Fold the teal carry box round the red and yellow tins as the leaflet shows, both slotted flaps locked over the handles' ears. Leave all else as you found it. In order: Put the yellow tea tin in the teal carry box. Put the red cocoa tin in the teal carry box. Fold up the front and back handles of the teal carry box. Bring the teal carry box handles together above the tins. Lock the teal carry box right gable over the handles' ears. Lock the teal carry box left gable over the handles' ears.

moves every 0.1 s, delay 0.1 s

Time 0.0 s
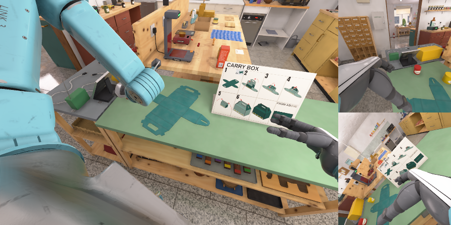C548 R573574305428517567568537563096t515488623i521606624m504606625e586610207 L468587351511580559598500481096t515512623i521394624m504394625e438504330 E534548

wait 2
L497501500499498499500
L494502499498494497500e493499498
L490504498497490495500e488497497
L487505497495487492500e485496493
L485507496494484489500e479497492
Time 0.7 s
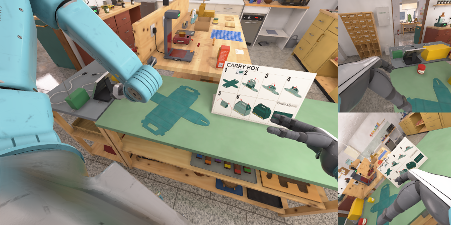C548 R573574305428517567568537563096t515488623i521606624m504606625e586610207 L465588350510581557599494491096t515512623i521394624m504394625e435504329 E534548

L484509494493480486500e475498490
L485511491491476483500e472500488
L489513489490472480500e469504488
L495513488489469476500e466506486
L503513487488466472500e464511485
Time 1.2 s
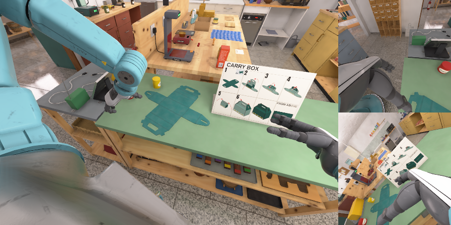C548 R573574305428517567568537563096t515488623i521606624m504606625e586610207 L458595345514586549584463541096t515512623i521394624m504394625e418504322 E534548

L512511487487464468500e463515484
L522507490486462465500e464520484
L532502495485460462500e465525485
L539496502484458460500e468532487
L545488510482457458500e472537489
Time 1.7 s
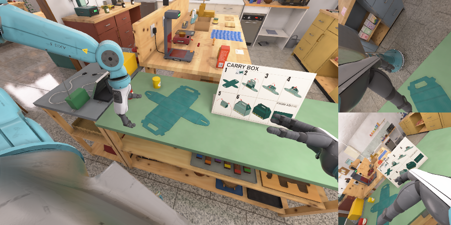C548 R573574305428517567568537563096t515488623i521606624m504606625e586610207 L472597341537581545504450586096t515512623i521394624m504394625e400516314 E534548

L547481519480457457500e477542492
L547474528477457457500e483546496
L544470536474458457500e488547499
L540470542472459459500e497548505
L536474546469461462500
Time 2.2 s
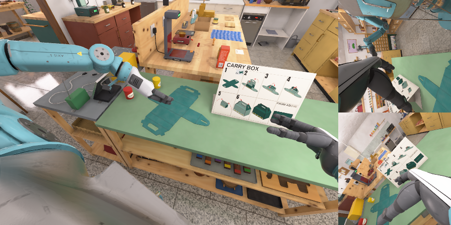C548 R573574305428517567568537563096t515488623i521606624m504606625e586610207 L494585354555567550428508568096t515512623i521394624m504394625e393534312 E534548

L533479548466464465500e514544515
L532487547464467468500e520539518
L534494543463470473500
L536503537462474478500
L539508529463477483500
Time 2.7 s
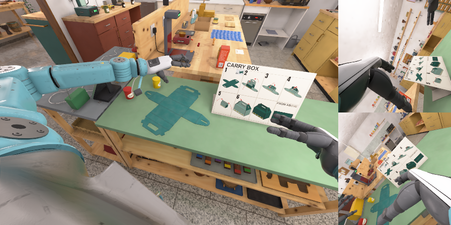C548 R573574305428517567568537563096t515488623i521606624m504606625e586610207 L513578379563566542434573484096t515512623i521394624m504394625e404557322 E534548

L541513521463480488500
L542516512465483493500
L542518505468486498500
L539519498471488502500
L535517493474489505500e540491517
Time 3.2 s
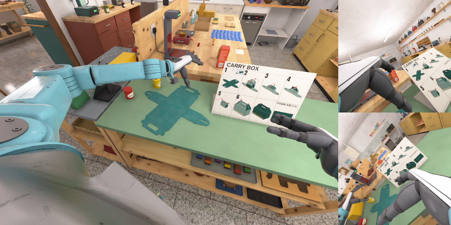C548 R573574305428517567568537563096t515488623i521606624m504606625e586610207 L532586384562576519454555430096t515512623i521394624m504394625e420560333 E534548

L530515489477489507500e537484515
L525512488480490509500e535481513
L519511487483491510500e532481510
L514507488487492510500e528480507
L510504489490493510500e525480505
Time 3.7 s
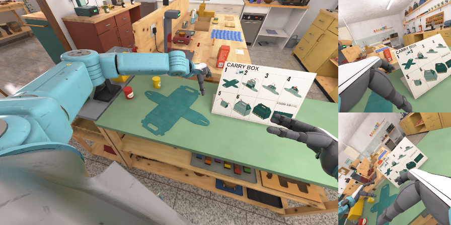C548 R573574305428517567568537563096t515488623i521606624m504606625e586610207 L545593378549587498464518409096t515512623i521394624m504394625e439553340 E534548

L506503491492494510500e523482504
L504502493493494509500e518485502
L502501494495495507500e514488501
L500500496497497505500e508490500
L500500498499498503500e505493500
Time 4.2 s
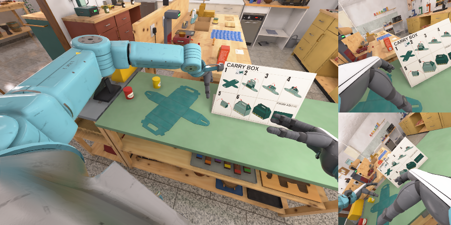C548 R573574305428517567568537563096t515488623i521606624m504606625e586610207 L547595373536593491473501404096t515512623i521394624m504394625e451544342 E534548

L500500499499499502500
hold
hold
hold
B502502504
B506506513
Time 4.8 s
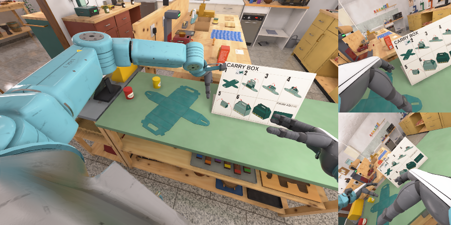C548 R573574305428517567568537563096t515488623i521606624m504606625e586610207 L547595373534594490474500404096t515512623i521394624m504394625e452543342 E534548

B512511526
B517517539
B522522551
B526527560
B529530567
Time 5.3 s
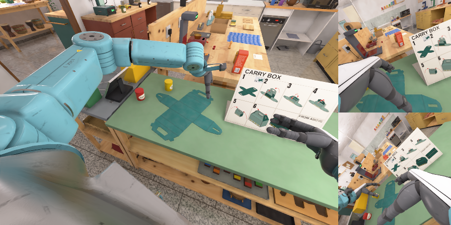C548 R573574305428517567568537563096t515488623i521606624m504606625e586610212 L547595373534594491474500404096t515512623i521394624m504394625e448543343 E534548

B530532571
B531533574
B531533574
B530532572
B528530566
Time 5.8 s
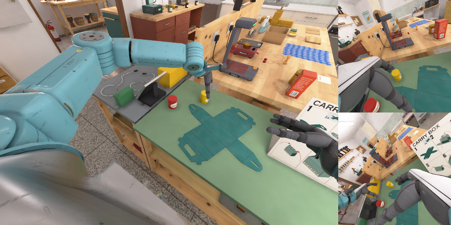C548 R573574305428517567568537563096t515488623i521606624m504606625e586610211 L547595373534594490474500404096t515512623i521394624m504394625e448543343 E534548

B525526559
B521522550
B517517539
B512511526
B506506513
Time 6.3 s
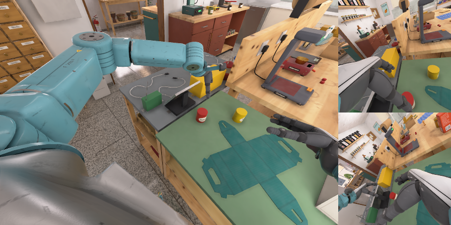C548 R573574305428517567568537563096t515488623i521606624m504606625e586610206 L547595373534593490474500404096t515512623i521394624m504394625e452543341 E534548

hold
hold
hold
hold
hold
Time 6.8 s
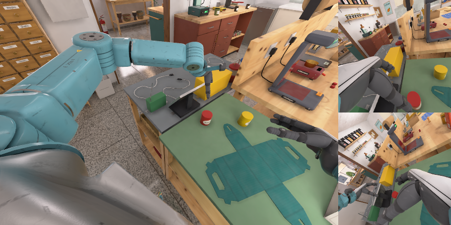C548 R573574305428517567568537563096t515488623i521606624m504606625e586610207 L547595373534594490474500404096t515512623i521394624m504394625e452543342 E534548

hold
hold
R500501500 L500501500e500505500
R500507501e500506500 L501507500e499526500
R500515501e501515501 L501516500e499549500
R501523501e501522501 L500525501e501562499
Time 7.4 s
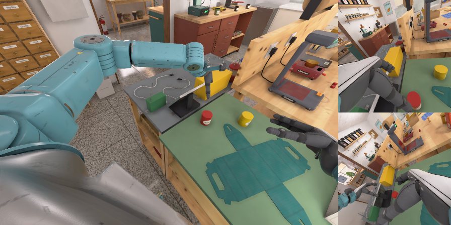C548 R573575305428517567568537563096t515488623i521606624m504606625e586612206 L547595373534594490474500404096t515512623i521394624m504394625e452552342 E534548

R501526501e500524499 L500527501e502563497
R500525500e500524499 L500525500500500500500e504560496
R499519499e502523502 L499519500e506555496
R500511499e505518506 L499511500e508547495
R500503499 Le508531494
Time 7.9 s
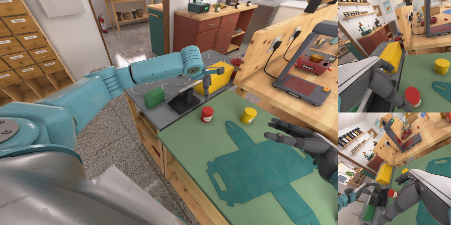C548 R571575302428517567568537563096t515488623i521606624m504606625e584611203 L545596370534594490473499404096t515512623i521394624m504394625e451566337 E534548

hold
hold
hold
hold
E499500
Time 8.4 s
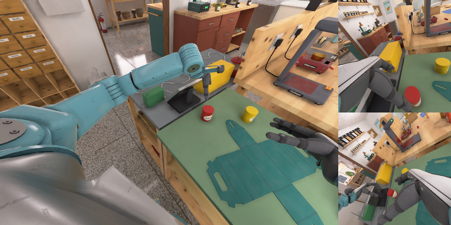C548 R571574301428517567568537563096t515488623i521606624m504606625e584611204 L545595369534594490474500404096t515512623i521394624m504394625e453572335 E534548

E485501
E457502
E423503
E393504
E376505
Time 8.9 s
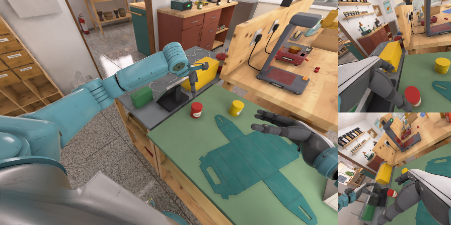C548 R560574311419517556558537573096t515488623i521606624m504606625e588611216 L524595374535594495488499401096t515512623i521394624m504394625e438572327 E526548

E374506
E389505
E419504
E454502
hold
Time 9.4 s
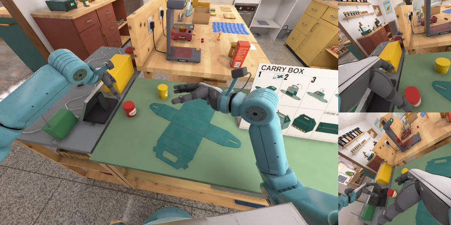C550 R501573330402517495502537593096t515488623i521606624m504606625e580610271 L434594359531594517550499414096t515512623i521394624m504394625e394571269 E488550

hold
hold
hold
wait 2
R498504510502501497500t500504501i500496501m500496500 L500502500t500496501i500504501m500504500
R495509521504502494500m500495500 L501504500m500505500
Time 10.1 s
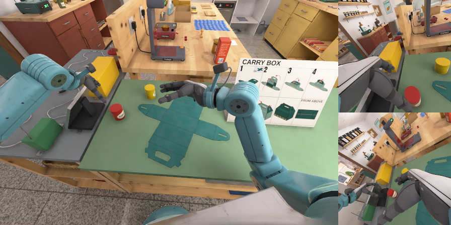C550 R496574331402518492499536593096t515489623i521605625m504606625e578610276 L429594356530594519554500416096t515511623i521395625m504394625e392571265 E486550

R493515534505503490500i500495501m500495500 L501507500i500505501m500505500
R492518542506504488500t500506500i500495500m500495500 L501508500t500494500i500506500m500505500
R491520546507505486500t500505500m500495500 L501509500t500497500i500502500m500501500
R490521547507505485500t500508502i500496501m500498500 L501509500t500491502i500505501m500503500
R489521548507506485500t500501500i500499500m500498500 L501509500t500499500i500501500
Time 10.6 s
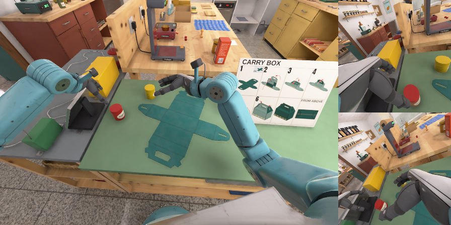C550 R492583350407537500510526596086t515496624i521597625m504598625e575606284 L429598356530594519554500416088t515504624i521402625m504400625e393573264 E486550

R489521549506507484500 L501510500501499500500t500493501i500504501
R489521549506507484500 L502510499t500488501i500507501m500504501
R489521549505508484500 L502510499t500484501i500510501m500505500
R489522548505508483500e475480524 L501510500t500506499i500497499m500501500
R489522547504508483500e479474527 L501510500
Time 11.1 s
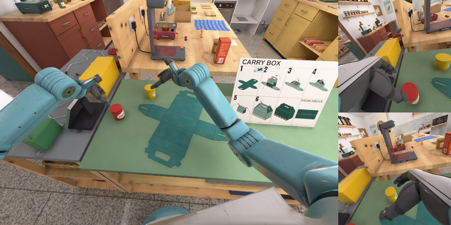C550 R487596379424563516528510595085t515497624i521596625m504597625e561597299 L430604355530593520555500416067t516490626i521411627m504406625e394576263 E486550

R490524544504508485500e479475524 L501509500m500497500
R492526537503508487500e475480516 L501507500t500505499
R495526522502505492500 L501506500
R497523509 L501505500
R500516502
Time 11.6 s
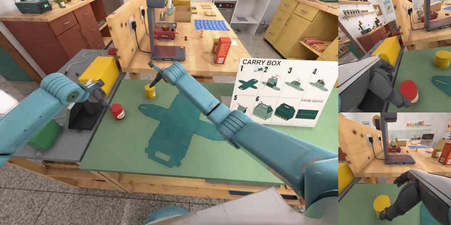C550 R484608394439575525538500593085t515497624i521596625m504597625e553588306 L431607355530593520555500416085t515503624i521403625m504403625e394577262 E486550

R500506500500501500500
hold
hold
hold
R499509500t500506500i500495500m500495500 L500509500t500495500i500505500m500505500
R496518501 L501519501
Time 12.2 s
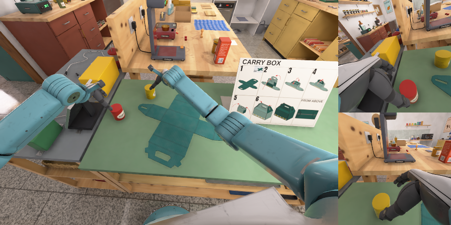C550 R484611394439575525538500592085t515497624i521596625m504597625e552589305 L431607355530593520555500416085t515503624i521403625m504403625e394577262 E486550

R492525503i500495500m500495500 L504527502t500495500
R487525505t500504500m500499500 L506529504t500497500i500502500m500501500
R485523507t500508500i500495500m500497500 L508528505t500491501i500506501m500503500
R484520507t499500500i500499500m500499500 L508526505t500498500i500502500m500501500
R485518506t500498500i500501500 L507523504t500501500i500499500m500501500
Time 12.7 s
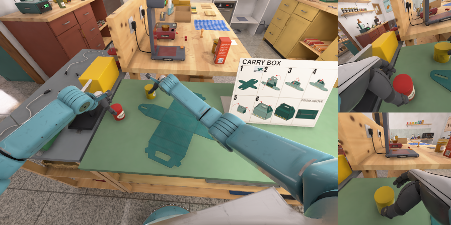C550 R478623396439575525538500592068t516507624i521589625m504591625e543588305 L433621357530593519555500416069t516494625i521411626m504409625e399584262 E486550

R487515504e483487504 L506519504e507504502
R493509503t500498500 L504511502i500498500
hold
R500500500
L500500500
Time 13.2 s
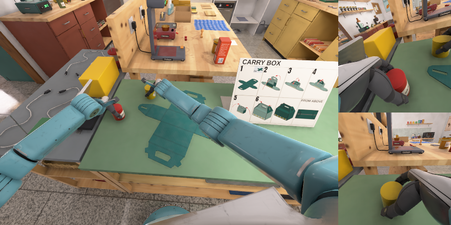C550 R474628398439575525538500592073t515503624i521591625m504591625e538584306 L435628358530593520555500416073t515497625i521409626m504409625e401585262 E486550

hold
Rt500505500i500495500m500495500 Lt500496500i500503500m500505500
hold
Rm500495500 Li500503500m500505500
Rt500504500i500495500m500495500 Lt500497500i500503500m500505500
Rt500504500i500495500m500495500 Lt500497500i500504500m500505500
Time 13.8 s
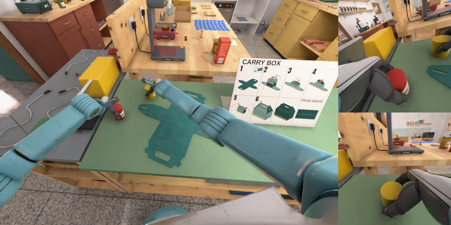C550 R474628398439575525538500592064t515507624i521586625m504586625e538584306 L435628358530593520555500416066t516493625i521412626m504414626e401585262 E486550

Rt500504500i500495500m500495500 Lt500497500m500505500
Rt500504500i500495500m500495500 Lt500497500i500504500m500505500
Rt500504500i500495500m500495500 Lt500496500i500504500m500505500
Rt500499500i500495500m499500500 Li500504500m500505500
Rt500501500i500499500m500499500 Lt500501500i500504500m500501500
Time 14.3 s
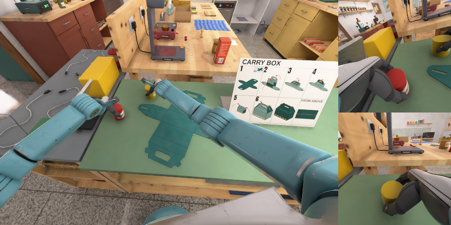C550 R474628398439575525538500592054t515510624i521578626m504580626e538584306 L435628358530593520555500416054t516490625i521419626m504422626e401585262 E486550

Rt500511499i500495499m500497499 Li500505500
Rt501522497i500489498m500493498 Li500505500
Rt502528495i500484497m500491498 Li500505500
Rm500491498 Lt500499500i500501500
Rt502527495i499482497m501489498 Lt500488499i500506499m500504499
Lt501478497i500512497m500508498
Lt501472495i500517496m500509497
Rt502528495m500489498 Lt502474496m500509498
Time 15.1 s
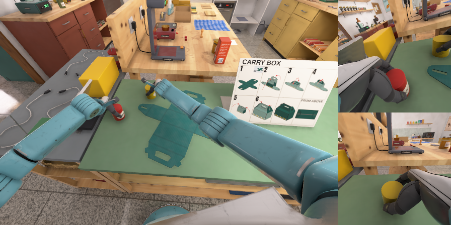C550 R474628398439575525538500592050t515513624i521576625m504579625e538584306 L435628358530593520555500416050t515488624i522424625m504423625e401585262 E486550

Lt502472495i499519496m500511498
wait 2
R500490500 L500489500
R501480498 L502479500
R508474492500499500500 L512474500500503500500
R517477484500497500500 L525477499500506500500
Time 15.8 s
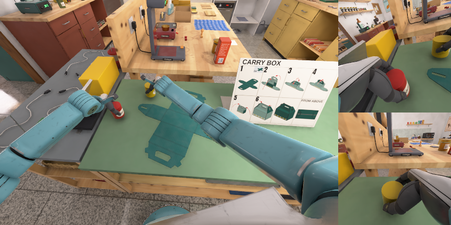C550 R474623397439575525538500592049t515513624i521576625m504579625e540585306 L436623358530593520555500416050t515489624i521425625m504424625e401584263 E486550

R526486476500496500500 L537485500500509500500
R530495470500495500500e546523487 L543494500500511500500
R532500467500495500500e548521485 L546499499500512500500
R532500467500495500500e546517483 L547499499500512500500
R532500467499495500500e544513482 L547499499500512500500
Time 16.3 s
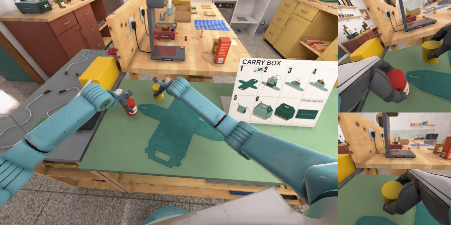C550 R488618384437575522532499595049t515513624i521577625m504579625e560595301 L456618358533594514539500408049t515489624i521425625m504424625e406583268 E486550

R532499468499495501500e544508481 L546499500500512500500
R532500468499495500500 L546499499500512500500
R532500468500495500500 L546499499500511499500
R532500467500495500500 L547499499500511499500e524496513
R532500468499495500500 L547499499500512500500e525494514
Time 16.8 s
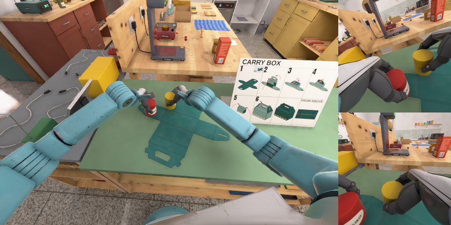C550 R506617365436575516523499597049t515513624i521577625m504579625e587600288 L483618357535593506517500401049t515489624i521425625m504424625e420582277 E486550

R531500469499495500500 L545498500501511500500e526494512
R530500471500495501500 L542499499500511500500
R525500475500496501500 L535499499500509500500
R518500481500497500500 L526499499500506500500
R509500490 L514499500500503500500
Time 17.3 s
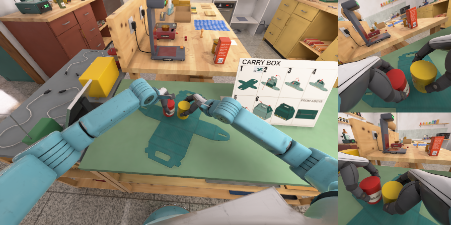C550 R520617351434575511516499599049t515513624i521577625m504579625e605595277 L503617357535594500499500400049t515489624i521425625m504424625e433580282 E486550

hold
R500499500499499500500
L500500500
R501500500
hold
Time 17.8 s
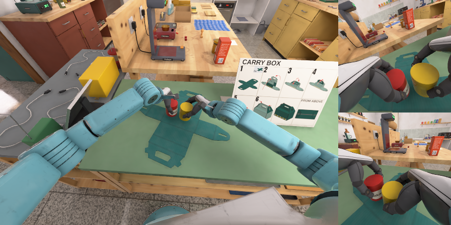C550 R521617350434575510515500599049t515513624i521577625m504579625e606594277 L504617357535594499498500400049t515489624i521425625m504424625e434580282 E486550

R500500500
R500501500 L500501500
R503507499500501500500 L503507499500501500500
R505514497 L505513498
R504518498 L504518498500501500500
R502520499 L502519499
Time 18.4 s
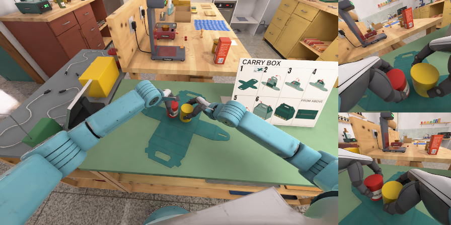C550 R522621350434575510516500599049t515513624i521577625m504579625e607595275 L506621357535594499497500400049t515489624i521425625m504424625e435581281 E486550

R501517500 L500517500
R500512499500501500500 L500511500
R500505499 L500505500
hold
hold
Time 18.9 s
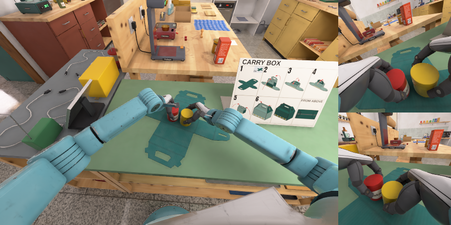C550 R522627350434575511516500599049t515513624i521577625m504579625e606597273 L506627357535594499497500400049t515489624i521425625m504424625e437583280 E486550

R500501500t501521497i499487498m501492499 Lt501478497i499513498m500508498
Rt500507500i500496500m500497500e502497503 Lt500493500i500505500m500503500
Rt500499500i500501500m500501500 Lt500501500i500499500m500499500
Rt500499500i500501500m500501500 Lt500501500i500499500m500499500
R500500500t500499500i500502500m500502500 Lt500501500i500498500m500498500
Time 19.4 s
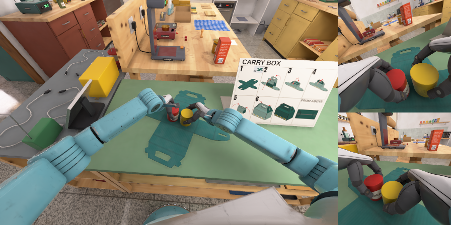C550 R522627350435575511517500599052t515511625i521577626m504579626e606596273 L506627357535594499497500400052t515490625i521424626m504423626e437583280 E486550

Rt500498500i500502500m500502500 Lt500502500i500498500m500498500
Rt500495500i500507500m500506500 Lt500505500i500493500m500493500
Rt500491500i500512500m500510500 Lt500509500i500488500m500488500
Rt500487500i500516500m500514500 Lt500513500i500483500m500484500
Lt500509500m500487500
Lt500503500
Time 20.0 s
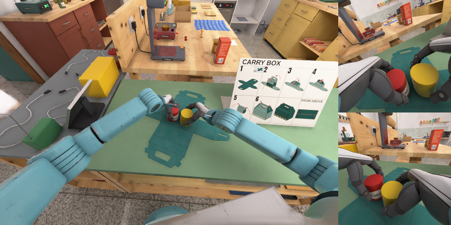C550 R522628350435575511517500599073t515502625i521591626m504590626e606596273 L506627357535594499497500400074t515500625i521411626m504411626e437583280 E486550

Rt500499500
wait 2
R501499500 L500498500
R506493499 L497491500
R512485498 L494482500
R516478497 L491474501
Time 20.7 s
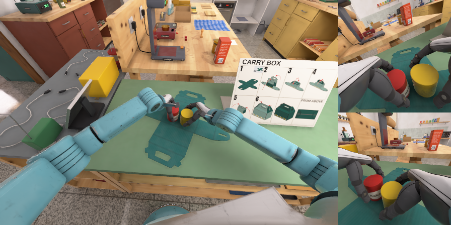C550 R524625349434575511517500599085t515497625i521597626m504596626e609594273 L505625357535594499497500400085t515503625i521404626m504403626e435582280 E486550

R517474497 L490469501e486487506
R517470497 L490464500e486484507
R517467497 L491462500e488483507
R514470498 L493466500
R510477498 L495475500
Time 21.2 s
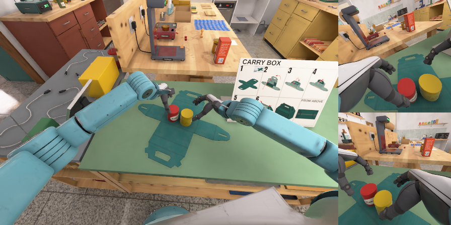C550 R532612348435575511517500599085t515497625i521597626m504596626e617585274 L501609357536593499497500400085t515503625i521404626m504403626e430576283 E486550

R505488499 L497486500
hold
R500500500
hold
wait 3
Le494488503
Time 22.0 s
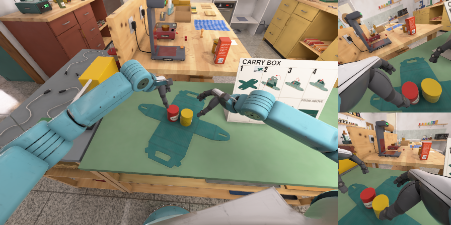C550 R535606347435575511517500599085t515497625i521597626m504596626e620580274 L499602357535594499497500400085t515503625i521404626m504403626e428573284 E486550

Le488476507
R500500500 Le487470508
Le489470507
Le492468507
Le495468506
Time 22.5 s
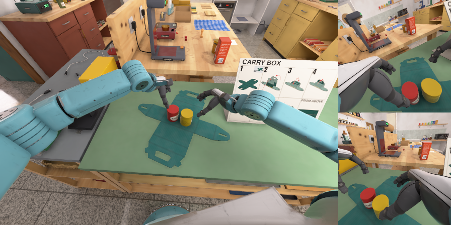C550 R535606347435575511517500599085t515497625i521597626m504596626e620580274 L499602357535594499497500400085t515503625i521404626m504403626e423559288 E486550

Le498467505
Le500467504
Le502473503
hold
hold
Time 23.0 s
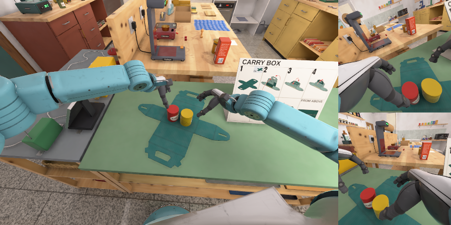C550 R535606348434575511517500599085t515497625i521597626m504596626e620580274 L499603357535594499497500400085t515503625i521404626m504403626e423546290 E486550

hold
Re503494503
Re506486506
Re507482508
Re506483507
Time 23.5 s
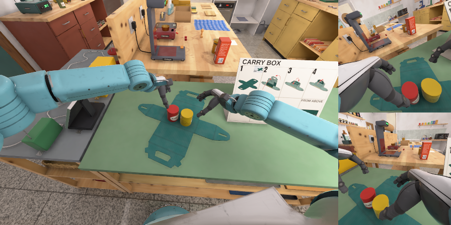C550 R535606348435575511517500599085t515497625i521597626m504596626e622575276 L499602357535594499497500400085t515503625i521404626m504403626e423546290 E486550

hold
hold
hold
Li500499500m500501500
Lt500502500i499497500m500513498
Lt500505499i497494499m501534486
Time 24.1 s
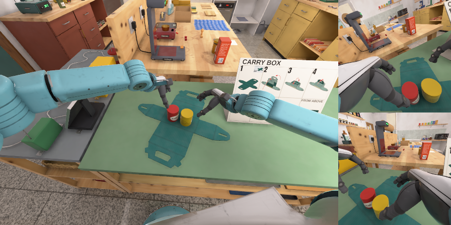C550 R535606347435575511517500599085t515497625i521597626m504596626e623573277 L499602357535594499497500400084t515503625i521402626m504406625e423546290 E486550

Lt500508499i495493499m502548464
Lt500507498i495494498m502537456
Lt500505499m502520464
hold
Lm500502493
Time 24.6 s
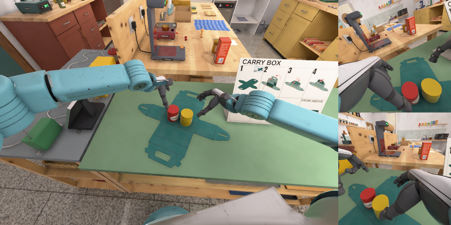C550 R535606347435575511517500599085t515497625i521597626m504596626e623573277 L499602357535594499497500400072t515512623i515395624m506455579e423546290 E486550

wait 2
Rm500499500 Lm500500499
Rt500498500i498503500m500483496
Rt500494499i496506499m501459480
Rt500492498i495508498m502454462
Ri496506498m502467459
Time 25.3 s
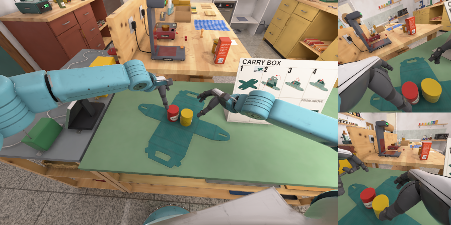C550 R535606347434575511517500599076t515493624i519601625m504567615e623573277 L499602357535594499497500400072t515512623i515394623m506456574e423546290 E486550

Rt500496499m502485469
Rm501495485
Rt500499500m500498493
Rm500500497
hold
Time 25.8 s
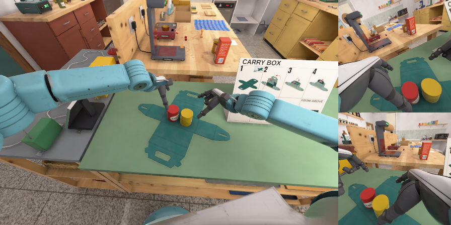C550 R535606347435575511517500599072t515488623i516606624m506543575e623573277 L499602357535594499497500400072t515512623i515394623m506456574e423546290 E486550

R500500501t500508502i499492502 L500500499t500497501i500509502
R501502506500500499500t500514502i499486502 L499502494500501500500t500492502i500515502
R501504513500501498500t500515500i499484498 L498504488500503499500t500489501i500517497
R501505520500502497500t500512496i500488494 L496507481500504499500t500489500i500513492e485501495
R502506525499504496500t500509491i500490488 L495509476500505499500t500490499i500511485e483501494
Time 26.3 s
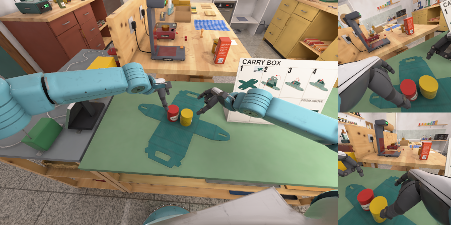C550 R535607351436576511517500598050t515502624i515590624m506544575e622574278 L499603353536593498494500400054t515503625i515412624m506456574e421546289 E486550

R503508529499504496500t501512484i501489485 L495511471500506499500t500491494i501511486
R503509533499504495500t501509486i502489488 L494512467500507499500t500488487i501510490
R503509535499505495500t501511490i502490494 L494512465499507499500t501489483i502510496
R503509536499505495500t500507497i500501500 L494513465499507499500t501490487i501506499
R503510535499505495500t500505498i500498499m500500498 L494513465499507499500t501490493i501504500e481506489
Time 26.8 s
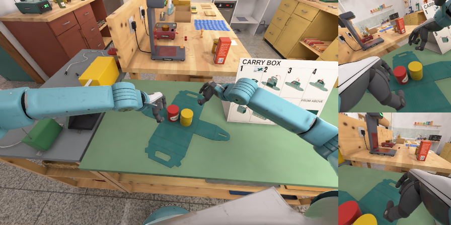C550 R537611368443581514525500597026t516518607i517573608m506544575e613580286 L496609337537593494483500401029t516486610i517428608m506456574e411549285 E486550

R503510535499505494500t500501499i500497499m500500499 L494513465499507499500t500495499i500501500
R503509535499505494500t501502499i501494499 L494512465499507499500t500498499i501505499m500500499
R503509536499505495500t500502500m500500501 L494513465499507499500t500501500i500501500m501500500
R503509536499505495500t500503500 L494513465499507499500t501497499m500500501
R503510535499504495500e475496521 L494513466500507499500m500500501e486508488
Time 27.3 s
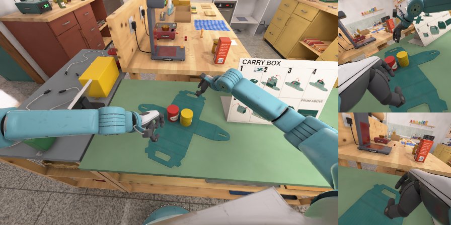C550 R538617386452586516532501595019t517522606i517570608m506544574e600583297 L493616319538592489471500404020t517480607i518432607m506456574e401554278 E486550

R503511533499504495500t500503499i500496499m500500499 L495514468500507499500t500497500
R503512531499504495500t501507498i501491497m500500497 L495515470499507499500t500496499i501505499m500500498
R503516526499504496500t500499500i500499500m500499500 L496518475499505500500t500499500i500499500m500500499
R502518520500503497500t500499501i499503501m500500501 L497520480499504500500t500499500
R502521512500502498500 L498522488i499497501m500500501
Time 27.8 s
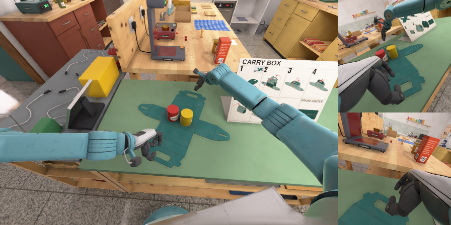C550 R540624402460590516539501592012t517526605i518565606m506543573e586581306 L491624303537592485461500408015t517475606i518433607m506456573e395560272 E486550

R501522505 L499522495
R500520501i500501500 L500520499
R500516500 L500515500
R501509500 L500508500
hold
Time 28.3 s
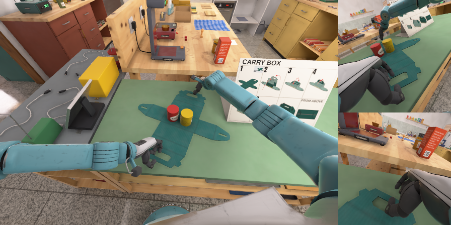C550 R540634404461591517540500592016t517525606i517569608m506544574e580583307 L490634301537591484460500408016t517475606i517431608m506457574e395567269 E486550

hold
L500500500
hold
R500503500 L500504500
R500509500 L500509500
R500514500 L500513500
R500514500 L500514500e503506499
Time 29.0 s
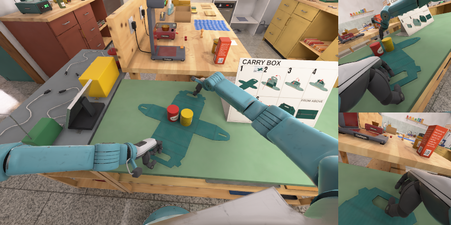C550 R540636404461591517540500592016t517525606i517569608m506544574e579584307 L490636301537591484460500408016t517475606i517431608m506457574e395570268 E486550

R500512499 L500512500e503505500
R500510499 L500510500
R500507500 L500508500
R500506500 L500507499500501500500
hold
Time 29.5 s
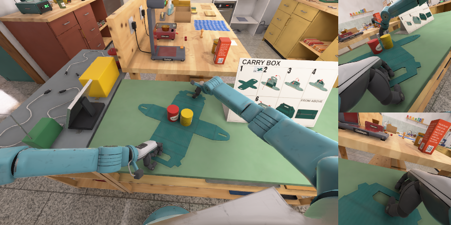C550 R540640405461591517539500592016t517525606i517569607m506544574e578585307 L490640302537591484460501408016t518475605i517431607m506457574e396571269 E486550

hold
Rt500502501i500498500 Lt499498501i500502501
Rt500504501i500495501 Lt500496501i501504501
hold
Ri500495500 Li500504501
Rt500503500i501495500 Li500505501
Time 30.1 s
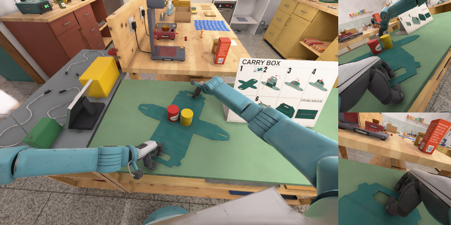C550 R540640404461591517539500592012t518527606i517565608m506544574e578585307 L490640301537591484459501409013t518473606i518434607m506457574e396571269 E486550

Rt500503500i501495500 Lt499497501
Rt500503500i501495500 Li500505500
Rt499504500i500495500 Lt499497500i500505500
Rt499499500i500495500 Lt499497500i500505500
Rt499500500i499500500 L499506500i500505500
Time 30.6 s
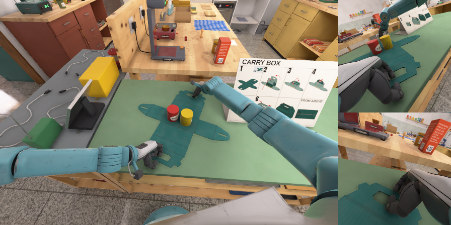C550 R540640405461590517539500592006t518530606i518559608m506544574e578585307 L491640301538591484459501409007t518470606i518439607m506457574e396571269 E486550

Rt500504499i501497498m500500499 L499506500i500502501
Rt500509497i501494496m500500497 Lt499498499i500502499m500500499
Rt501511496i502491495 Lt500494498i501506497m500500497
Rt500509496m500500497 Lt500491496i502509495
Rm500500497 L499505500t500492496m500500497
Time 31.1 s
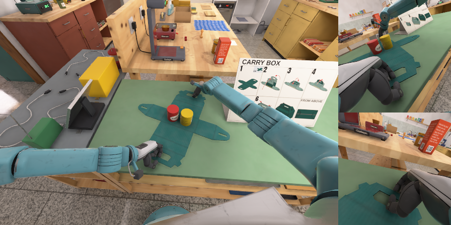C550 R540640404461591517539500592005t518531606i519560608m506544571e578585307 L491640301537591484459501409005t518468606i518439607m506456572e396571269 E486550

R501501501501501499500m500500497 L499502500497499501500t500491496i502511495m500500497
R501497501503501498500 L500497500496499502500m500500497
R500493500506500497500i502489494m500500497 L500494501494500503500
R500490500508500497500 L500490500493500503500m500500497
R500487499509500496500t500507496i501490495m500500497 L500488501491500504500t500494497i501508497m500500497
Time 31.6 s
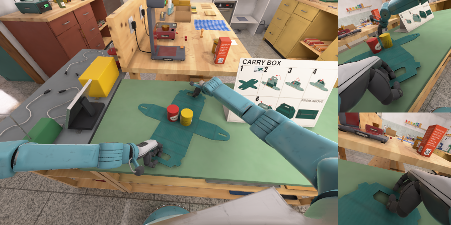C550 R540637404464590524540492591005t519531607i520559609m506544567e580587305 L490638301534591477460492409005t518468607i518440608m506456568e398566272 E486550

R500486498511500495500t499508495i500490494m500500497 L501486502489500505500t500497498i501505498m500500497
R499483497513500495500e512505491 L502484503487500506500t500496497i501506497m500500497e516463522
R499482496513500494500i502489493m500501498 L502482504486500506500i501505497
R498480495513500494500t501505496i502492495m500501498 L502480506486500506500i501506497m500499498
R497479494514500494500t500504497i501493496 L502478507487500506500t500497498
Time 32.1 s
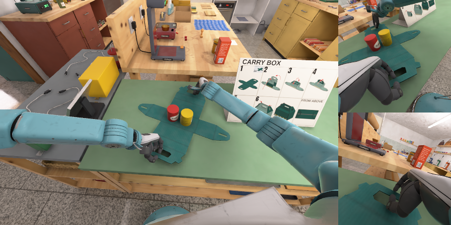C550 R540630403472587541538471588005t518531607i518559609m506544564e584589301 L491630302527587459461471413005t518468607i518439608m506456564e403552280 E486550

R496478491514500494500t499502498i500494497 L503477509486500507500t500496498m500499499
R496477490515500494500 L505476510485500507500t500495497i501507496
R495477489515500494500 L506476511485500507500t500494496i501508495
R494477487515499493500t500503497i501494496 L506476513485500507500t500493496i501509495
R493478485515499493500 L507477514484500507500t501492495i502510494e527495510
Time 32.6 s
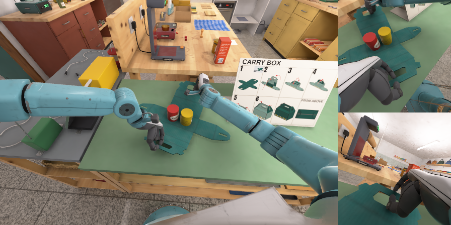C550 R538617399482576563533445576006t518531607i518559609m506545562e587593295 L492618306516577438467445424006t518468606i518439608m506455563e413542286 E486550

R493480485516500493500 L508478515484500506500t501491495i502511494e530497510
R492481484516500494500i501494497 L508480517485500507500
R491482483515500494500e502506492 L508481517485500507500t501492496i502510495
R492484483513500494500 L508484516487500506500t500491495i502511494
R494487485512500495500 L507487514489500505500e536513505
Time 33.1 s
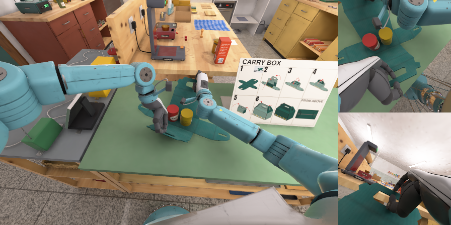C550 R535606392489557581525422558006t518531607i518560608m506545562e589597290 L496606313508557419474422442005t518468606i518440609m506455563e430541291 E486550

R494490487510500496500 L506490513490500505500t500493496i502509495e535516501
R495491489509500496500 L504492511491500504500t500492496i502510494e535514500
R497495493 L503495507i502511494
R499498497502500499500 L501498503499500501500i502509495
Ri501493496 Lt500496497i501507496
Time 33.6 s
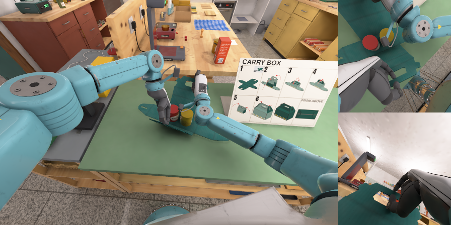C550 R533601386493545589520413546006t518531607i518560609m506545562e589599287 L498601318505546411479414454005t518468606i518440609m506455563e446547293 E486550

Rt500505497i501492496 Lt500497498i501506497
Rt501506496i502491495
Rt500503498i501495498 Lt500498499i501503498
R500500500t499500500i500500501 L500500500t500499500i501500500
Rt500499500i500501500 Lt500501500i500499500
Rt500498500i500502500 Lt500502500i500498500
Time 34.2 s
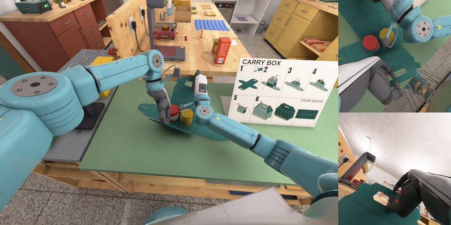C550 R533601387493545589520413546006t518531607i518560609m506545562e589599287 L498601318505546411479414454006t518468607i518439609m506455563e447547293 E486550

Rt500496500i499506499m500499502 Lt500506501i499494500m500501503
Rt500492500i499509499m500499506 Lt499508500i499491499m500500506
Rt500494500m500500507 Lt499506500i499493499m500500506
Rt499497499m500500506 Lm500500506
Rm500500506 Lm500501505
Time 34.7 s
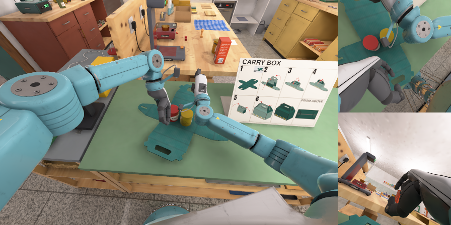C550 R533601387493545589520413546016t518524607i517568608m506544567e589599287 L498601318505546411479414454017t518475607i517431608m506456568e447547293 E486550

Lm500501504
Rm500500503 Lm500500503
Rm500500502
Lm500500501
hold
hold
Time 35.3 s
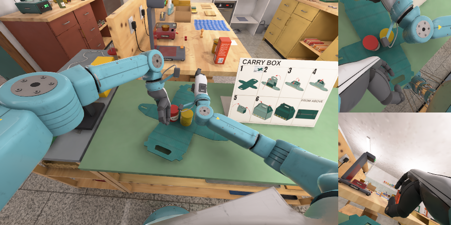C550 R533601387493545589520413546017t517524606i517569608m506544574e589599287 L498601318505546411479414454017t517476607i517430608m506456574e447547293 E486550

Lt500501501i500499502m500500501
Lt500506508i499492510m499499511
Lt502518516i501478517m498491531
Lt499529516i502471514m498463547
Lt498530509i504477507m498441539
Lt499519502i504489501m500446520
Lt498508499i503494499m501472503
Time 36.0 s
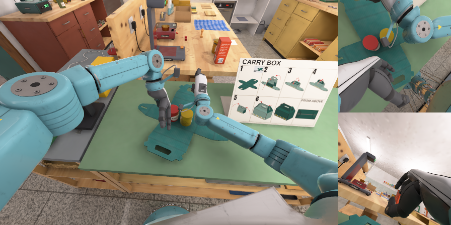C550 R533601387493545589520413546017t517524606i517569608m506544574e589599287 L498601318505546411479414454075t517503625i518400625m504426622e447547293 E486550

Lt499503499m500489499
hold
hold
Rt501499503i499503504m500500502
Rt501491512i499512513m499501517
Rt501479518i501526517m498520540
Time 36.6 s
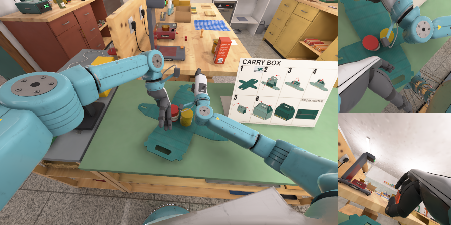C550 R533601387493545589520413546018t517524607i517570609m506544575e589599287 L498601318505546411479414454096t515512623i521395624m504394625e447547293 E486550

Rt501470514i504528512m498545547
Rt499472506i505522504m499555534
Rt498483500m500544513
Rt497493498i502505499m500525501
hold
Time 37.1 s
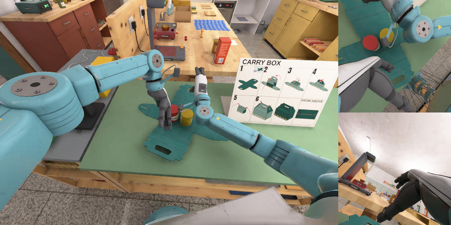C550 R533601387493545589520413546096t517489624i521604625m504599627e589599287 L498601318505546411479414454096t515512623i521395624m504394625e447547293 E486550

hold
Rt500499500
hold
hold
R501501501496501502500t500510501i500496501m500496499 L500501498503500499500t500491501i500504501m500504500e487502499
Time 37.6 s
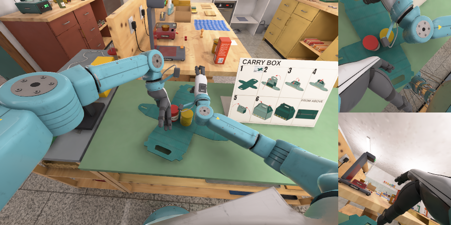C550 R533601387493545589520413546096t515487623i521606624m504606626e589599287 L498601318505546411479414454096t515512623i521395624m504394625e447547293 E486550

R503502503491502504500t500512501i500490501m500490499 L499502497508500497500t500486501i500510501m500510500e474503500
R504502505487503506500t500511501i500488501m500489500 L498503495513500494500t500485501i500512501m500512500e463505499
R506502506484504507500t500511500i500488500m500487500 L498503494516500493500t500487500i500512500m500512500e458506495
R507503506482505508500t500513500i500488500m500487500 L498503492518500492500t500487500i500511500m500512500
R507503507480505508500t500512500i500488500m500488500 L498503491519501491500t500493500i500511500m500512500
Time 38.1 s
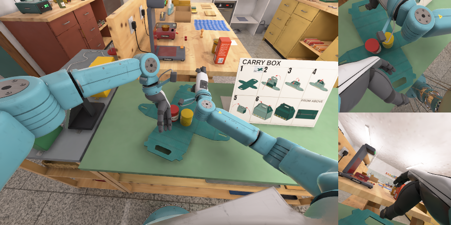C550 R535603388492562578530427561074t515503624i521591625m504592625e588598290 L497604316509562422473426438071t516495624i521409626m504408625e429549291 E486550

R507504508479505509500t500513500i500488500m500488500 L497503491519501491500t500493500i500510500m500511500
R507504509480505509500t500512500i500488500m500488500 L497503490519500491500t500490500i500504500m500501500
R508504509480505510500t500501500i500497500m500496500 L497504489519500491500t500499500m500501500
R508504510480505510500t500507499i500494499m500498499 L497504488519501491500t500497500i500504500m500503500
R509504510480505510500t500499500i500497500m500498500 L496504488519501491500t500488498i500512499m500508499
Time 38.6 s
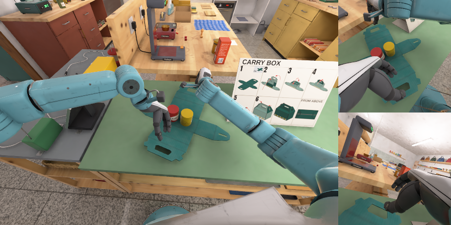C550 R538606391487582555544455577043t515518624i521576626m504576625e585595296 L497606313519582445464454419050t516483624i521419626m504417625e413550286 E486550

R509504510481505510500t500503500i500495500m500496500 L496504488519501491500t500501500i500501500m500501500
R509504511481504511500t500502500 L496504487519500491500m501500500
R509504511481504511500t500507499i500496499m500499500 L496504487519500491500i500494500m500498500
R510504512481504511500t501519496i500489497m500495499 L496505487519501491500
R510506512481505512500t500501500i500499500m499500500 L496507486519501491500
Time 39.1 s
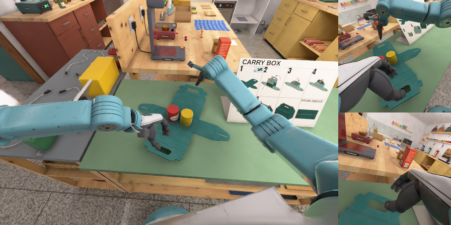C550 R542609396473593526556493583036t515521624i521571625m504573625e580588304 L495608308532591476459491409049t515484624i521421626m504421625e399556276 E486550

R511510513481505512500t500506500i500497500m500496500 L495512485519500491500
R511515512483504512500t499491502i500507502m500501501 L495517486518500492500
R509522511487503509500 L495524488514500494500
R507529509491502506500 L497529491509500496500e495529474
R504531504494501504500 L499529497505500497500
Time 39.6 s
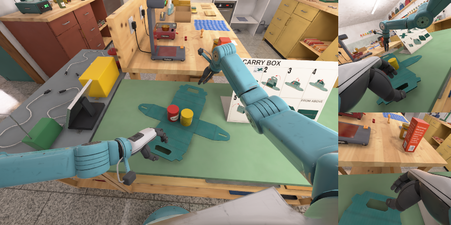C550 R546615401455589499559531575031t515525624i521570625m504571625e572577313 L493615301545589504459525412050t515486624i521421625m504421625e390574260 E486550

R501528499497500503500 L501525503504500498500
R497518492497500502500 L503516509504500498500
R495509486496500503500 L506508513505500498500
R494504484496500503500 L506503515505500498500
R495502486496500503500 L506501514505500498500
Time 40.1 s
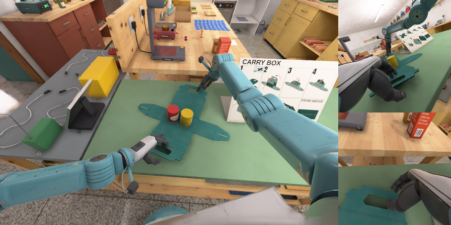C550 R546626399449586491557541571034t515522624i521572626m504572625e570578313 L494625304549586512460534415050t515486624i521421625m504421625e392583255 E486550

R496501491 L504500509
hold
hold
hold
R500494500501500501500t501505500i500494500m500495500 L501494502t500506500i500495500m500495500
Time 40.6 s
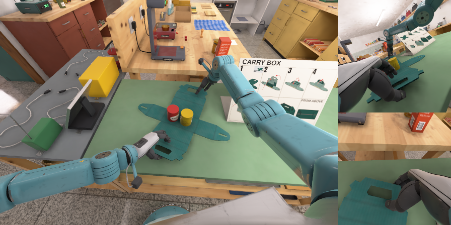C550 R544627395447584488556545570034t515522624i521572626m504572625e572581311 L496626308551585516461539417050t515486624i521421625m504421625e394585255 E486550

R501489498502500501500e509500498 L502487504501499501500t500513499i500489500m500489500
R501485497502499502500t500505500i500494500m500495500e512502496 L504482506501499502500t500518499i500485500m500484500
R500483496503499502500t500504500i500495500m500495500e511504496 L505480507501499502500t500517500i500483500m500483500
R499481495504499502500t500502499i500497499m500499499e510506494 L505478510500499502500t500515499i500486499m500483500
R498479493505499502500t501510498i500492498m500496499 L505476512500499502500t500509499
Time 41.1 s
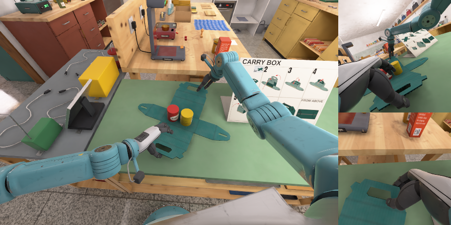C550 R544619393445583492554543573021t515529624i521564626m504565625e577582309 L498617311548586517461539416093t515508624i521400625m504400625e395580261 E486550

R497477489505499502500t502518495i499487496m500494498 L507475513500499503500t500505499i500494499
R496476486505499502500t502518494i499487496m500493498 L508475515500499503500t500503499e509478523
R494476484505499503500t501512496i499492497 L509474518500499503500
R493477482505498503500t498488504i501508503m500503502 L509475520500498503500
R492478480505498503500t498485505i501510503 L510475522500498503500
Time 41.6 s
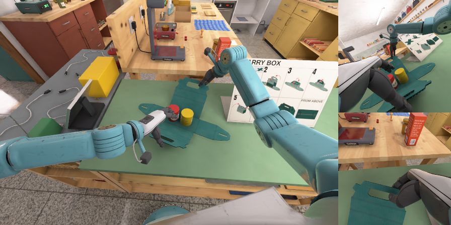C550 R541607386442581499551537578002t516541621i520557624m504559623e582587304 L502604320543588518461537415096t515515622i521394624m504394625e400569272 E486550

R491479478505498503500t498483505i501510503 L511476524501498503500t500498500
R490480476504498504500t500495501 L512477526502498503500t500498501
R490482475504498505500t500501499i500499499 L513479527502499503500t500497501
R490485475504498505500i500497499m500499499 L513482527502499502500e519480517
R490487474503498504500t500502499 L513484528502498502500t500496501e520482515
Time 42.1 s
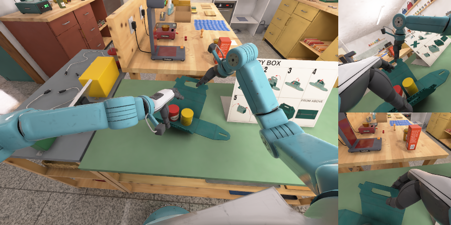C550 R537597374436577505546534582020t515529625i521565626m504565626e587592298 L508593333538590521461536415096t515514622i521394624m504394625e409559282 E486550

R489489474503498504500m500498499 L513487528502498502500t500496501
R489491474503498504500 L513489528502499502500
R490494475503498504500m500497499 L512491526502499502500
R490496477503498504500 L511493525502499502500t500497500
R491498479502498504500 L510495522501499502500
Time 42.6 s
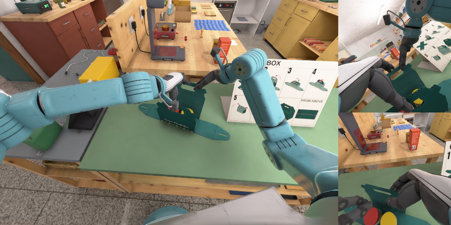C550 R531593361431572507541531585019t515530624i521564626m504564626e588597291 L514587347534591524462537415096t515512623i521394624m504394625e420553288 E486550

R492499480502498503500m500497499 L510497519501499501500t500497500
R493499483502499503500 L508499516502499501500t500496501
R494500486501499502500m500497499 L506499514502499501500t501496501
R496500491 L504499508
L502500503
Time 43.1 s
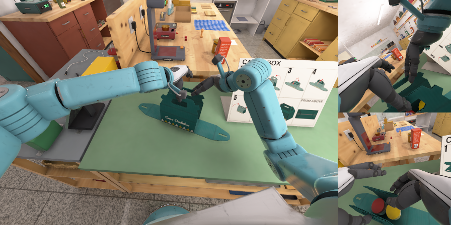C550 R528592353428569508538531587018t515530624i521564626m504563625e589600286 L517587355532591526462538415096t516509623i521394624m504394625e426552290 E486550

Rm500498499
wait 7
Rm500499500
hold
hold
hold
Rm501500500
hold
hold
hold
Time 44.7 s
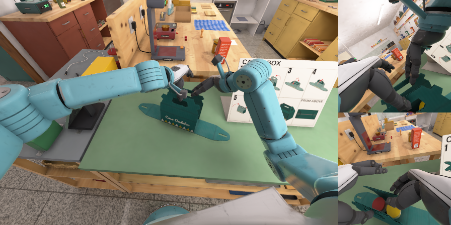C550 R528592353428569507538531587018t515530624i521564626m504564625e589600286 L518587355532591527462538416096t516508623i521394624m504394625e427552290 E486550

Rm499500500 Lt500499500
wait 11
L499503501495500502500t499493503i500507501m500504500
Rm500499500 L498506502490500505500t499494502i500508501m500505500
L498511503486500507500t499495501i500508501m500506500
L498515502483501508500t499501500i500506500m500506500
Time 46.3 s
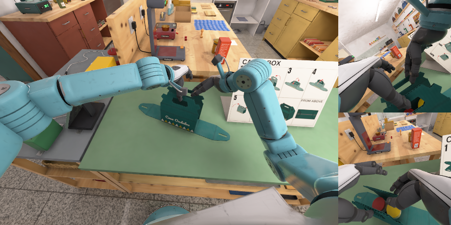C550 R528592353428569507538531587018t515530624i521564626m504564625e589600286 L517588356528594518461528412089t516504625i521401625m504398625e430548291 E486550

Rm500499499 L498520501485501507500i500506500m500506500e518493503
L499523500490501504500t500502500i500505500m500506500e514501502
L498525499495500502500i500505500m500505500
R500500500 L498523498t501500500i500506500m500505500
Rm500499500 L498516498t499500500m500505500
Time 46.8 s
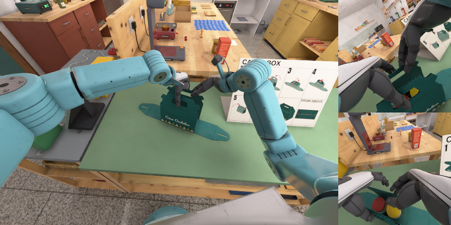C550 R528592353428569507538531587018t515530624i521564626m504563625e589601286 L516600355520598499458507409084t515507624i521409625m504406625e436549292 E486550

R501499500 L498509497500500500500t500499500i500505500m500505500e497510499
R505496500 L498504497t499500500i500505500m500505500e497510499
R509492499 L498503497i500505500m500505500e497509499
R513488498 L499502498500501500500i500505500m500505500
R516486498501500501500e512492501 L499502498i500501500m500505500
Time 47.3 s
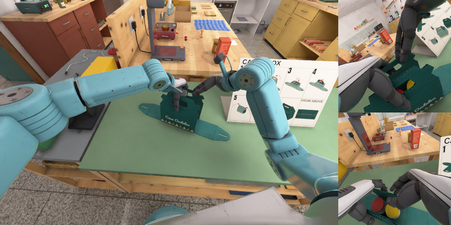C550 R530590353428569507538531587018t515530624i521564626m504563625e591599286 L515603353520598499458507409077t515507624i521416625m504414625e434553291 E486550

R519486497m500501500 L500502499500501500500i500499500m500505500
R522490494502501500500 L500502500500501500500t500499500m500505500
R523497490505501500500 L500502500500501500500t501493502i500505500m500501500
R523505487507501501500 L500502500500501500500t501478503i499514499m500505499
R522512485507501501500 L500501500500502500500t501465501i499522497m500509498
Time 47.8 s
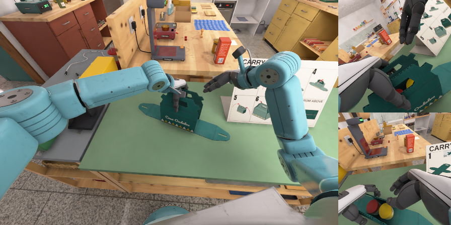C550 R541585349427568512539526588018t515530624i521564626m504563625e599599279 L515604353520598499457508410071t515504625i521418625m504418625e434554291 E486550

R520515485508501502500 L500501500t501466499i499521496m500510498
R516519487509501502500 L500500500500501500500t501475496i500518495m500510498
R511521488508501501500 L500500500500501500500t501481493i500517495m500511498
R505523490507501501500 L500499500500501500500t502473488i499530491m501523497
R500523492507501501500 L500499500500501500500
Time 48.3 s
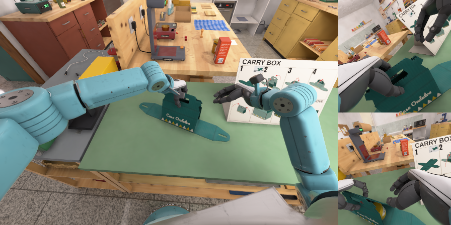C550 R549593343426564521540516590018t515530624i521564626m504564625e601605259 L514605353520598498455507411027t515475625i521436623m504432622e434554291 E486550

R497523494506501501500 L500499500500501500500t503475490
R495521496506501501500 L500499501500501500500t504472489i497520492m500511497
R494520497505501501500 L500500501500501500500t505470489m500510498
R493520497505500500500 L500500500500501500500t505470488i497518492m500511497
R493520497505500500500 Lt505469488i497519492m500512496
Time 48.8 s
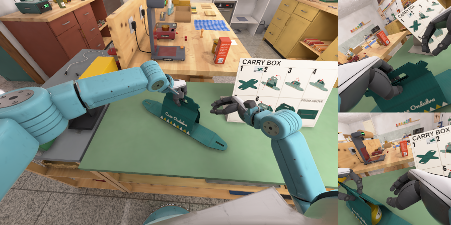C550 R547605341425559530541506591018t515530624i521564626m504564625e594610241 L515605353519598498453508412008t514471623i522450623m505446624e434554291 E486550

R493519497504500501500
R494516498503500501500 Li498518491m500512494
R496513498503500500500 L500500500
R497508499
hold
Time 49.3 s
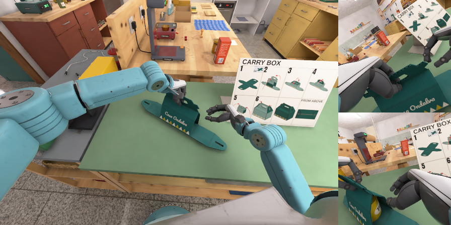C550 R544614340425557534541500591018t515530624i521564626m504564625e590611234 L515605353520598498452508412001t514468622i520453624m505449624e434554291 E486550

R500500500
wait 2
R498501498501501501500t500504500i500494500m500496500 L499501499500498500500m500511494
R496501495501502502500 L498502498500497500500
R495502494501503502500t500504500m500496500 L497503497500496500500
R495501494501503502500t501500500m500501500 L497502497499496500500
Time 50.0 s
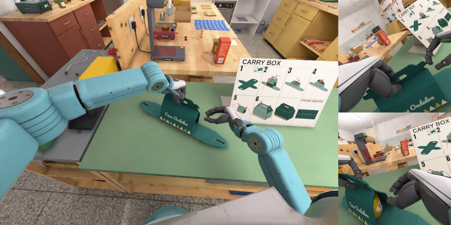C550 R543614338424555536542500591011t515533624i521559626m504560625e587611231 L514605353520598499455508411001t514468623i520453623m502450623e433555291 E486550

R495502494501503502500t501505498i499495498m500498499 L497503497499495500500
R495502493t500501500i500499500m500498500 L497503497499495500500
R495502494501502501500t500502499i500497499m500499500e494499490 L497504497499495500500i499515492m503510494
R496502495501502502500t500508498i500494498m500498499e497499492 L497504498499496501500
Rt502517494i499489496m500495498e499499495 L498503499
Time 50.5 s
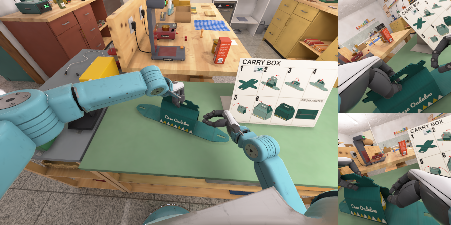C550 R541615336425553540546499589006t516536624i521556625m504558625e583612227 L513606352520598500461508408002t514469623i520454623m502450623e431555291 E486550

R499500499i499491496 L499502499499499500500
Rt501508497i499496498m500498499
Rt500493503i500504502m500504502
Rt500492503i501506502m500503502 Lm503511494
R499501503500499500500 L499503500
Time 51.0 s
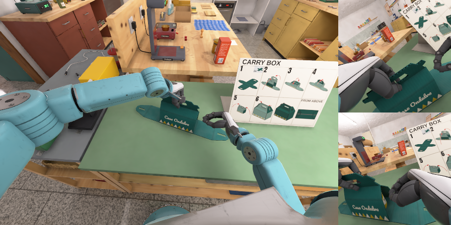C550 R540615335424551541547500588000t515541623i520554625m504556624e583611226 L513606351520598501463508407002t514469623i520453623m502450623e431555291 E486550

R498503507500496500500 L499505500
R497504511500494500500t500499500i500501500 L500507499
R497505513500493500500i500499500 L500508499t503473489i499514493m502512493
R494506513500494500500 L500510499
R490508511 L500512499
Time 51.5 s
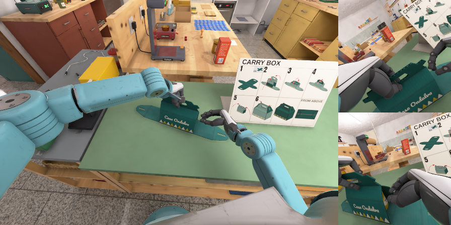C550 R539617339422551535540500591007t515536624i521558626m504557625e588611232 L512607352520598501463509407001t515469623i520453623m503451623e431556291 E486550

R487510509500498500500 L500512499
R486510508 Lt503472488i499517490m501508497
R487509507
R489506506i500502500
R491504505
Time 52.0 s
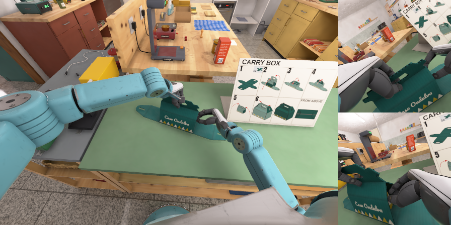C550 R532622343420551532537500593004t515536624i521554625m504557625e584614238 L512607352520598501463509407001t515469623i520454623m504451623e431556291 E486550

Ri500505501
Rt501499501i500506502m500501501
Rt501498501i501507502
Ri501507502
Rt502494501i501510501m500504500
Rt502487501i501517501m500511500 L501513498
Rt502478501i501525500m501517500
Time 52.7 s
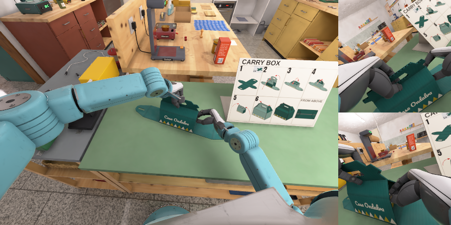C550 R532622343420551532537499593002t514539623i521555624m504558625e583614238 L512607352520598502463509407001t515468623i520453623m504451623e431556291 E486550

Rt502467501i501533500m501524500 L501514497
R496500502t503458499i500538498m501529499
Rt504455498i500539497m501526499 L502512496
R495500502t503455496i500537496m501524498 L503510496t503474490i499517491m501508496
R495501502t502458495i501534495m501520499 L504507497t503475491i499516492m501509496
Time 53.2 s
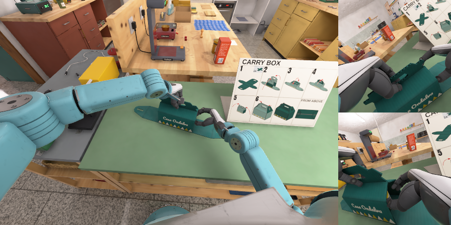C550 R532622343420552532537499593042t517522623i520577624m505583623e584614238 L511609352519598501464508407004t515470623i520452624m504450624e431557290 E486550

Rt499466495i501529495 L505506497t504472490i498520491m501511496
R495501502t499486500i501505501m500503502 Lt504468488
Rt499505500i501491501m499494502 L506505496
R495501502t500518498i501482500m500490502 Lt504464486i497522489m499512494
Rt501519496i501485499m500490500 L506507496
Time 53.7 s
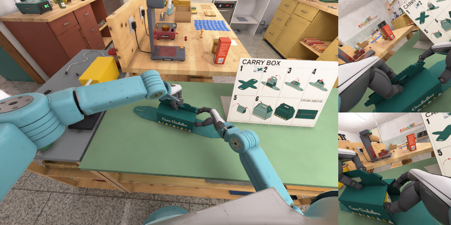C550 R532622344421551532537499593048t516519624i519579624m504584623e584614238 L511609352519598501464508407001t514469624i521454624m506453624e431557291 E486550

Rt501513497i501493500m500494500 Lt505467486i497520489m499509495
Rt499480502i501515502m500507502 L505511497
Rm500511502
Rm500513502
Rt499481501i500513500m500513502
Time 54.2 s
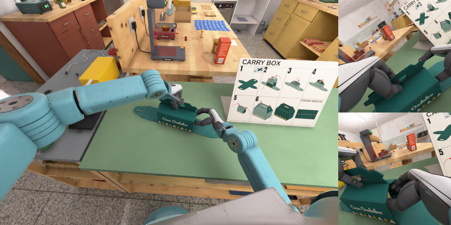C550 R531623344421552532537499593036t516524624i521574626m504577624e583614238 L511609352519598501464508407000t514470624i521455624m504454624e431557291 E486550

Rt499479499i500514499m500513501 L505509497
Rt500477499i500515499m501514501
Rt501476499i501516499m501514501
Rt501472499i501518499
Rt501470498i501520498m501514500
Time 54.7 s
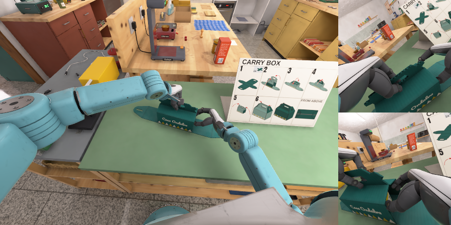C550 R531623343420552531537500593041t515522624i521576625m504581625e584614238 L511610352519598500464507407001t514470624i521455624m504454624e431557291 E486550

Rt501468497i501521498m501515500
Rt500467497i501523498m501516500
Rt501465496i501525498 L505506497500501499500
Rt501464496i501526498m501515501
Rt501467496i501526497 L505507497499501499500
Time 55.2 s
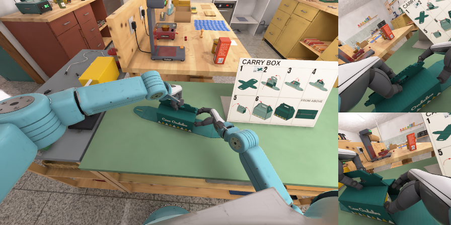C550 R532623344421552532537500593047t515518624i521577625m504584625e584614238 L511610352519598500464507407001t513471624i521455624m504454624e431557290 E486550

R494500501500500500500t502470496i502526497m501514501 L506508498497501500500
Rt503473496i502526497 L506510499496501501500
Rt504475496i502527496 L506511500495501501500
R496499502t505478496i502527496 L506512500494501501500
R502495501501499501500t505478497 L506512499494501501500
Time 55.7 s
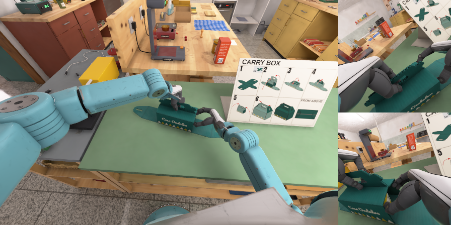C550 R532623344421552532537500593050t515518624i521581625m504586625e583614238 L511611353517599496464502407001t513470624i521455624m504454624e434557291 E486550

R509490500501498501500i502526496 L506513499495501501500
R515485500501498500500t506477499m500509500 L505514498495501501500
R517483500501498500500t506481499i503522496 L505515497495501501500
R518482499501498501500i503521496m500501499
R515487498501498500500i502508498m500491499
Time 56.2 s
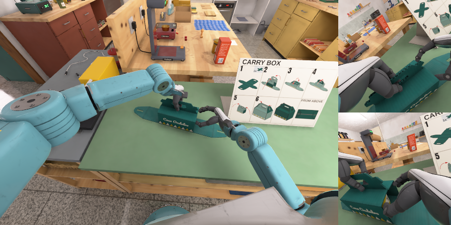C550 R538617343419552529533500594081t520503621i522602623m505596626e594610239 L512613353514598486464492407000t514470624i521455624m504455623e440556292 E486550

R509494500t496506503i499484503m499489500
Rt494511504i498480504
Rt495511503i498484503m500496500
Ri499492501
hold
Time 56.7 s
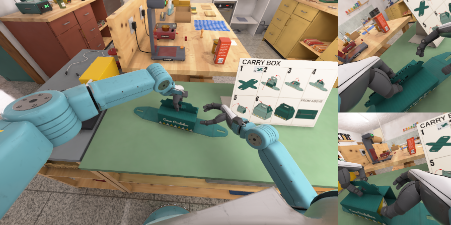C550 R541615342419552528532499595063t516507625i521587626m504585626e597608239 L513613353514598485464491407000t514470624i521455624m504455623e441556292 E486550

R500501501
hold
R501502502
hold
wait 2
R511501497499500499500t500503500i500497500m500496500 L502506499
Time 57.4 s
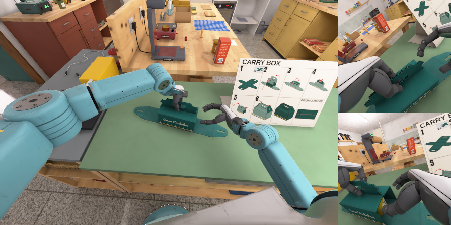C550 R541615342419552528532499595061t515509625i521585626m504585625e597608239 L512613353514598485464491407000t514470624i521455624m504455623e441556292 E486550

R523500493499499498500t500508500i500491500m500490500 L502500499
R535499488498498497500t500511500i500489500m500488500 L502495499
R543499485498498495500t500511500i500488500m500488500 L502492499e498493501
R548499482498498494500t500510500i500494500m500495500 L502490499
R550499482498497495500t500503500i500494500m500495500 L501487498
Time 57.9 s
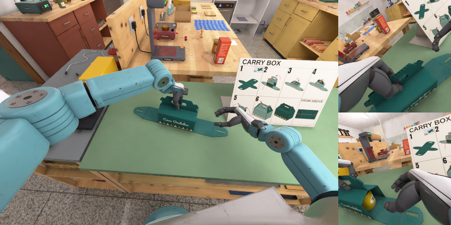C550 R559615335422558524530500596035t516521625i521572626m505571625e613595231 L512609352514598486464491407000t514470624i521456624m504455623e439554292 E486550

R548505483498498495500t500503500 L500484496503501499500
R542513485499498495500t500501499i500496499m500498499 L497480494506500498500
R528526489t500508498i500494498m500497499 L495477492507500497500
R515536495t500501500i500499500m500499500e503496501 L494476491507500497500
R505536498500500499500t500505500i500498500m500498500e499505505 L495478492506500497500
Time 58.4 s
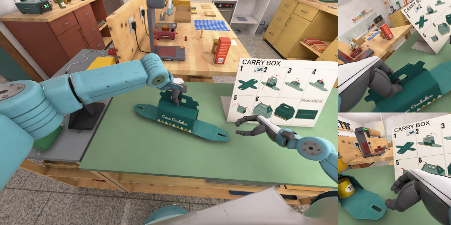C550 R577625329425563521527500596024t516527623i521565624m505567625e623581226 L511599349517598495464501407000t514470624i521456624m504454624e431550291 E486550

R502528499t500507499i500496500m500498500 L495481493506500497500
R500516500t500499500i500502500m500501500 L497488495m501510494
hold
hold
hold
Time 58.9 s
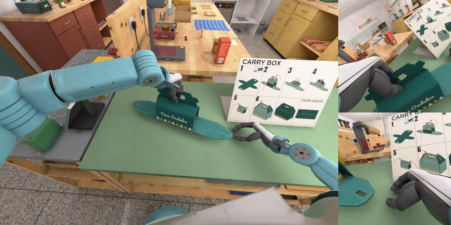C550 R578632329426564521527499596026t515526624i521568625m505568625e622582227 L510593347520598500464508407000t514470624i521456624m505454624e426548290 E486550

hold
hold
hold
R500499499
L500499500
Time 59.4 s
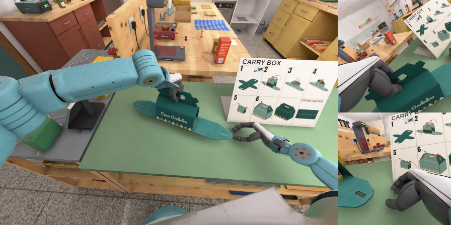C550 R578632328426564521527499596027t515526624i521568625m505568625e622582227 L510593347520598500464507407000t514470624i521456624m505454624e426548290 E486550

R500500499
hold
hold
R490501498499502500500
R478502497499504500500
R470502497500505500500 Lt506467486m500511493
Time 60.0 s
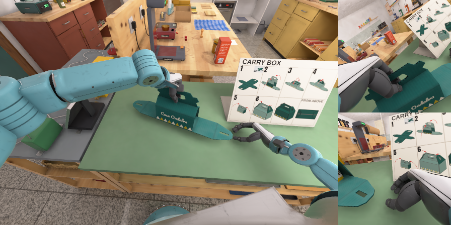C550 R576632328426564521527500596027t515526624i521568625m505568625e621582227 L510593347520598500464507407000t514470624i521456624m505454624e426548290 E486550

R469502497501505500500 L500501500
R471502497500505500500 L502509501e502502500
R476501497500504500500 L504518501e505507500
R486501498 L505524501e506512500
R495500499500501500500 L506526501e507514500
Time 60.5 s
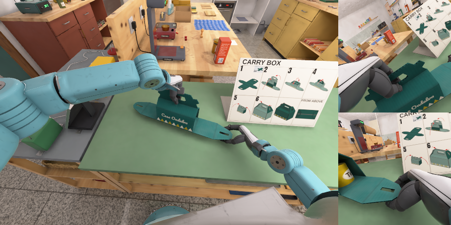C550 R561633327428564528536500593027t515526624i521568625m505568625e603599220 L511599348520598500464507407000t514470624i521456624m505454624e428551291 E486550

R499500500 L504523501
L502518500
L500514500
R500499500 L499514500
R500495500 L499516500
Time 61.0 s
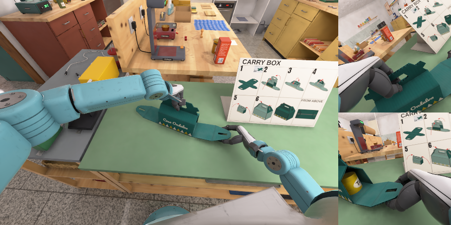C550 R560633327428564528537500593027t515526624i521568625m505568625e602599220 L512607348520598500464508407000t514470624i521456624m505454624e430555291 E486550

R500491500 L499518500
R500488499 L499519499
R499488499 L499521499t505467486m500509495
R499488500 L499519499
R499489500
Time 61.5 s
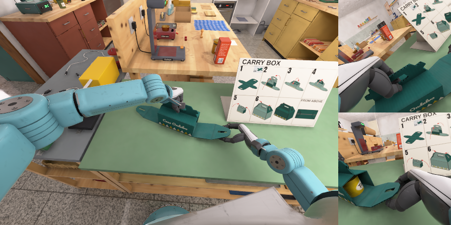C550 R560628326428564528537500593028t515526624i521569625m505568625e603599219 L513611349520598500464508407000t514469623i521454624m506453625e431558290 E486550

R500493500
L499514499
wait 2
Ri501499500
R500501502i501499501
R500501503
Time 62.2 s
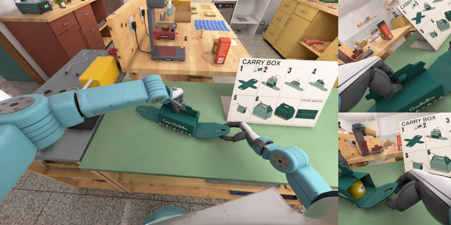C550 R560625326428564528537500593028t515526624i521568625m505568625e603598219 L512611349519598500464507407000t515468623i521454624m507453625e431558290 E486550

hold
hold
hold
R498496502i500500499 L499514499499500500500
R496491503 L499514500497500501500
R495487505500501500500i499500499 L500514501496500502500
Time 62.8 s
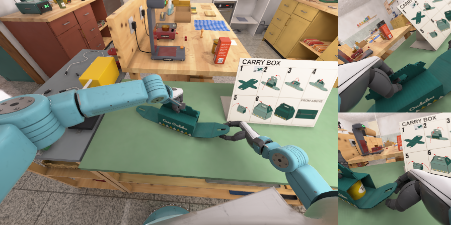C550 R559624327428564528537500593027t515526624i522568625m505568625e602599220 L513612349519598498463505407000t515468623i521454624m507453625e432557291 E486550

R493484506 L500514501495500502500
R491483507500501500500i499501500 L500514501494500502500
R490482507500501500500i500501500 L499513501494500501500
R489483507500501500500 L499513500495500501500e506509498
R487484508 L499512500496500501500e505511498
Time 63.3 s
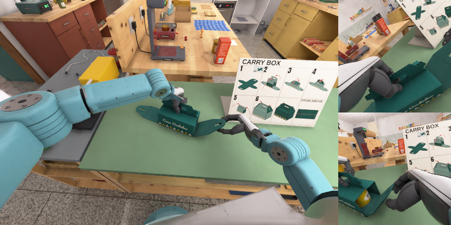C550 R555615329429564530539500592028t515526624i521568625m505568625e599603224 L513613350515598489463496407000t514469623i521454624m507453624e436557291 E486550

R485486509
R484488509 L499512499
R484489508
R483491508
R483492508
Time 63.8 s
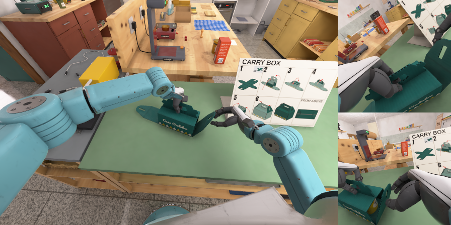C550 R547609333429564530539500592028t515526624i521568625m505568625e595608232 L513613350515598488463494407000t514469623i521455624m507453624e437558291 E486550

R484494509
R486496508i501500501
R487497507
R488498506
R490499506
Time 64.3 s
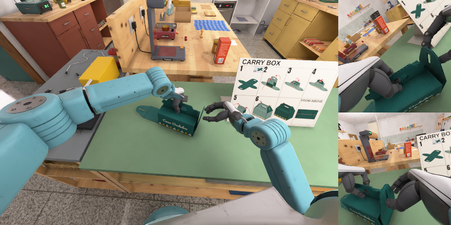C550 R540606336429564530539500592028t515526624i522569626m505568625e590612240 L513613350515598488463494407000t514469623i521455624m507453624e437558291 E486550

R494500504
R498500502
hold
Ri500500499
hold
Ri499500499 L499512499
L499513500
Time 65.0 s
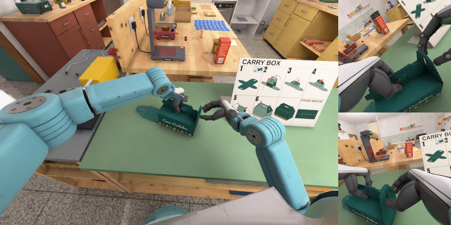C550 R538606337429564530539500592028t515526624i522568625m505568625e588613242 L513613350515598488463494407000t514469623i521455624m507453624e437558291 E486550

L499514500
L500514500
R499501502 L499514500
R496500503
R493500504i500500501
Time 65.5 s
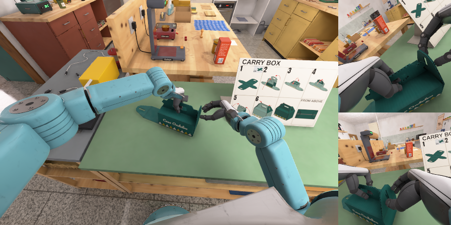C550 R537606338429564530539500592027t515526624i521568625m505568625e587613243 L513613350514598488463494407000t514469623i521454624m507453624e438558291 E486550

R491500505 L499513499
R491501505i501500501
R493501505
R494502504
R494502504
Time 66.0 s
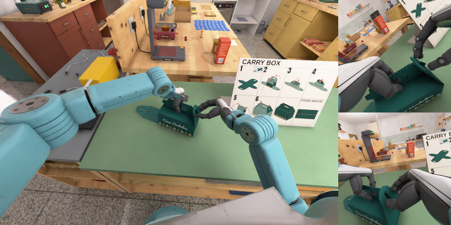C550 R533606339429564530539500592027t515526624i521567626m505568625e584614245 L513613350514598487463493407000t514469623i521454624m507453624e438558291 E486550

R494502504
R494502504
R494503503i501502500
Ri501503500
hold
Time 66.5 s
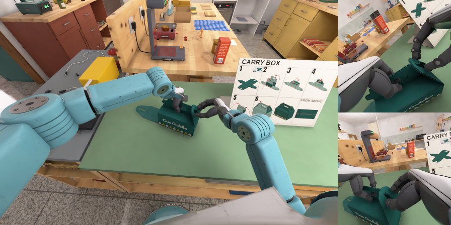C550 R532606340429564531540499592027t515526624i521566625m505568625e583615246 L513613350514598488463494407000t514469623i521454624m507453624e437558291 E486550

Ri501504501
hold
Rt500496500i501509501m500504500 Lt503475492i498516492m498508496
Rt500490500i502516501m500510500 L499511499t501491498i499505498m499503499
Rt500487500i502522500m500513500 L499509499t500501500i500499500m501500500
Ri502523500 L499507498t501502500m501499500
L500504497t500503500i500499501m501498500
Ri499499500m500504501 L500502497t500503500i500497501m501497500
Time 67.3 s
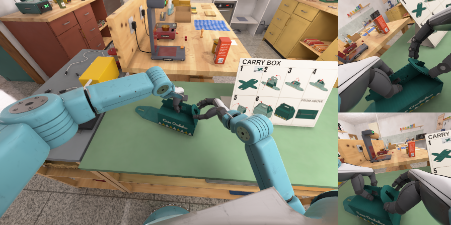C550 R532606340429564530539500592054t515514624i523589625m504578624e582615246 L513613350514598488463494407002t514470623i521453624m507452624e437558291 E486550

Rt500498501i498492501m500505502 L500500498t500506500i500492500m501490501
Rt500498501 L501499498t500511501i501481500m501481502
R500501500m499504501 Lt501514501i501476499m497474500
R503500498500499500500i500498500m499503500 L500499500t501508501i500485500m497482500
R507498497t500501500 L499498501t501502500i500491500m495485499
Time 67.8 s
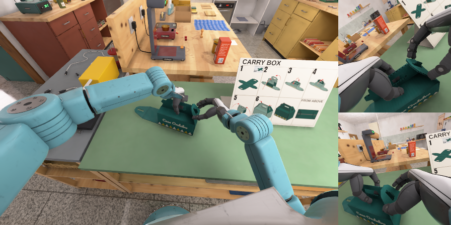C550 R531606340429564530538500592057t515511625i521583626m504583626e583614246 L513612349515598488463494407035t515482624i522432625m507431625e437558291 E486550

R510496496500498500500m500499500 L500490500t500497500
R511496496500498500500 L500479500t500496500m498499500
R511496496500497500500 L500467500m500505501
R511495496500497499500 L499460499500499500500t500498500m501506501
R509490497500496497500 L493461496499496497500
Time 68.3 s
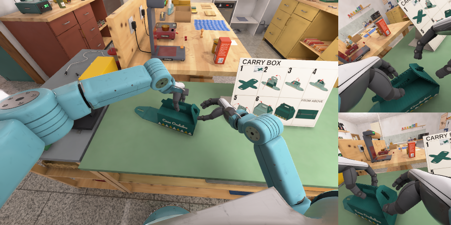C550 R537604338428564527535500594056t515512625i521582625m504583626e590612244 L513602349515598488463494407039t515480624i521427625m503425625e436552292 E486550

R504486500499495495500 L485468492498492494500e476486498
R495482506499494493500 L475484487498487490500e461498492
R487481510499494490500 L469501482498483487500e452511486
R482480512500494489500 L466512479498482485500
R481480512500494488500 L467515479498482484500
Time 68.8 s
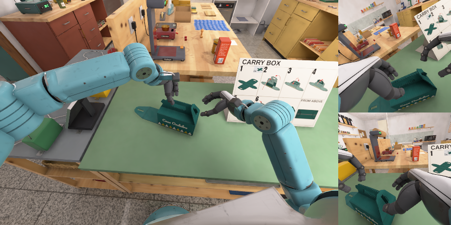C550 R536597339433571520527497596055t515512625i521582625m504583626e594609257 L504592344530595490480496402037t515479624i521427625m504427625e421551289 E486550

R480482511500495487500 L467515479500482484500
R479486510500496487500 L467515478501481485500
R477491509501498487500 L467516477502481485500
R477495508501499487500 L468516477503482485500
R477499506501500487500 L469516478504483485500e471528457
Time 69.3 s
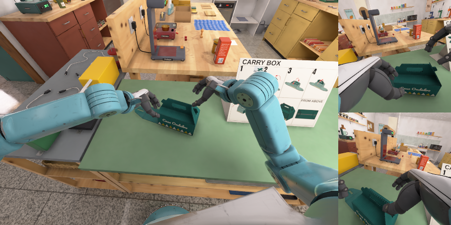C550 R525590345451586517518491598055t515512625i521582625m504583626e586602285 L486600332558581508516499401037t515479624i521427625m504427625e395570268 E486550

R478502505501501488500 L471514480504484486500
R480503504501502489500 L477511483504487489500
R483503503500502491500 L484508487503490493500
R487503502500501493500 L491505493502495497500
R491503501500501495500
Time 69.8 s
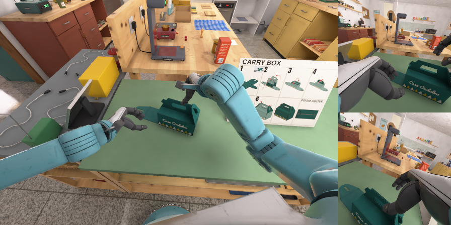C550 R515591347469593518518487598055t515512625i521582625m504583626e575599295 L475605324568567528538500408037t515479624i521427625m504427625e388579252 E486550

R495501501 L500501500500500500500
hold
hold
hold
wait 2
R500501499
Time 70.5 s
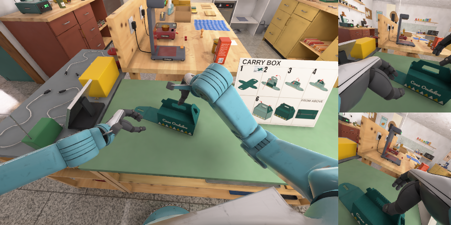C550 R514591347472594519518486597055t515512625i521582625m504583626e574598296 L474605324568567529539500408037t515479624i521427625m504427625e387579251 E486550

hold
R500500499
hold
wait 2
R499509502500498500500t500504500i500495500m500494500
R498519503500496500500
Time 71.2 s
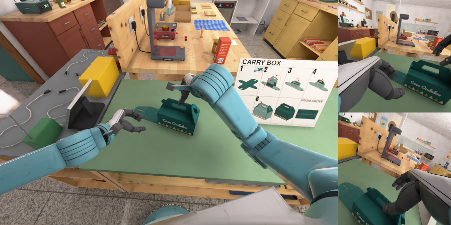C550 R513591347472594519518486597055t515512625i521582625m504582626e574599295 L474605324568567529539500408037t515479624i521427625m504427625e387579251 E486550

R498526502i500495500m500494500
R499528501500498500500t500504500i500495500m500494500e513507486
R500528500t500504500i500495500m500494500
R501527500t500504500i500495500m500494500
R500525500t500505500i500495500m500494500
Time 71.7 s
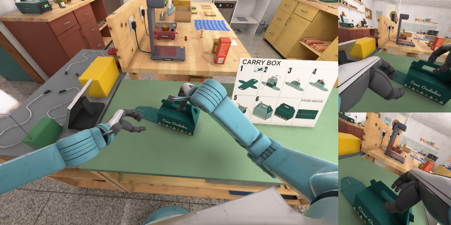C550 R513605348472594517513486598040t515518625i521573625m504572626e580603288 L474605324568567529539500408037t515479624i521427625m504427625e387579251 E486550

R500521500t500505500i500495500m500494500
R500512500t500506500i500495500m500494500
R500505500t500506500i500495500m500494500
Rt500506500i500495500m500494500
Rt499507499i500494500m500494499 L500500501
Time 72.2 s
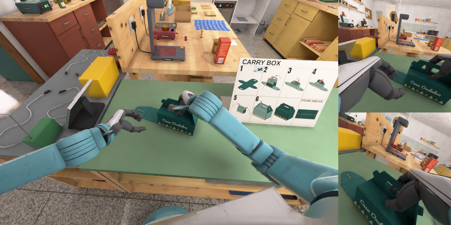C550 R513612348471594517513486598026t516524625i521566626m504563626e581604285 L474605324568567529539500408037t515479624i521427625m504427625e387579252 E486550

Rt499507499i500494500m500494499
Rt499507500i500494500m500494500
R500501501t499505500i500494500m500495500
Rt499505500i500494500m500495500
Rt499507499i500499499m500495499
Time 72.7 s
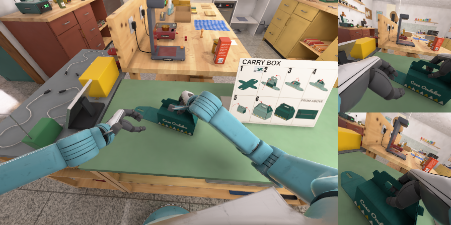C550 R513612348472594517514486598011t516531625i521559626m504555626e581604285 L474605324568567529539500408037t515479624i521427625m504427625e388579252 E486550

R500502500t499507499m500496500
Rt500506500m501500500
Rt500503500
Rt501511496i500492498m501495498
Rt502522490i499483494m500489495
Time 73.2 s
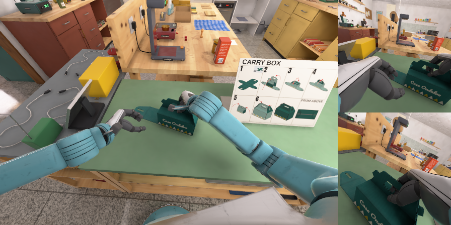C550 R513612348472594517514486598004t515537625i521559625m504553626e581604285 L474605324568567529539500408037t515479624i521427625m504427625e387579252 E486550

Rt504531483i499477489m500486492
R500495500500499500500i498479490 L498501498500499499500t500496500i500504500m500504500
R500486500500497500500t504531484i499479490 L495503495501498498500
R500475500501495500500m503489494 L491505492501497497500
R500470500500492500500i498481491 L487506488501495496500t500494499i499503500
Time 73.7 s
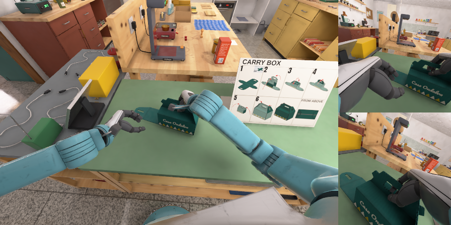C550 R513610348471594517512486598000t516538624i522555625m502550624e581604286 L473606323569566530540500408032t515477624i521430625m504430625e387580250 E486550

R500474500500488500500 L484508485502494496500t500499500i500501500
R501482501500484500500 L481510483503493495500t500496499i500502500m500502500e490504470
R501489501500482500500 L480511481503493494500t500502500i500499500m500501500e490502467
R501494502500481501500t503532484i502480490m503490495 L479511480503492494500e491502465
R500496502500480501500 L479513481503492495500m500499500e493502465
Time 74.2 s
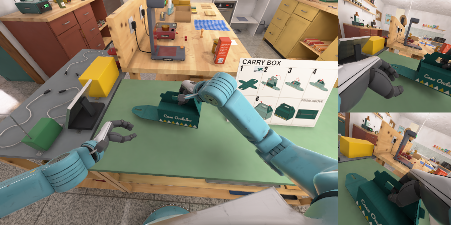C550 R513599348468594509486486598000t516539624i517555625m502550624e587597291 L464610315570558541551500414026t516473624i521432625m504433625e381582232 E486550

R500497501500479500500 L481516482504493495500e496502468
R500497501500480500500 L485519485503494496500
R501497501500480500500 L488522489502495497500
R501497502500480501500 L493524493501497498500
R500497502500480501500 L496525496
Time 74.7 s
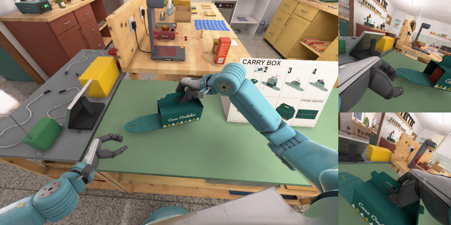C550 R513598348467594497451486586000t515538624i522554625m502551625e593592293 L455619308569551552560500420028t515475624i521431625m504432625e381584219 E486550

R499497501500480500500i497481491m503488494 L498524498
R499498501500481500500 L499522499
R500498501500484500500 L500518500
R500498501500488500500 L500514500
R500498500499492500500i496483491m502486492 L500509500
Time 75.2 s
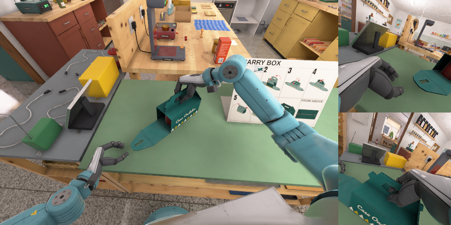C550 R513597348470594487426486566000t515538624i524553624m503551626e593588297 L455630307569550552560500420028t515475624i521431625m504432625e384589217 E486550

hold
R500499500500499500500 L500501500
Rm499487493
hold
L501500501
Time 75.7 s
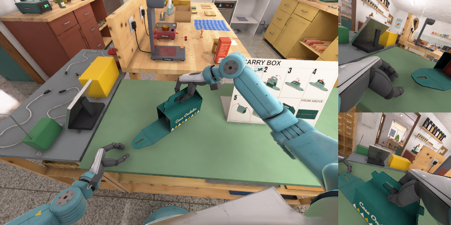C550 R513597348471594485423486562000t516538624i517553624m506551625e593588298 L455632307569550552560500420028t515475624i521431625m504432625e385589217 E486550

L508501508500501500500e504504510
L516502515500502500500e509510518
L523502521500502500500e513514523
R501501500 L525502522500503500500e516514525
R501509500 L524501521e515511524
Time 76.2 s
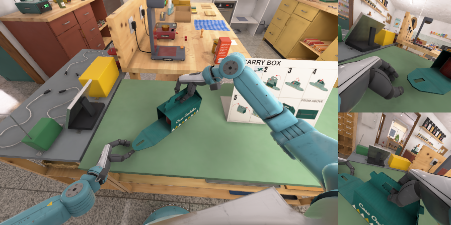C550 R513597348471594485423486562000t516537624i518552624m507551625e593588298 L461633312570550551559500419028t515475624i521431625m504432625e388593223 E486550

R502519500 L520501517500502500500
R502526500 L512501511
R503528500 L504499504
R502525500 L500495500
R501521500 L500490499t500500501
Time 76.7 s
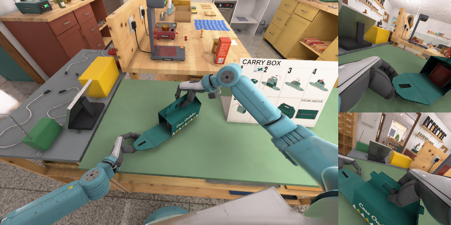C550 R514607349471594485423486562000t516537624i518552624m507551625e594591294 L469633320572550548556500417029t515475624i521431625m504432625e393597231 E486550

R500517500t501533483m498487492 L500488499
R501514500 L500488499
R501514500 L501488499t500499500
Rt504533483i502482491m501489494 L501489501
L501493501
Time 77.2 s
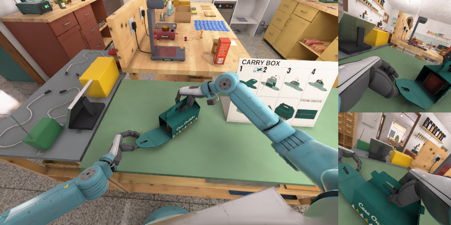C550 R514612349469594486423484562000t515538624i517553624m504551625e594593293 L469628319572550549556500417029t515475625i521431625m504432625e392595233 E486550

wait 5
L499501502
hold
L500500502
L500500502
hold
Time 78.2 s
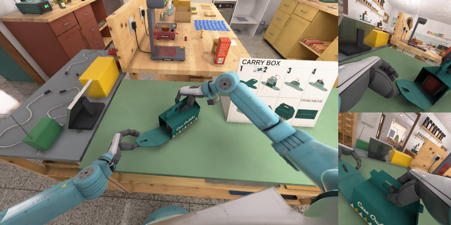C550 R514612350470594486423484562000t519538624i523554624m509551625e594593292 L469626319572550549556500417028t515475625i521431625m504432625e391595233 E486550

hold
R499513498 L503496501500499500500
L506492500500498500500
R499514498 L510488498500496500500
L512487497500494500500e510507507
R499515498 L515485498500494500500
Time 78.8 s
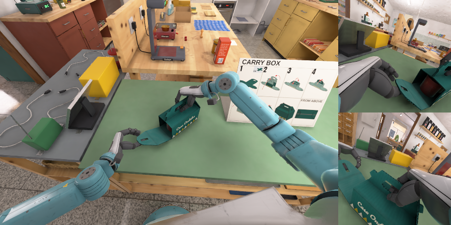C550 R514612350469594486423484562000t519538624i523554624m509551625e594593292 L472622319569550552560500420028t515474625i521431625m504432625e394597234 E486550

L516484500500494500500
R499515498 L517485502499495500500t501501499i500501500
R499515498 L517485505499497500500i500504500
L517485508t501502500i500507500
L517486511t501498500i500505499m500501500
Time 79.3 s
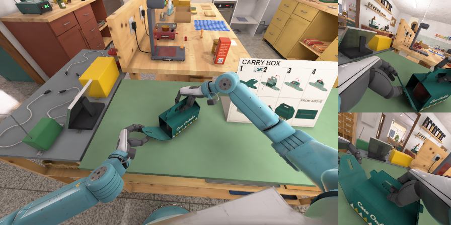C550 R514613350470594486423484562000t519539624i523554624m509551625e594593292 L479614320564550558567500425031t515474624i521425626m504432625e403601241 E486550

L517488513t501493499i499508498m500502499
L517489513t501488498i499512497m500504499e514501519
L516491513t501491498i499511498m500503499e514500519
L515493514t500499500i500504499m500501500e514500517
L515495513t499510502i501504500m500497501e514500514
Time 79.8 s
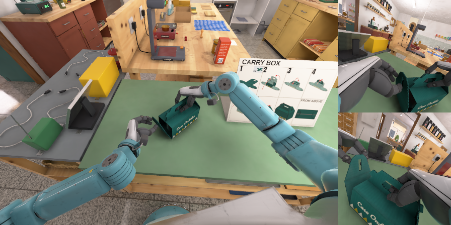C550 R514613350470594486423484562000t519539624i523554624m509551625e594593292 L487608326564550558567500425018t516465622i521429625m504435624e410602250 E486550

L514496512t499510502i501504500e513500512
L511498511e511500510
L508499509i500502500e509500508
L505500506
L502500503
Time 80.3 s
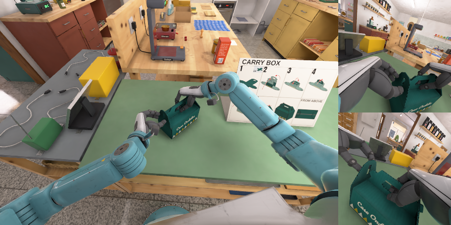C550 R514613350469594486423484562000t519539624i523554624m509552625e594593292 L493606331565550557566500425027t515474624i521433625m504432625e416602255 E486550

hold
hold
Li500499500
hold
L500502502i500498501
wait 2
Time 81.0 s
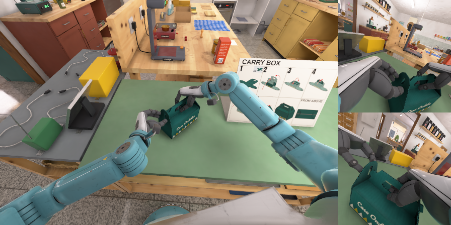C550 R514613350469594486423484562000t519539624i523554624m509552625e594593292 L493606331565550557566500425027t515474624i521432626m504432625e416602255 E486550

hold
R500515498 L502500503
L505500505500499500500
R500516498 L507500507i499499499
L508500507
L506500507
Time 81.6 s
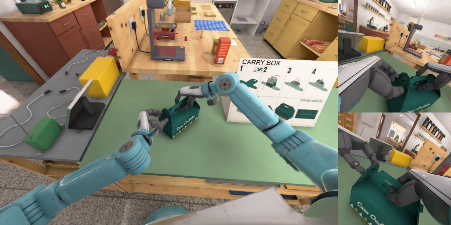C550 R514613350469594486423484562000t519539624i523554624m509552625e594593292 L495606333564550558567500426028t515474624i521431625m504432625e419602256 E486550

L505501507
L505502506i501500500
L505503505
L505503505
L505503506i501500501
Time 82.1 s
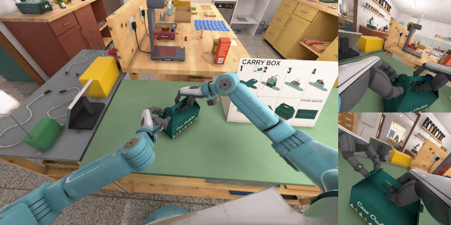C550 R514613350469594486423484562000t519539624i523554624m509552625e594593292 L497606335564550558567500426028t514474624i521432625m504432625e421602258 E486550

Lt501500501
Lt502500501
R499516498
hold
Li501498500
R499515498t500517494i498490496m497493497 Lt503505500i501493500m500495500
R499512498t500499500i500499500m500499500 Lt503508500i500490500m500494500
R499510498i500501500m501501500 Lt503509500i500490500
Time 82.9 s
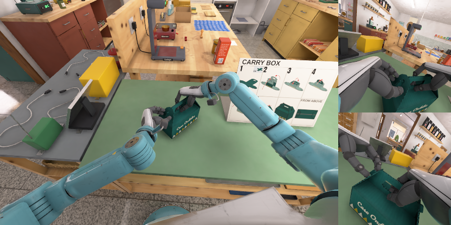C550 R514613350470594486423484562000t518538624i523554625m508552625e594593293 L498606335564550558567500426029t514475624i522431625m504430625e421602258 E486550

R500507498t500499500i500502500m501502500 Lt504510500i500491500m500496500
R500504498t500498500i500502500m501503500 Lt504509501i499500500
R499502498t500497500i500503500m501503500 Lt504509501i500503500m500496501
R498500498t499490501i500510500m500511500 Lt501503501i499500500m500497501
R499500499t498482501i498517500m497519500 L502502501t499494500i500501500m500500501
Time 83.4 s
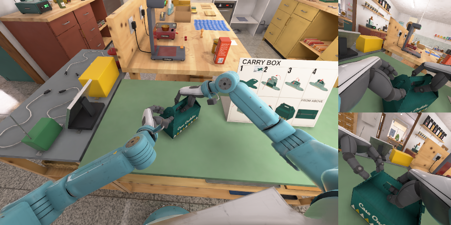C550 R514612349470594485423486562006t518536623i523558625m510556625e594593292 L498606335564550558567500425043t517484624i521424625m504427624e421602258 E486550

R500500500t497478500i499516500m497516500 L499501499t498487499i500503500m500502500
Rt497480499i499509500m497510500 L495499496t499482497i500508499m500504499
R500495500t497484499i499503500m497504500 L491497493t499502500i500501500m500499500e489498496
R500484500 L489496490e487497495
R500473500t499501500 L488495490e487498494
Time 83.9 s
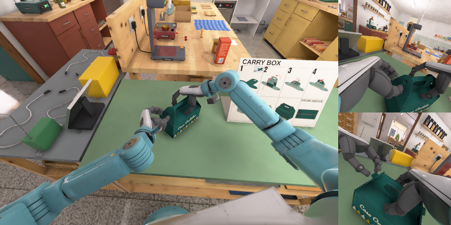C550 R514609349471594485423486562049t514510623i522574625m505574625e594592293 L495605333564550558567500426035t516476624i521427625m504427625e418602256 E486550

R500467500t501508501 L488494490e487499493
R502464499t501509501 L488493490e487498494
R503461497t501507501 L489491490
R506458493 L489489490
R509455489 L488486490
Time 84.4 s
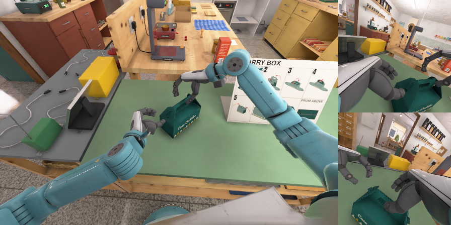C550 R515590347471594485423486562041t515519624i521575625m504574625e595585299 L489601327564550558567500426040t515481624i521425625m504426625e412601253 E486550

R510458488 L489484490
R509466490 L490482490
R506478494 L490481491e490493502
R503490498 L490481492e490492503
L492484493e492493503
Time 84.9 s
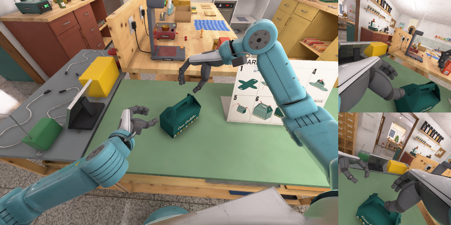C550 R519575343471594485423486562040t515519624i521575625m504574625e597578302 L484591322564550558567500426040t515481624i521425625m504426625e407598253 E486550

L494487495e495496502
L496492497
L498496499
hold
L500500500
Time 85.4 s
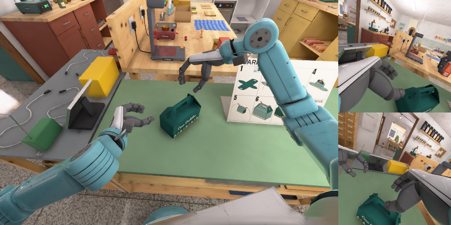C550 R519575343471594485423486562040t515519624i521575625m504574625e597578302 L482587321564550558567500426040t515481624i521425625m504426625e406596254 E486550

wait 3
L500500499
L501499499
hold
L500500500
hold
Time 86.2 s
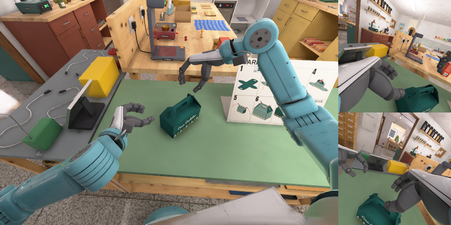C550 R519575343471594485423486562040t515519624i521575625m504574625e597578302 L482587321564550558567500426040t515481624i521425625m504426625e406597254 E486550

hold
hold
hold
hold
hold
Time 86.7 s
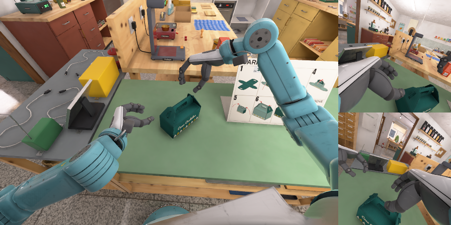C550 R519575343471594485423486562040t515519624i521575625m504574625e597578302 L482587321564550558567500426040t515481624i521425625m504426625e406597254 E486550

hold
hold
hold
hold
hold
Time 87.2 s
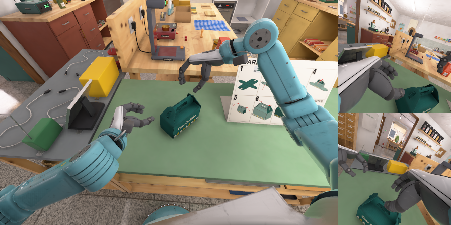C550 R519575343471594485423486562040t515519624i521575625m504574625e597578302 L482587321564550558567500426040t515481624i521425625m504426625e406597254 E486550

done
